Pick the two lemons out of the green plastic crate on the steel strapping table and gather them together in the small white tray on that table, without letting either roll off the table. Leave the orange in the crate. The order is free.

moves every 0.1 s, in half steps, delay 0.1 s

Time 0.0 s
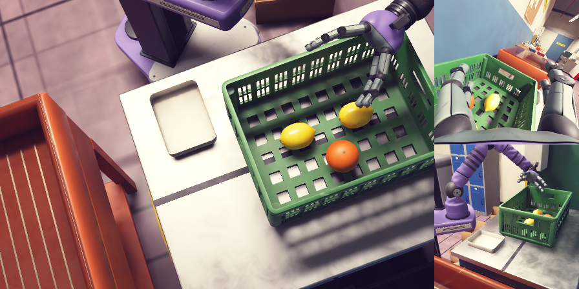C572 R533759365427507432435463567126t518426647i518574647m482574647r482426647e524709450

hold
R511500501501500498500t500506500i500494500m500494500r500506500
R525502501505500490500t500512500i500489500m500489500r500511500
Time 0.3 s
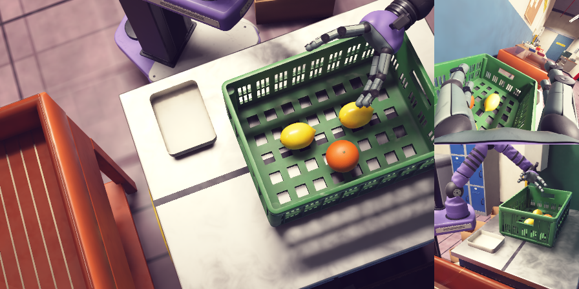C572 R534759365427507432435463567126t518427647i518573647m482573647r482427647e524709450

R534508500511498482500t500511500i500489500m500489500r500511500
R533512498515498474500t500509499i500490499m500490499r500510499
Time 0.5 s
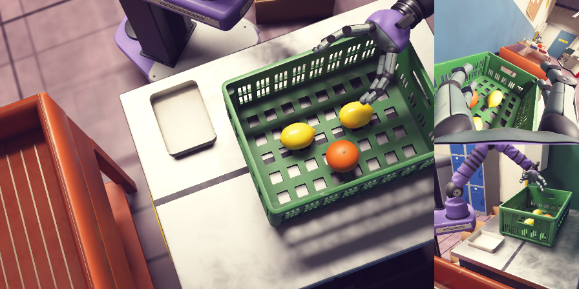C572 R536760365427511433434464566118t518433647i518567647m482567647r482433647e524710449

R527516500516498470500t500506500i500489500m500489500r500511500
R525522499517496468500t500505500i500489500m500489500r500511500
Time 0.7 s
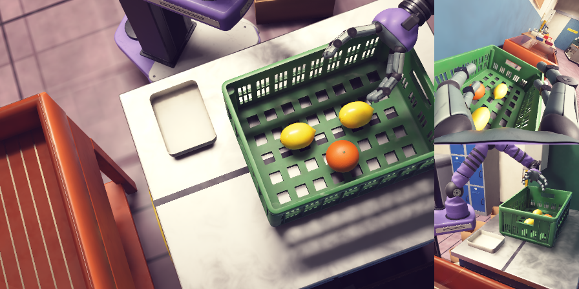C572 R541762365430524433429468563101t518441647i518559647m482559647r482442647e524709449

R521524500517496466500t500505500i500488500m500488500r500512500
R515528500519498465500t500507500i500489500m500489500r500511500
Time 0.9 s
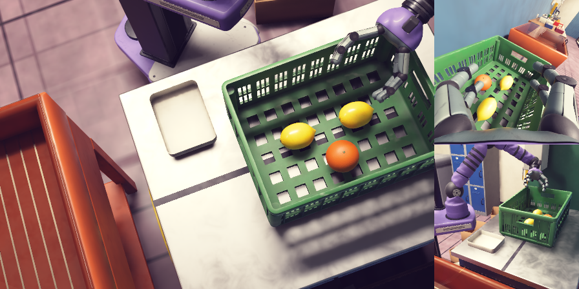C572 R543764365433534434426472561094t518443647i518553647m482553647r482447647e522708448

R513528500519498467500t500508500i500496500m500496500r500504500
R510530499517498468500t500508500i500496500m500496500r500504500
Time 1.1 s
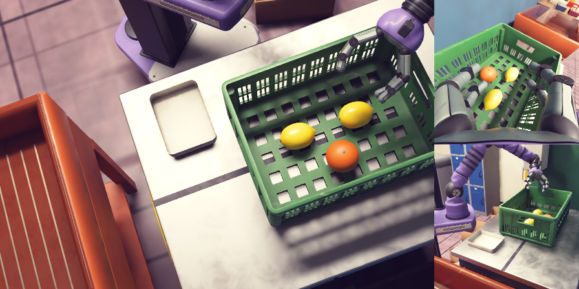C572 R545769365441550437421479558080t518448647i518545647m482545647r482455647e519706447

R508530498517498468500i500499500m500499500r500501500
R506532498519496467500t500504500i500487499m500487499r500513499
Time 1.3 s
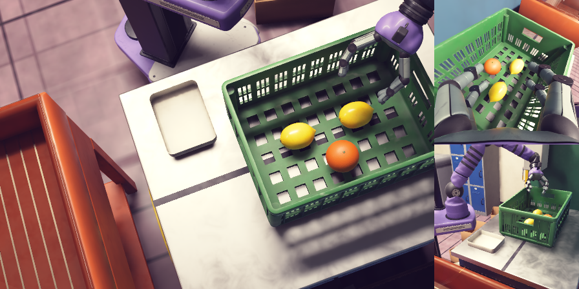C572 R547773365448561440418485556074t518454647i518544647m482544647r482456647e516704445

R504532499519496467500t500499500i500498500m500498500r500502500
R502532499519498467500t500501500i500499500m500499500r500501500
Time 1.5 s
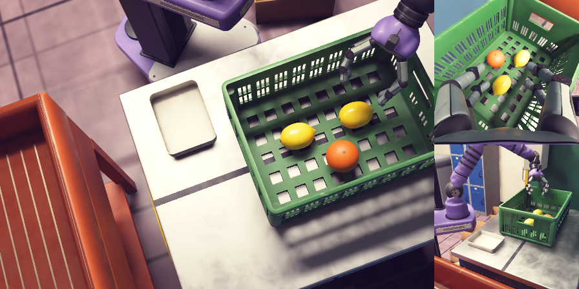C572 R548777365457571444416492554066t518455647i518538646m482538646r482462646e512702444

R501534498519498465500t500503500i500505500m500505500r500495500
R501534496517498466500i500503500m500503500r500497500
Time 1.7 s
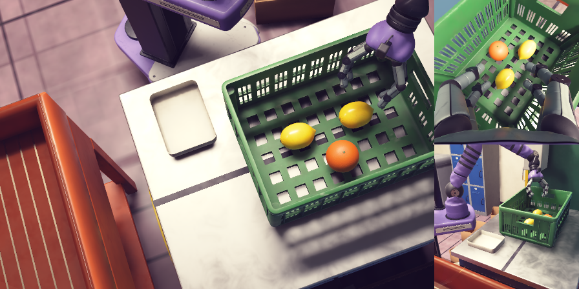C572 R548780365464578448416497553068t518455647i518539647m482539647r482461647e508700443

R499536498515498473500
R499540498511498482500
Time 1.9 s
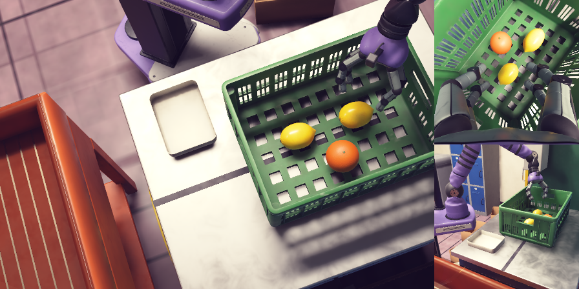C572 R549785365478586454415506553067t518458647i518541647m482541647r482459647e504698442

R499530498505498490500
hold
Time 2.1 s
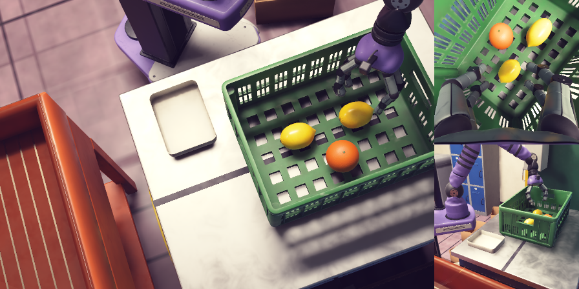C572 R549789365482588457415508552067t518458647i518542647m482542647r482458647e502698440

R498500501
hold
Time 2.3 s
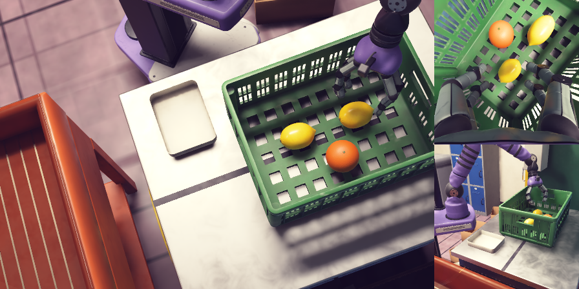C572 R549790365484589457415509552067t518458647i518542647m482542647r482458647e502698440

hold
R498510501
R498528499
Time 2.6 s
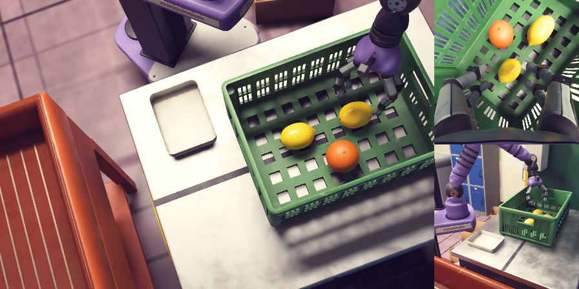C572 R549790365484589457415509552067t518458647i518542647m482542647r482458647e502698440

R497546497
R494558495
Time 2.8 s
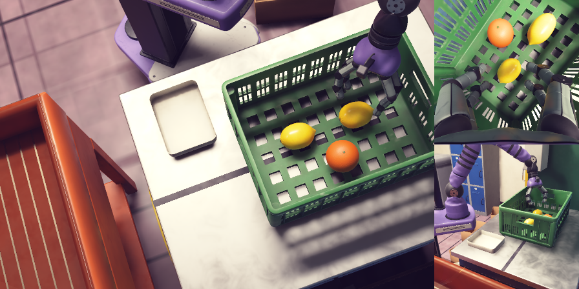C572 R548793365484589457415509552067t518458647i518542647m482542647r482458647e503698439

R494558495502500499500
R496550495
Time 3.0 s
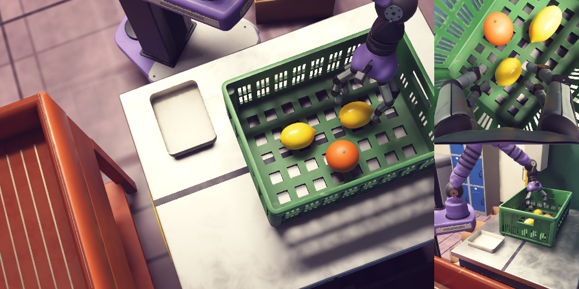C572 R548800364484589457415509552067t518458647i518542647m482542647r482458647e505700438

R497536497
R497526497
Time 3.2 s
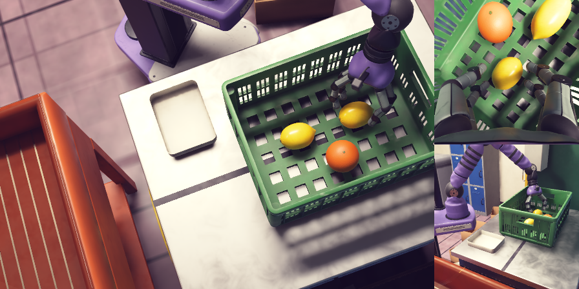C572 R548805364484589458415509552067t518458647i518542647m482542647r482458647e507702436

R499514496
hold
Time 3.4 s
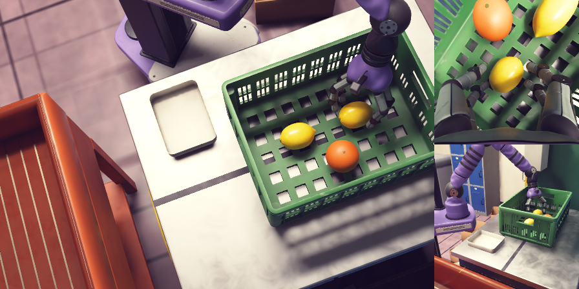C572 R547808363484589458415509552067t518458647i518542647m482542647r482458647e509703435

hold
Ri500499500m500499500r500501500
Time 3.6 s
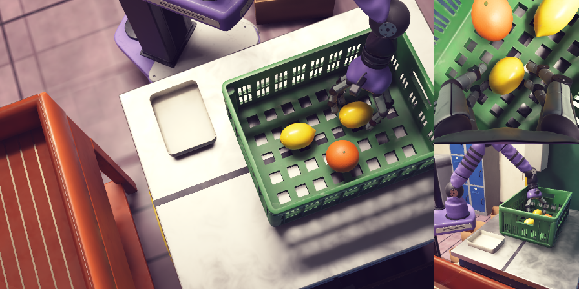C572 R547809363484589458415509552067t518458647i518542647m482542647r482458647e509703435

Rt500505500i500495500m500495500r500505500
hold
Rt500505500i500495500m500495500r500505500
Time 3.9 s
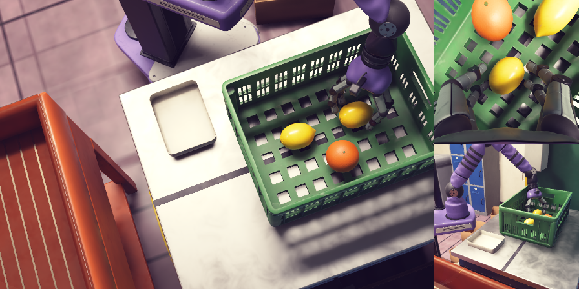C572 R547809363484589458415509552065t518459647i518541647m482541647r482459647e509703435

Rt500505500i500495500m500495500r500499500
Rt500505500i500499500m500495500
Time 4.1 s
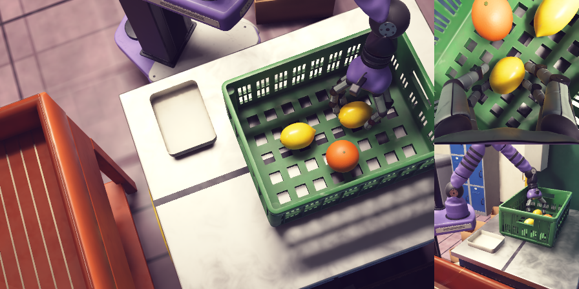C572 R547809363484589458415509552059t518463647i518538647m482537647r482461647e509703435

Rt500505500i500501500m500495500
Rt500505500i500501500m500495500
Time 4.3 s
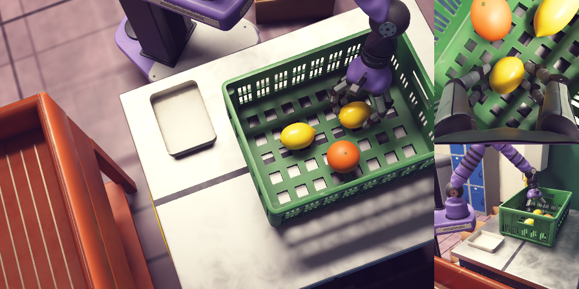C572 R547809363484589458415509552054t518466647i518537647m482534647r482460647e509703435

Rt500505500m500495500
Rt500506500m500495500
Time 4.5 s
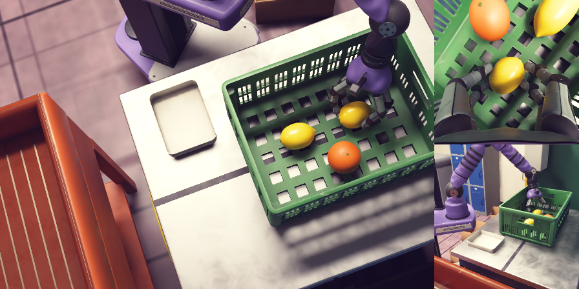C572 R547809363484589458415509552053t518468647i518538647m482532647r482460647e509703435

Rt500506500m500495500
Rt500502500i500498500m500497500r500502500
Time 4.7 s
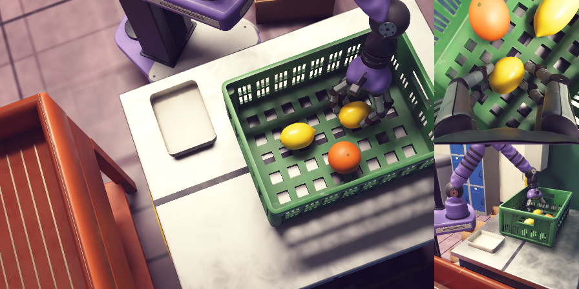C572 R547809363484589458415509552049t518472647i518538647m482530647r482460647e509703435

Rt500507498i500488498m500488497r500512499
Rt500513495i500479495m500479493r500521496
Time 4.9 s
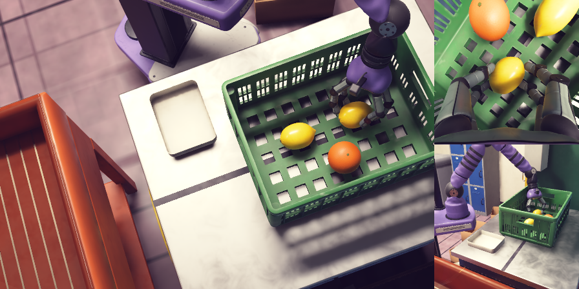C572 R547809363484589458415509552048t519473647i518538647m482529647r482460647e509703435

Rt500517494i500476494m500475491r500525495
R500490500m500477492
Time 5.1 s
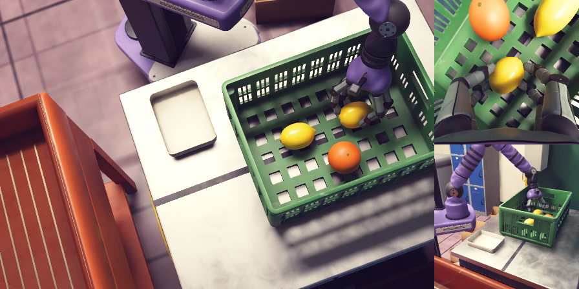C572 R547809363484589458415509552043t519475646i518535646m482527646r482463646e509703435

R500472500r500523495
R492448500t500514495
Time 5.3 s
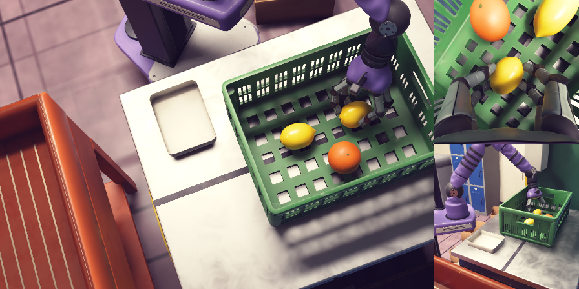C572 R547808363484589458415509552042t519476646i518534646m482526646r482464646e508703435

R479428500
R460416498
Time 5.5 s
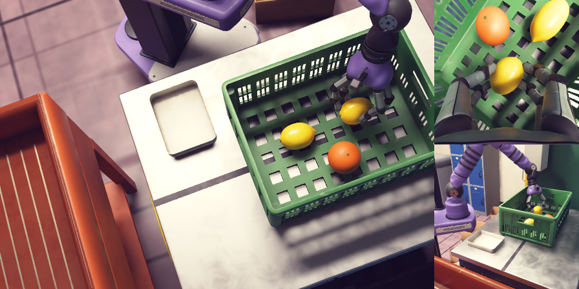C572 R546801363484589458415509552041t519476646i518534646m482526646r482464646e506701436

R444416496
R432420498
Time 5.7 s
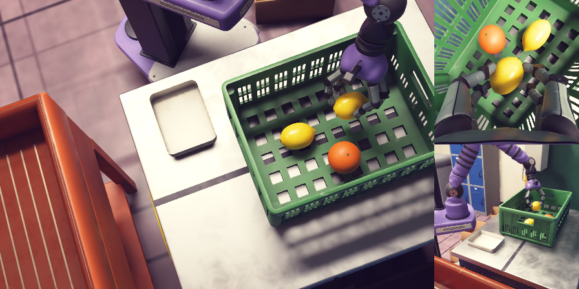C572 R541792363484589458415509552041t519476646i518534646m482526646r482464646e500697439

R425426496
R419432495
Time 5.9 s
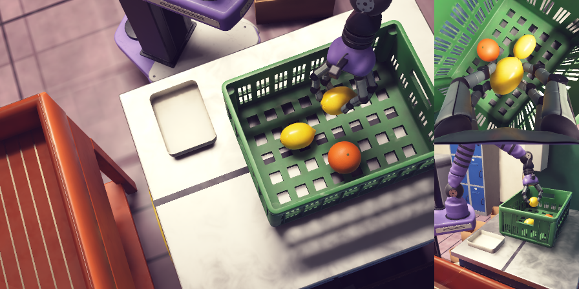C572 R533783362484589458415509552041t519476646i518534646m482526646r482464646e492693442

R415438495
R408444495
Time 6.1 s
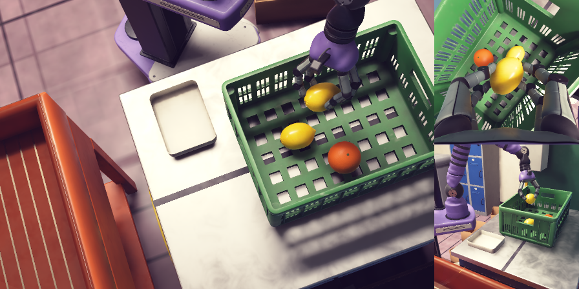C572 R524776362484589458415509552041t519476646i518533646m482526646r482464646e485690446

R406448493
R405456496500504500500
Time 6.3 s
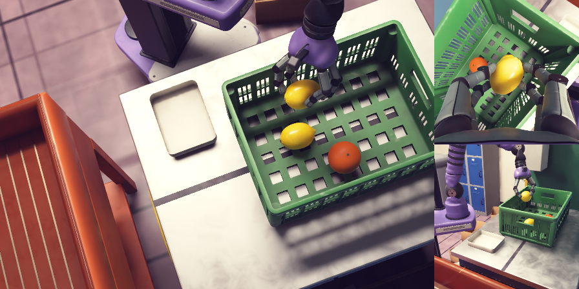C572 R513770361484589458415509552041t519476646i518533646m482526646r482464646e478688450

R402462494500506500500
R398472494500506500500
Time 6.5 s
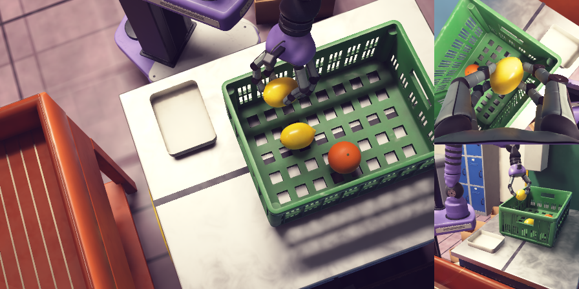C572 R503765361484589458416510553041t519476646i518533646m482526646r482464646e472687454

R396482494500506500500
R396494494501506502500
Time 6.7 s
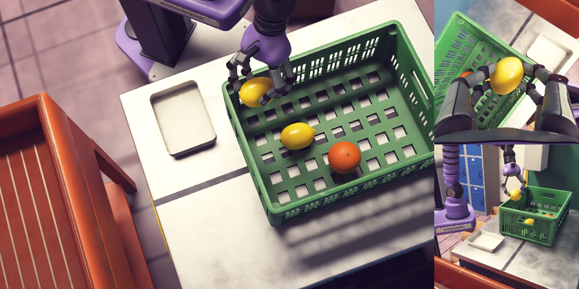C572 R491762360483589458417510555041t519476646i518533646m482526646r482464646e468686458

R398510494499506502500
R402528494498508501500
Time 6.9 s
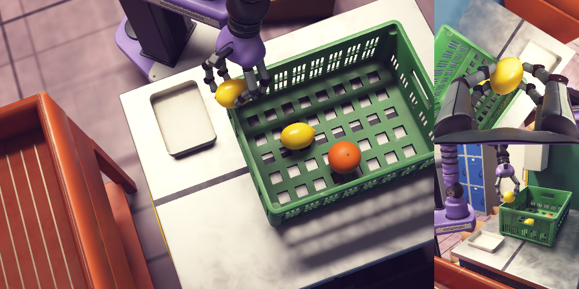C572 R479763359482589459418509557041t519476646i518533646m482526646r482464646e465686460

R408544495500508500500
R421562495500506500500
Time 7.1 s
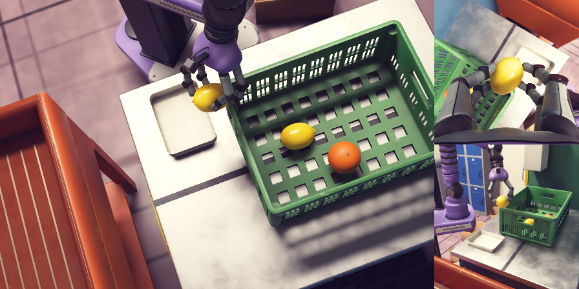C572 R469767359481589459420510559041t519476646i518533646m482526646r482464646e463686461

R436578496500506500500
R449588499501506502500
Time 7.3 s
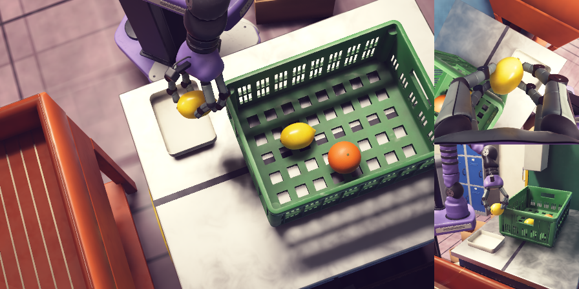C572 R460774358480589460421510561041t519476646i518533646m482526646r482464646e463686460

R462596499501506502500
R477586499
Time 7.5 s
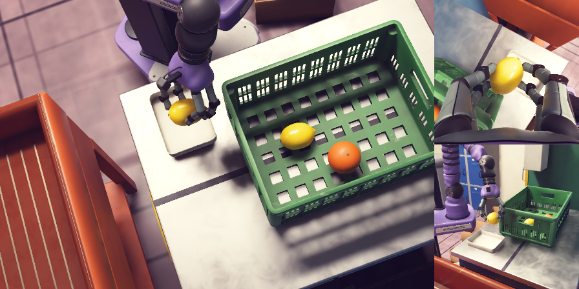C572 R456782358479589461423509563041t519476646i518533646m482526646r482464646e465686455

R485568500
R494542500
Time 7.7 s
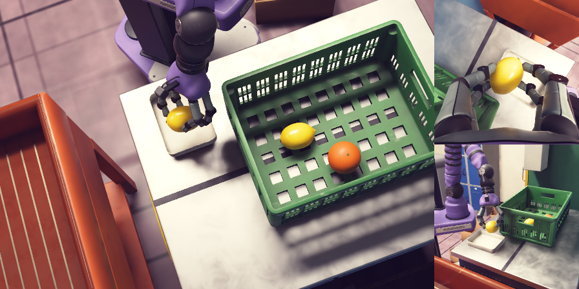C572 R453794357478589461423509564041t519476646i518533646m482526646r482464646e468687449

R498516501
hold
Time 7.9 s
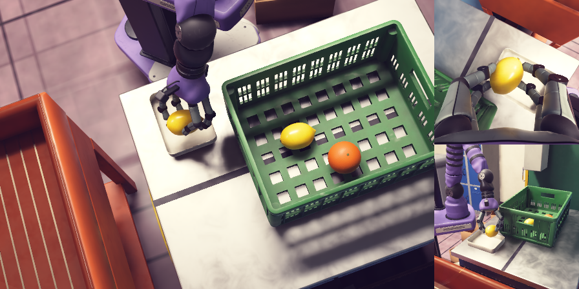C572 R452798357478589461423509564041t519476646i518533646m482526646r482464646e470688445

hold
hold
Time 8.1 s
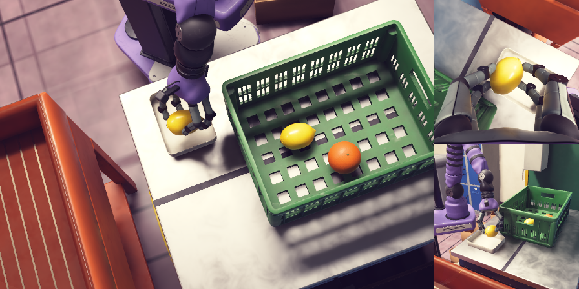C572 R452798358478589461423509564041t519476646i518533646m482526646r482464646e470688445

hold
hold
R504498499
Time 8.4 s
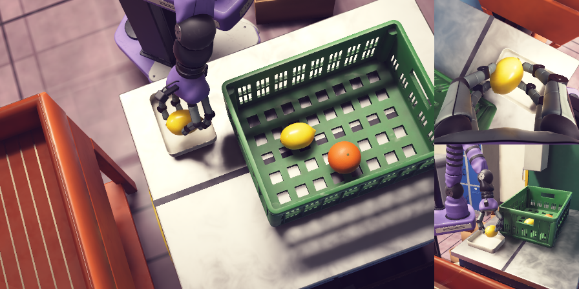C572 R452798358478589461423509564041t519476646i518533646m482526646r482464646e469688445

R506498498
Ri501479496m501478493r501522495
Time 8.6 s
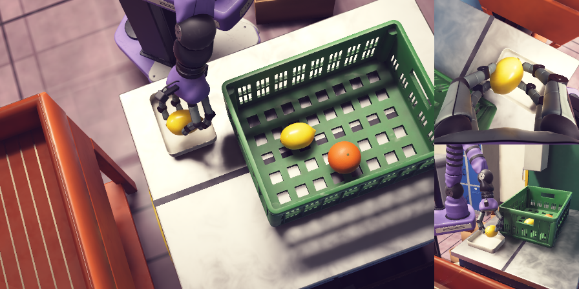C572 R452798357478589461423509564041t519476646i518533646m482526646r482464646e470688445

Ri501479496m501478493r501522495
R498498501t499514495i501479495m501478492r501523494
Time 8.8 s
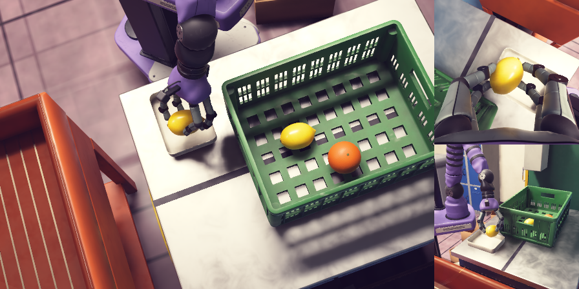C572 R453798357478589461423509564041t519476646i518533646m482526646r482464646e470688445

R498502501i501479495m501478493r501523494
R499516502i501479495m501478493r501522495
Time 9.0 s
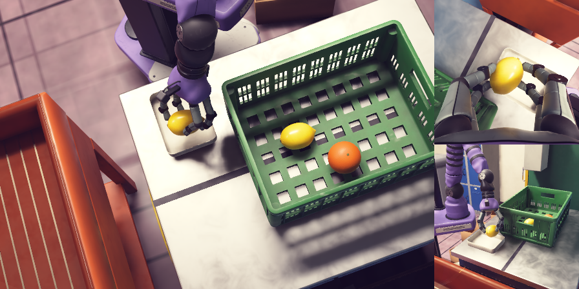C572 R453798357478589461423509564041t519476646i518533646m482526646r482464646e470688445

R497530503i501479495m501478493r501522495
R498538501498500501500i501479495m501478493r501522495
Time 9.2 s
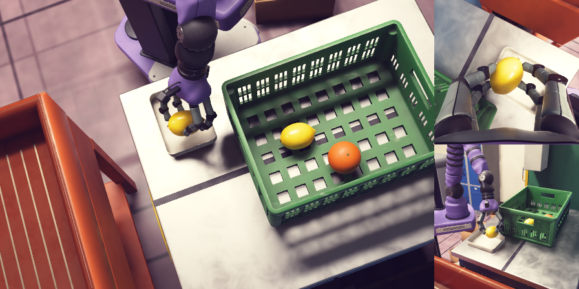C572 R453801358478589461423509564041t519476646i518533646m482526646r482464646e470688444

R498538501i501479495m501478493r501522495
R499534502i501479495m501478493r501522495e504508474
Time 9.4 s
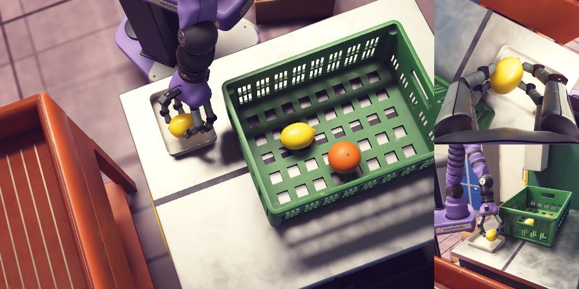C572 R452805358478589460423509564041t519476646i518533646m482526646r482464646e472689441

R499528502i501479495m501478493r501522495e499506477
R499520502i501479495m501478493r501522495
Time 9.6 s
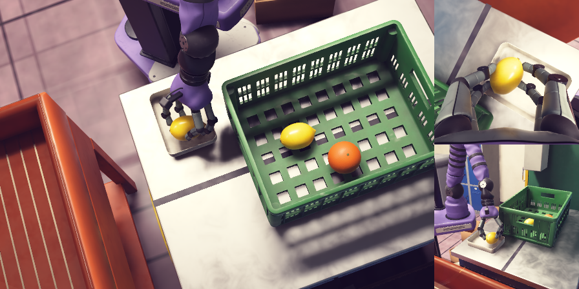C572 R452809358478589460423509564041t519476646i518533646m482526646r482464646e473690438

R502514499i501479495m501478493r501522495
Ri501479495m501478493r501522495
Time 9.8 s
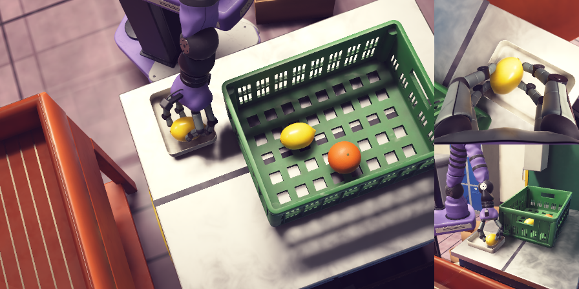C572 R452811358478589460423509564041t519476646i518533646m482526646r482464646e473691436

R500500500i501479495m501478493r501522495
Ri501479495m501478493r501522495
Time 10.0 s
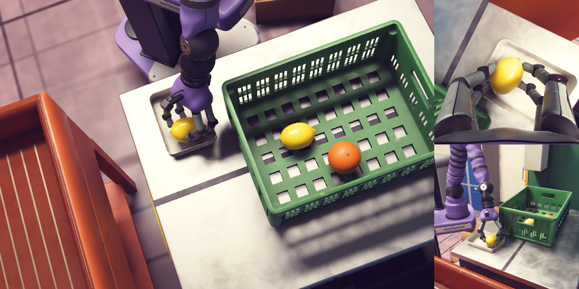C572 R452811358478589460423509564041t519476646i518533646m482526646r482464646e474691435

Ri501479495m501478493r501522495
Rt500509497i501485497m501484496r501516497
Rt500503499i500496499m500495499r500505499
Rt500499500i500501500m500501500r500499500
Rt500499500i500501500m500501500r500499500
Rt500499500i500501500m500501500r500499500
Rt500498500i500502500m500502500r500498500
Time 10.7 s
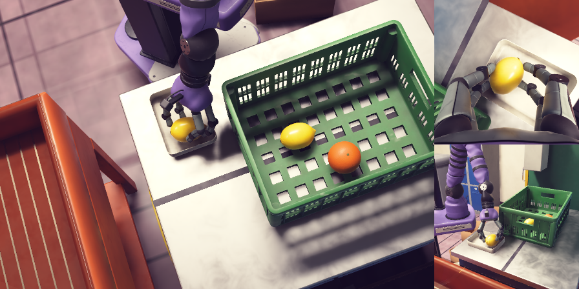C572 R452811358478589460423509564045t519474646i518535646m482528646r482462646e474691435

Rt500491500i500506500m500508500r500495500
Rt499486500i500509500m500512500r500491500
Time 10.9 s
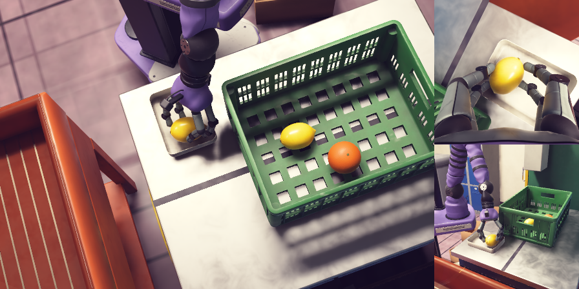C572 R452811358478589460423509564047t519473646i518536646m482529646r482461646e474691435

Rt499490500i500506500m500509500r500494500
R500500500t500496500i500501500m500504500r500499500
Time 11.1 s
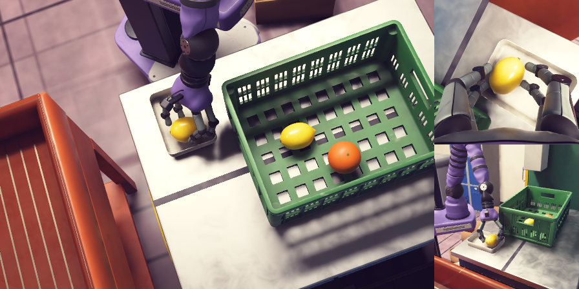C572 R452811358478589460423509564055t519468646i518540646m482533647r482458646e474691435

R500496500i500497500r500503500
R499484502i500496500r500505500
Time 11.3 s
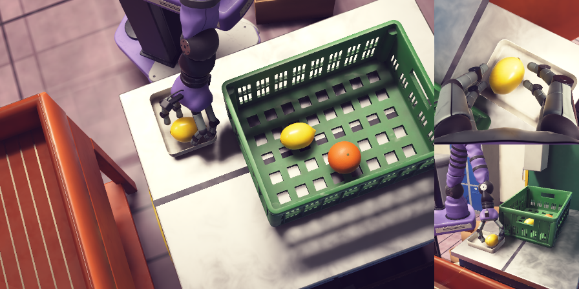C572 R452811358478589460423509564066t518461646i518544646m482539647r482454646e474691435

R499464504r500505500
R499442504i500498500r500504500
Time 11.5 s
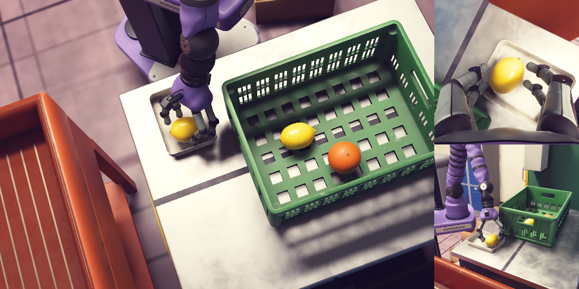C572 R452811358478589460423509564065t519461646i518542646m482539647r482456646e473691437

R499424504
R506412505
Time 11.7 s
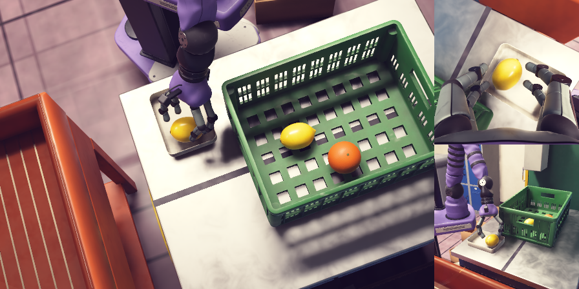C572 R452804358478589460423510564063t519461646i518540646m482539647r482459646e470689442

R513404502
R525404499
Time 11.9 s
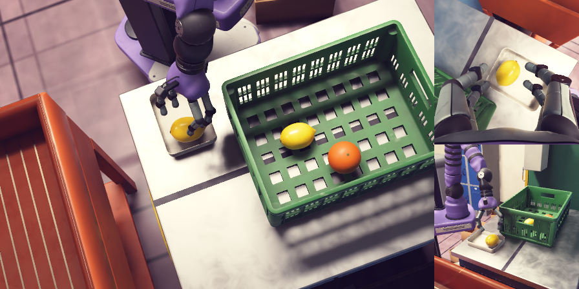C572 R453794359478589460423510563062t519461646i518540646m482539647r482460646e467687450

R537410499502498499500
R553418496502492501500
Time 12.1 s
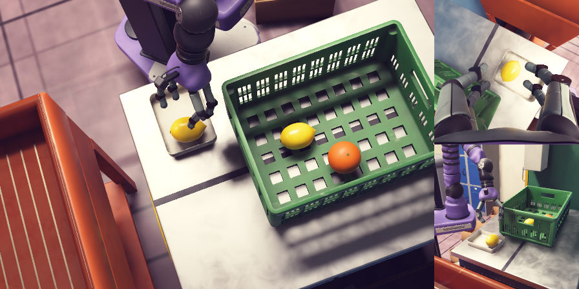C572 R455783359478589460423510563062t519461646i518540646m482539647r482460646e465686456

R565428495501484504500
R579448493502482506500
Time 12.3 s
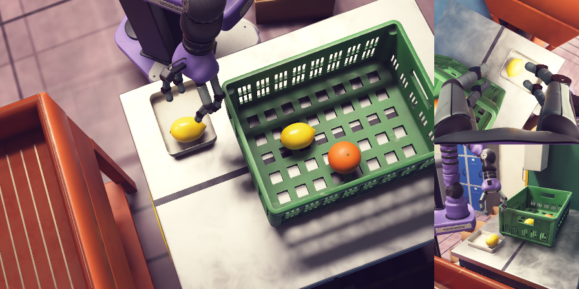C572 R461774359479589460421509561062t519461646i518540646m482539647r482460646e464686460

R589468492504480505500
R597488489504480505500
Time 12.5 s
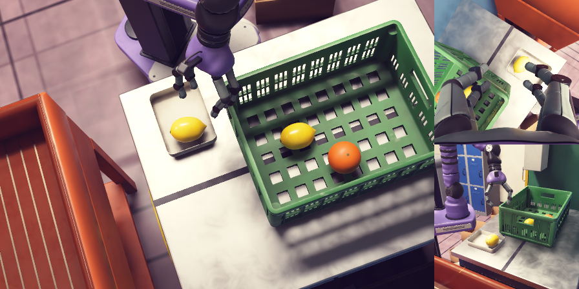C572 R469767358480589459417507556062t519461646i518540646m482539647r482460646e464686461

R597506489502480506500
R595524488502480506500
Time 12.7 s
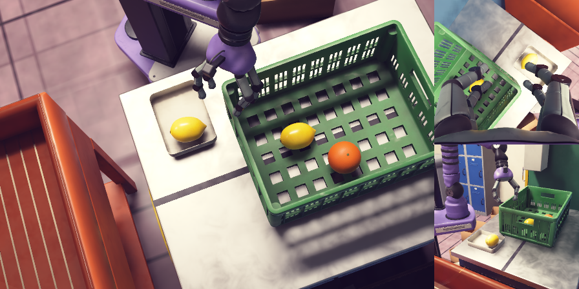C572 R480766357481589459413504549062t519461646i518540646m482539647r482460646e466686458

R591538489503482503500
R585550491502488501500
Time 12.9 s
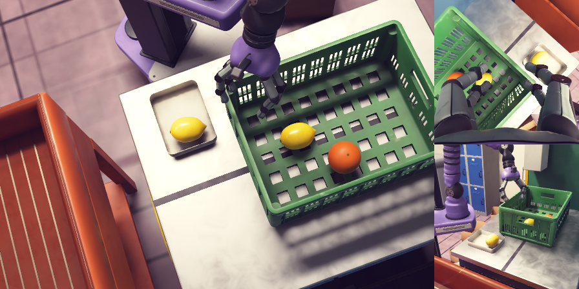C572 R489767356482589458410502544062t519461646i518540646m482539647r482460646e470686454

R577560491501494502500
R567570492
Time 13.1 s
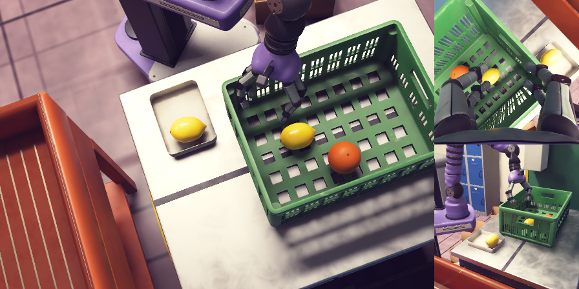C572 R501773355483589458407500538062t519461646i518540646m482539647r482460646e474688449

R554572492
R538562495
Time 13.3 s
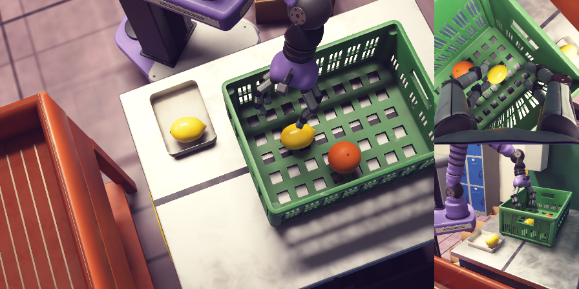C572 R508781354483589458407499537062t519461646i518540646m482539647r482460646e480689444

R522546497
R510522499
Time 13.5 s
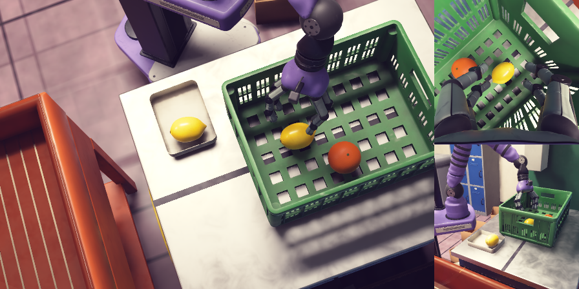C572 R512787353483589458407499537062t519461646i518540646m482539647r482460646e484691440

hold
hold
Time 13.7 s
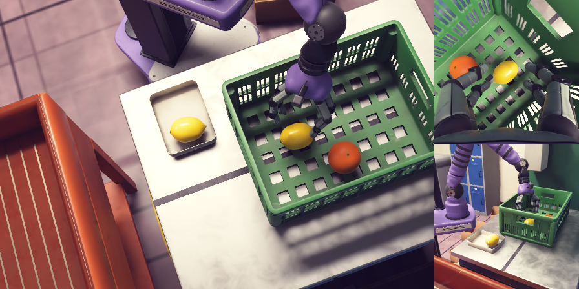C572 R514792353483589458407500537062t519461646i518540646m482539647r482460646e486692438

hold
hold
hold
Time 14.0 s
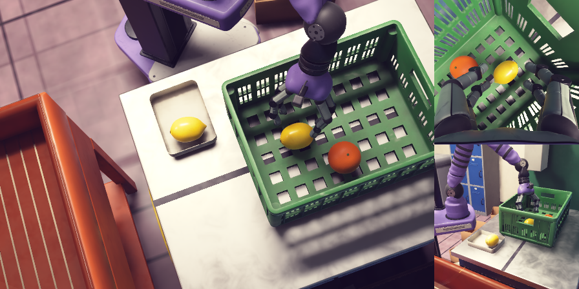C572 R514791353483589458407500537062t519461646i518540646m482539647r482460646e485692438

R496500501
hold
hold
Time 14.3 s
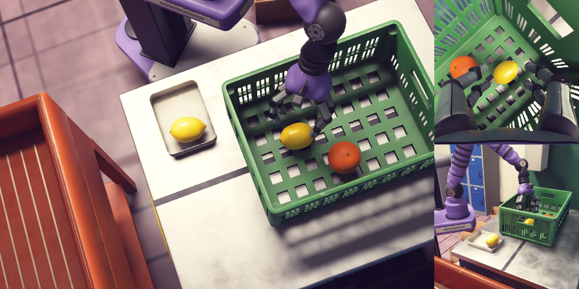C572 R514791353483589458407500537062t519461646i518540646m482539647r482460646e485692438

hold
R500516500t500494500i500505500m500506500r500495500
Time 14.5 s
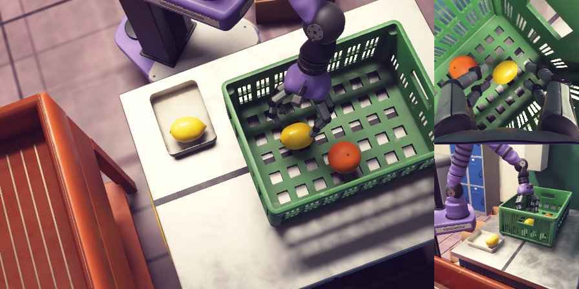C572 R514792353483589458407500537062t519461646i518540646m482539647r482460646e485692438

R500536500t500493500i500506500m500507500r500494500
R501550498500498500500
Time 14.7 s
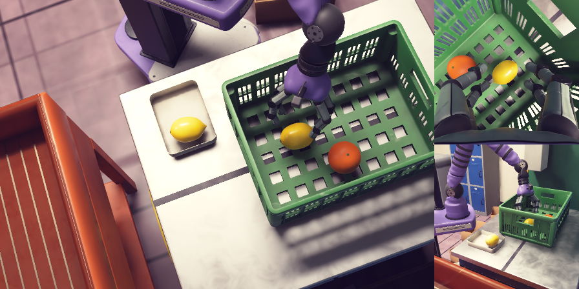C572 R514794353483589458407500537068t519458646i518542646m482542647r482458646e486692438

R501556496i500503500
R500550494
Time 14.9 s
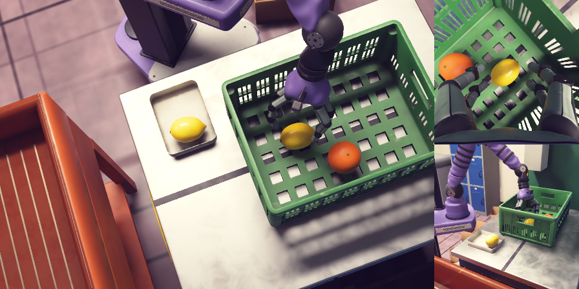C572 R514799353483589458407500536073t519455646i518544646m482545647r482455646e488694436

R498542494
R499530496
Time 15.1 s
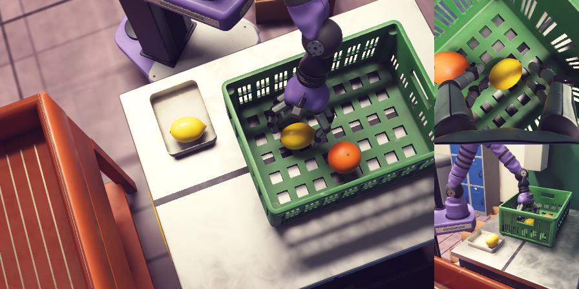C572 R514806352483589458407500536075t519454646i518546646m482546647r482455646e490696433

R499520496
R498510499
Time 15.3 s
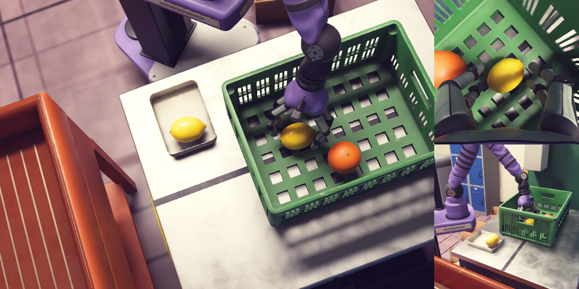C572 R514809351484589458407500536075t519454646i518546646m482546647r482455646e492697431

hold
hold
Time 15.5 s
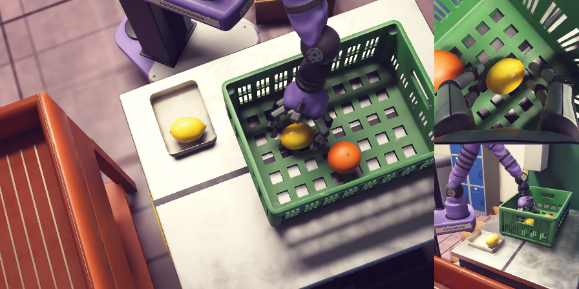C572 R514810351483589458407500536075t519454646i518546646m482546647r482454646e493697430

hold
Rt500506500i500495500m500495500r500505500
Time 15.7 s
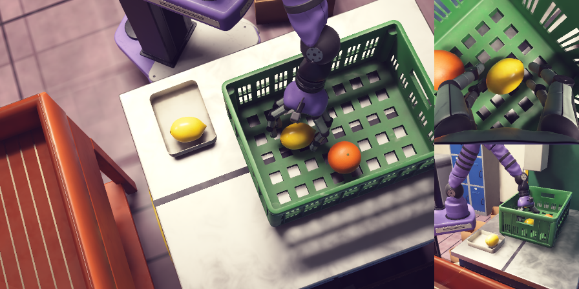C572 R514809351484589458407500536075t519454646i518546646m482546647r482454646e493697430

hold
Rt500505500i500495500m500495500r500505500
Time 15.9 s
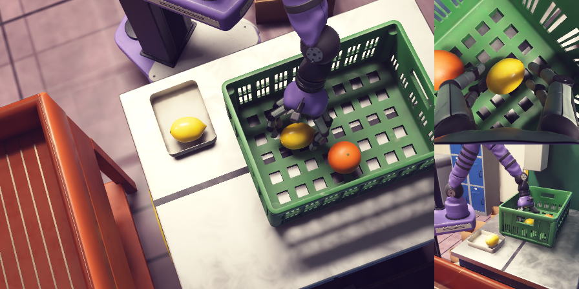C572 R514809351484589458407500536070t519457646i518543646m482544647r482456646e493697430

Rt500505500i500495500m500495500r500505500
Rt500505500i500495500m500495500r500505500
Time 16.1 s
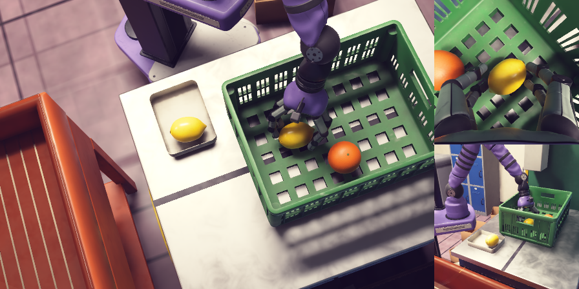C572 R514809351484589458407500536065t519460646i518541646m482542647r482458646e493697430

Rt500505500i500495500m500495500r500505500
Rt500505500i500501500m500495500r500500501
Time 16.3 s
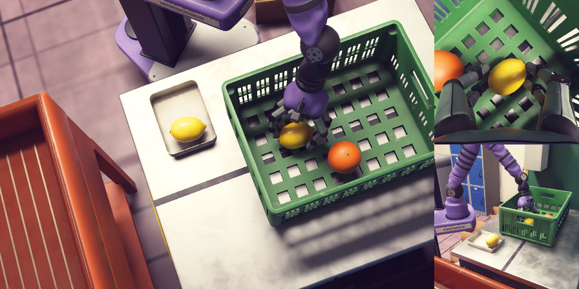C572 R514809351484589458407500536059t519464646i518539647m482538647r482461646e493697430

Rt500505500i500501500m500495500r500499500
Rt500505500m500495500
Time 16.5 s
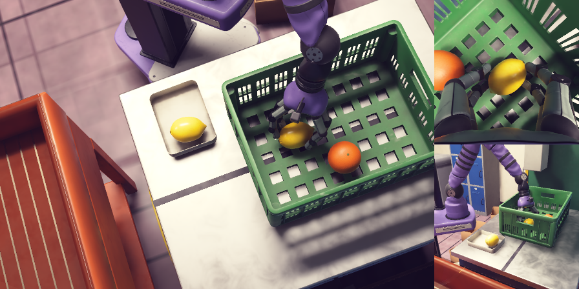C572 R514809351484589458407500536057t519467646i518540647m482535647r482460647e493697430

Rt500505500m500495500
Rt500504500m500499500
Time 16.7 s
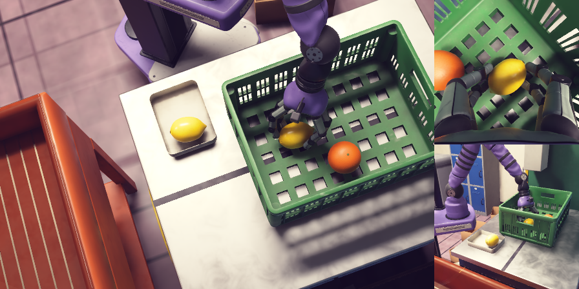C572 R514809351484589458407500536055t519469646i518540647m482533647r482460647e493697430

Rt500504500m500501500
Ri500494500m500493499r500506500
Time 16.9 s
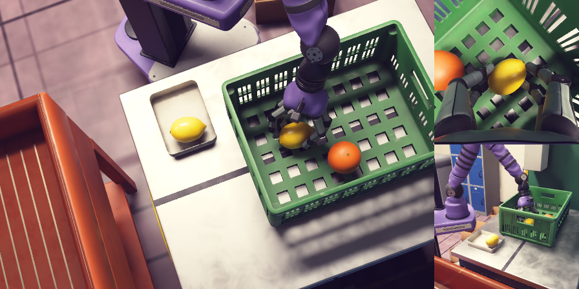C572 R514809351484589458407500536052t519472646i518540647m482533647r482459647e493697430

Rt500508498i500484498m500483496r500516498
Rt500514495i500475495m500474493r500524495
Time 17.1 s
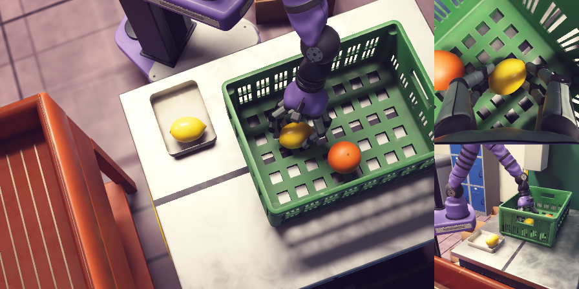C572 R514809351484589458407500536050t519473647i518539647m482532647r482461647e493697430

Rt500515495i500476495m500475493r500524495
R502490499i500478495m500477493r500524495
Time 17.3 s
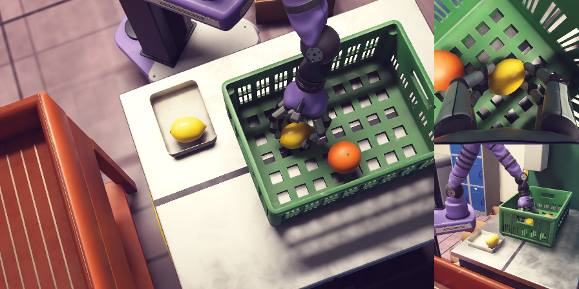C572 R514809351484589458407500536046t519474646i518536646m482529646r482462646e493697430

R502474499i500479495
R500452500m500479493
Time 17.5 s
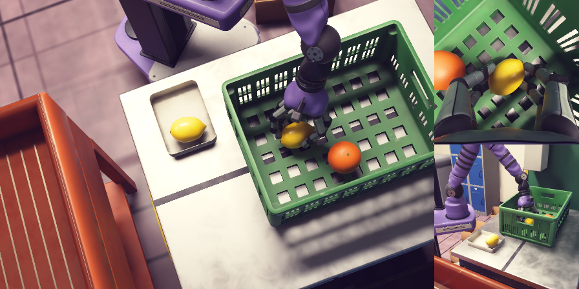C572 R514808351484589458407500536044t519474646i518535646m482528646r482463646e492697431

R496430501
R490412503
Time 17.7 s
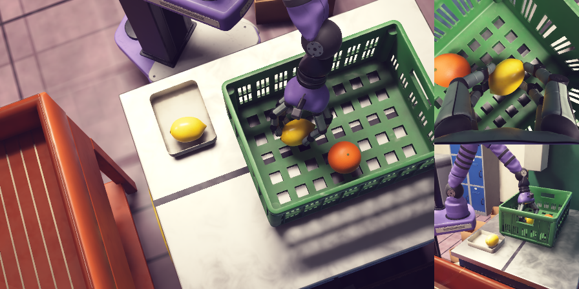C572 R514802351484589458407500536044t519474646i518535646m482528646r482463646e490696432

R481404508
R468404512
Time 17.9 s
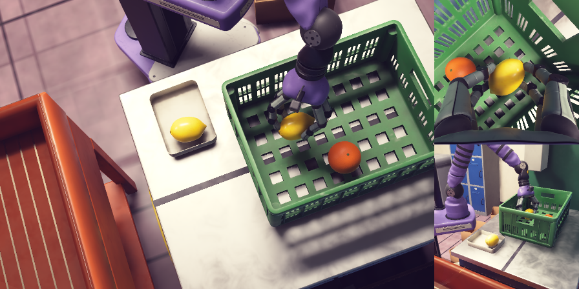C572 R513792352484589458407500536044t519474646i518535646m482528646r482463646e486693436

R454410514
R441418518500496500500
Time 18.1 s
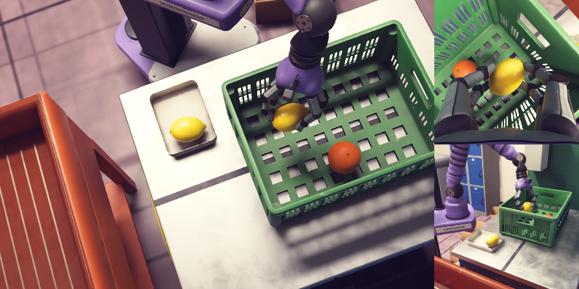C572 R509781353484589458407500536044t519474646i518535646m482528646r482463646e480690442

R432428523502488499500
R421440528504482501500
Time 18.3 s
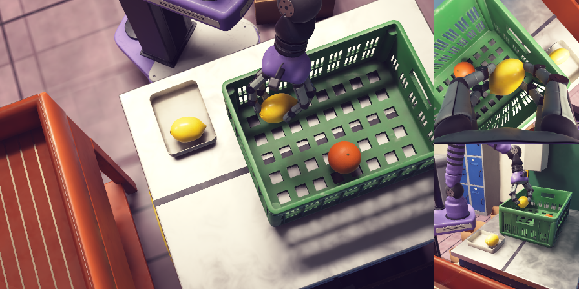C572 R502772355485589457406500533044t519474646i518535646m482528646r482463646e475688448

R411454529504476501500
R413470529504474501500
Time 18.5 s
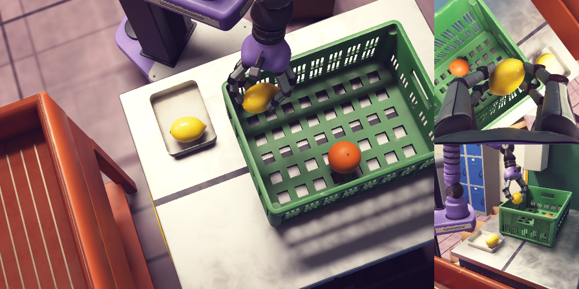C572 R492766359488590458403500526044t519474646i518535646m482528646r482463646e469686456

R422484526504478501500e459500544
R431494521504480501500e451502532
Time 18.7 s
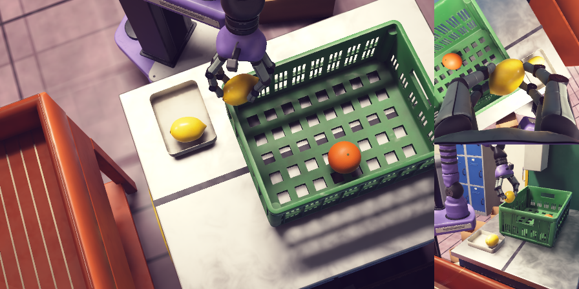C572 R483764362493590458401499516044t519474646i518535646m482528646r482463646e464686463

R425504523504478501500e442506528
R415518528504474501500e435508528
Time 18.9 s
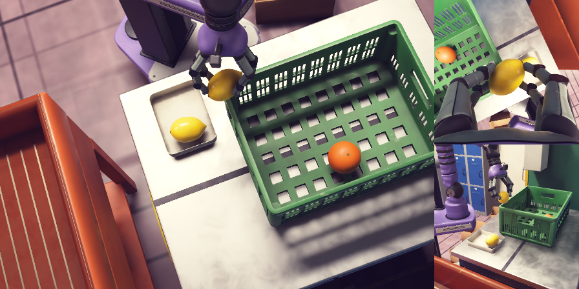C572 R475763364496591459400499508044t519474646i518535646m482528646r482463646e458686467

R409534530506472500500e434510524
R413548529506472500500e429514515
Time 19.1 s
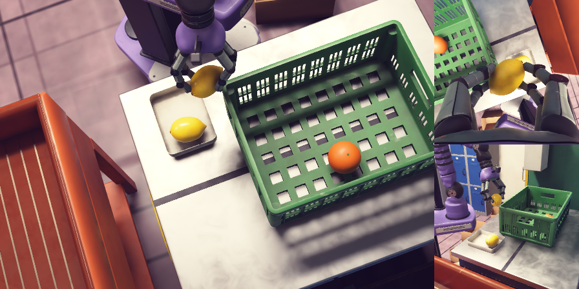C572 R466766368500592460400499497044t519474646i518535646m482528646r482463646e451687470

R424562525504472501500e420520504
R434574522504472501500e410528492
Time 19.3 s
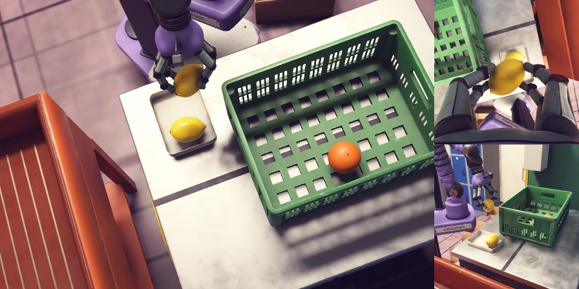C572 R457773370505593463401499486044t519474646i518535646m482528646r482463646e443688472

R445584517504476501500e406534481
R460590512504480501500e420532470
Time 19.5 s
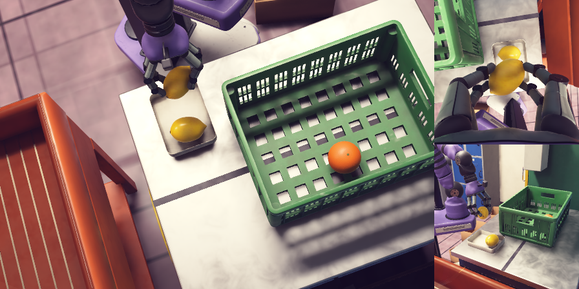C572 R451779372508593464402500478044t519474646i518535646m482528646r482463646e433691471

R473582508504488501500e453522468
R485564507e481510472
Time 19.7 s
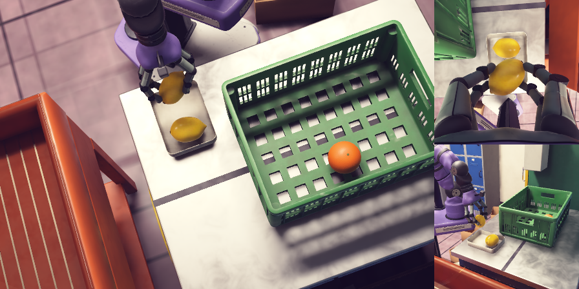C572 R446792374511594467405500469044t519474646i518535646m482528646r482463646e423695468

R493538504e497502482
R496514501e502498493
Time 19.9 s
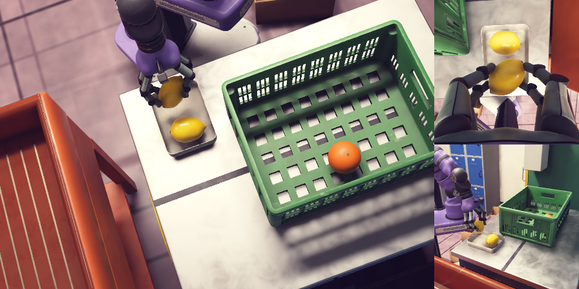C572 R445798375511594468405501468044t519474646i518535646m482528646r482463646e421697464

Re502498499
hold
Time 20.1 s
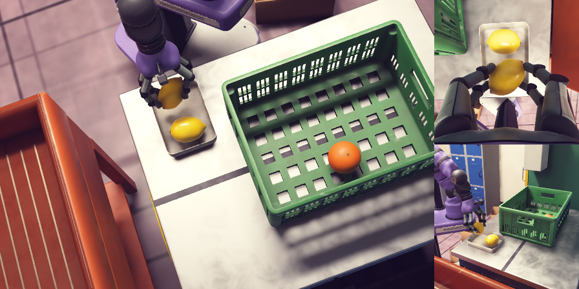C572 R445799374511594468405500468044t519474646i518535646m482528646r482463646e421697463

hold
R501508502
R501522502500498500500
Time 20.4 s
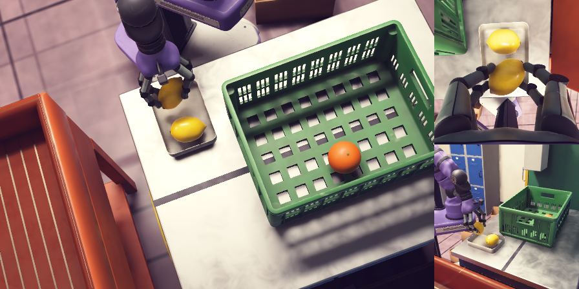C572 R445799374511594468405500468044t519474646i518535646m482528646r482463646e421696463

R500532500e486508481
R500536500e487510477
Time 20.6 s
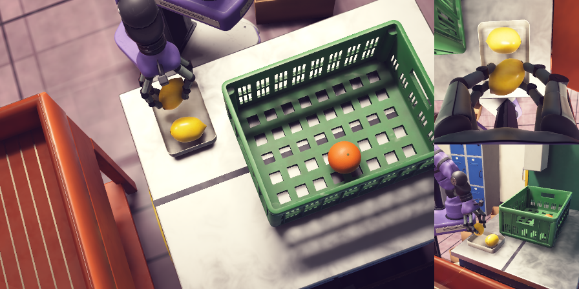C572 R445801375511594468405500468044t519474646i518535646m482528646r482463646e421697462

R500534500
R501528502
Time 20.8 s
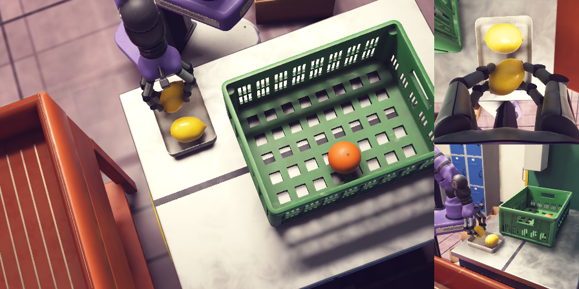C572 R445806375511594468405500468044t519474646i518535646m482528646r482463646e419698459

R501522502
R500516500
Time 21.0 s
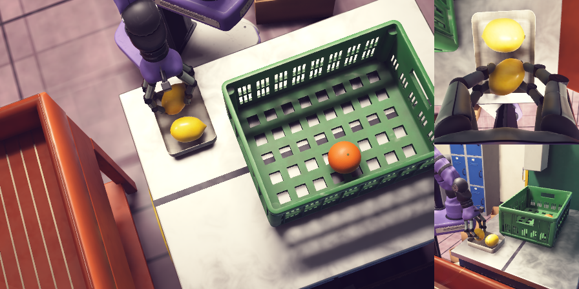C572 R445809375511594468405500467044t519474646i518535646m482528646r482463646e419698457

R500510500
hold
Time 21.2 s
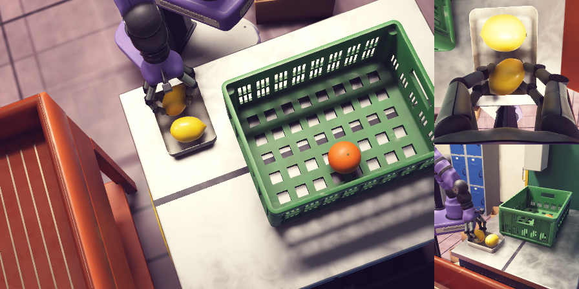C572 R445811375511594468405500467044t519474646i518535646m482528646r482463646e419698455

Ri501480495m501480494r501523495
hold
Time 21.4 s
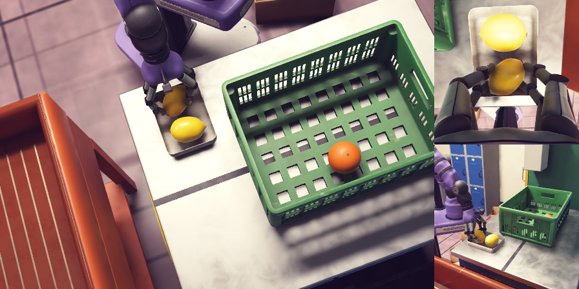C572 R445812375511594468405500468044t519474646i518535646m482528646r482463646e419698455

Rt499513496i501481496m501481495r501522495
Rt500506498i500491498m500491498r500511498
Rt501500500i500500501m500499500r500500501
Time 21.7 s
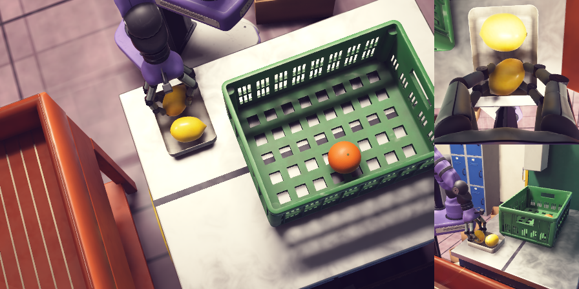C572 R445812375511594468405500468044t519474646i518535646m482528646r482463646e419698455

Rt500499500i500501500m500501500r500499500
Rt500498500i500501500m500501500r500499500
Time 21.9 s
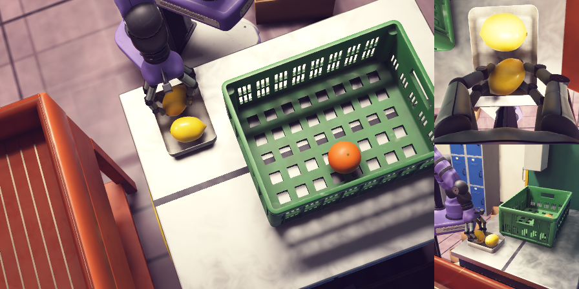C572 R445811375511594468405500468047t520473646i518537647m482530646r482461647e419698455

Rt499498500i500501500m500501500r500499500
Rt500497500i500502500m500502500r500497500
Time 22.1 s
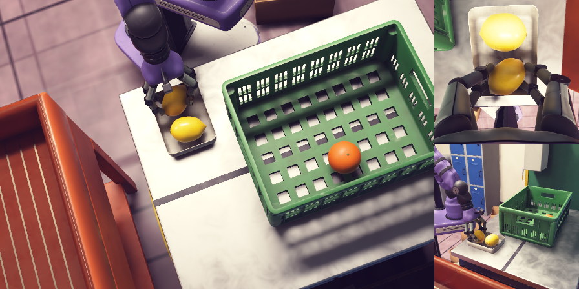C572 R445812375511594468405500468050t519472646i518538646m482531646r482460646e419698455

Rt500487500i500508500m500511500r500491500
Rt500487500i500509500m500512500r500493500
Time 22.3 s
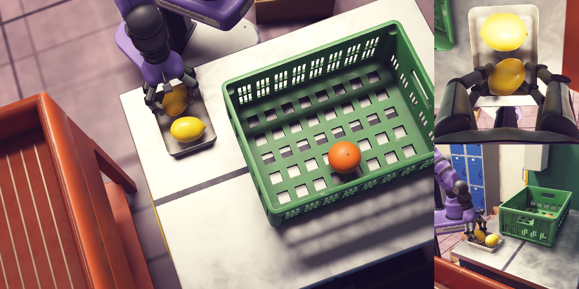C572 R445812375511594468405500467054t519469646i518539646m482532646r482459647e419698455

Rt499492500i500505500m500508500r500497500
R498500499i500499500m500502500r500501500
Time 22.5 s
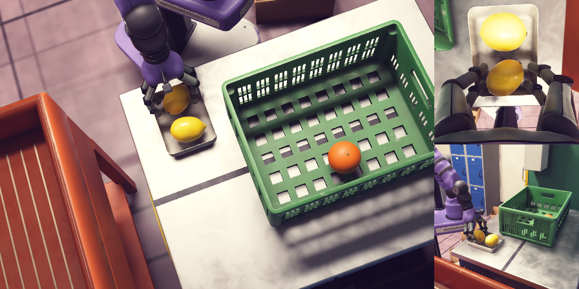C572 R445812375511594468405500468070t519459646i518545647m482541646r482453647e419698455

R500490500i500496500r500503500
R501474502i500496500
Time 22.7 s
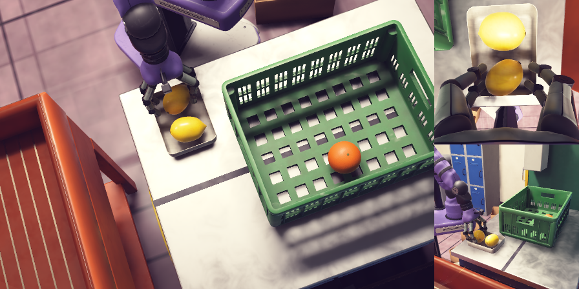C572 R444812375511594468405500468070t518459646i518545647m482541646r482454647e419698455

R501452504i500497500e503494539
R499430502r500502500e518488551
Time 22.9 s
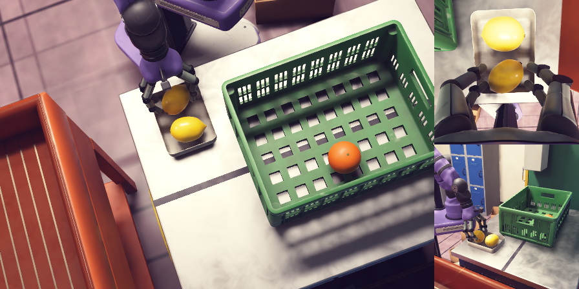C572 R445808375511594468405500468067t518459646i518542647m482541646r482456647e418698457

R498414501r500503500e521486554
R501404498e520490550
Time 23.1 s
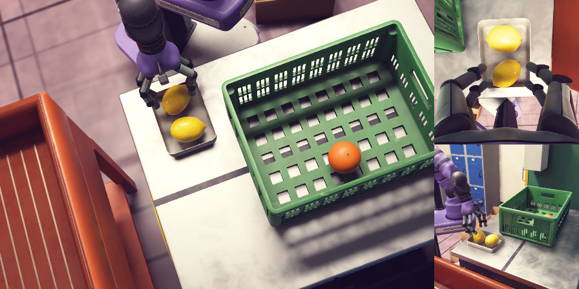C572 R445799375511594468405500468066t518459646i518541647m482541646r482457647e421697463

R501416496e512496538
R499438498e510496524
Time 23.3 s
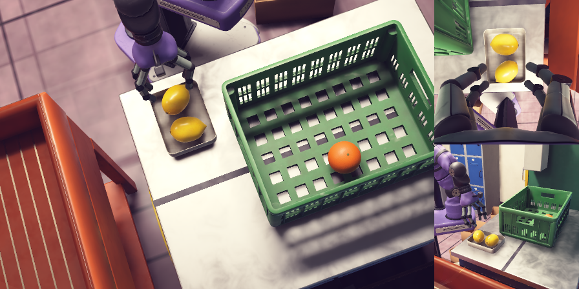C572 R445788375511594468405500468066t518459646i518541647m482541646r482458647e423696469

R499462498e508496514
Re506498505
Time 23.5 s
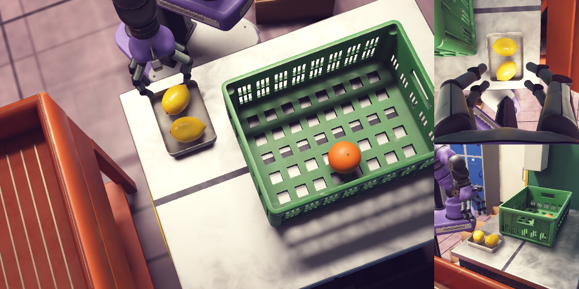C572 R445782375511594468405500468066t518459646i518541647m482541646r482458647e424695472

R499498498
hold
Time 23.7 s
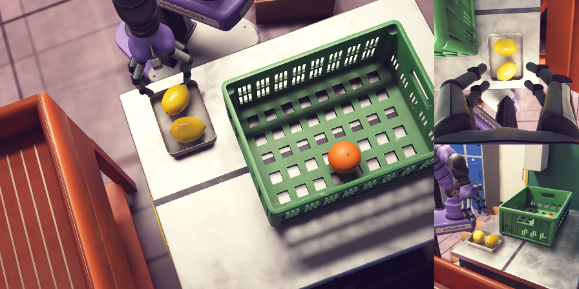C572 R445782375511594468405500468066t518459646i518541647m482541646r482458647e425695472

hold
hold
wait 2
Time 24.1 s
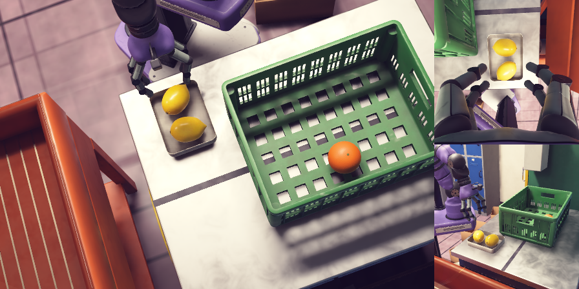C572 R445782375511594468405500468066t518459646i518541647m482541646r482458647e425695472

hold
hold
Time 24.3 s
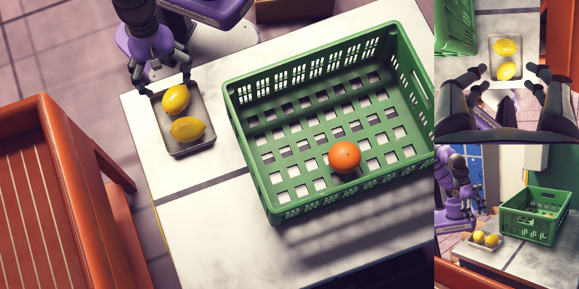C572 R445782375511594468405500468066t518459646i518541647m482541646r482458647e425695472

hold
hold
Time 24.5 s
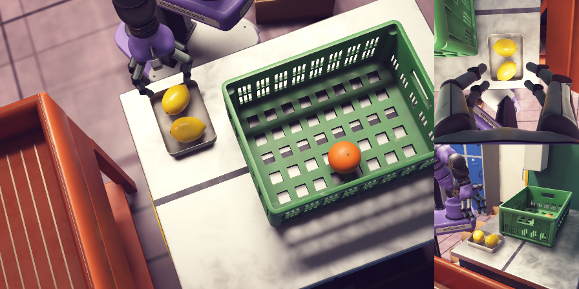C572 R445782375511594468405500467066t518459646i518541647m482541646r482458647e425695472

hold
hold
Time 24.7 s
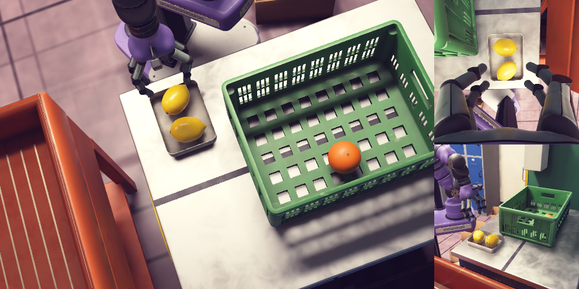C572 R445782375511594468405500467066t518459646i518541647m482541646r482458647e424695472

hold
hold
hold
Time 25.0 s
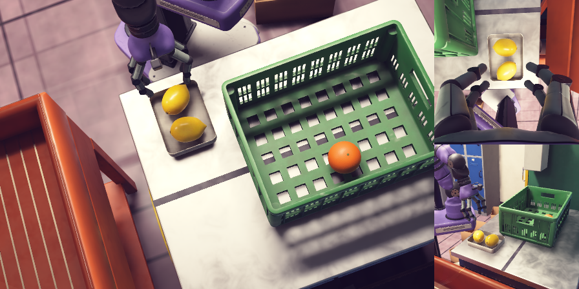C572 R445782375511594468405500467066t518459646i518541647m482541646r482458647e425695472

done
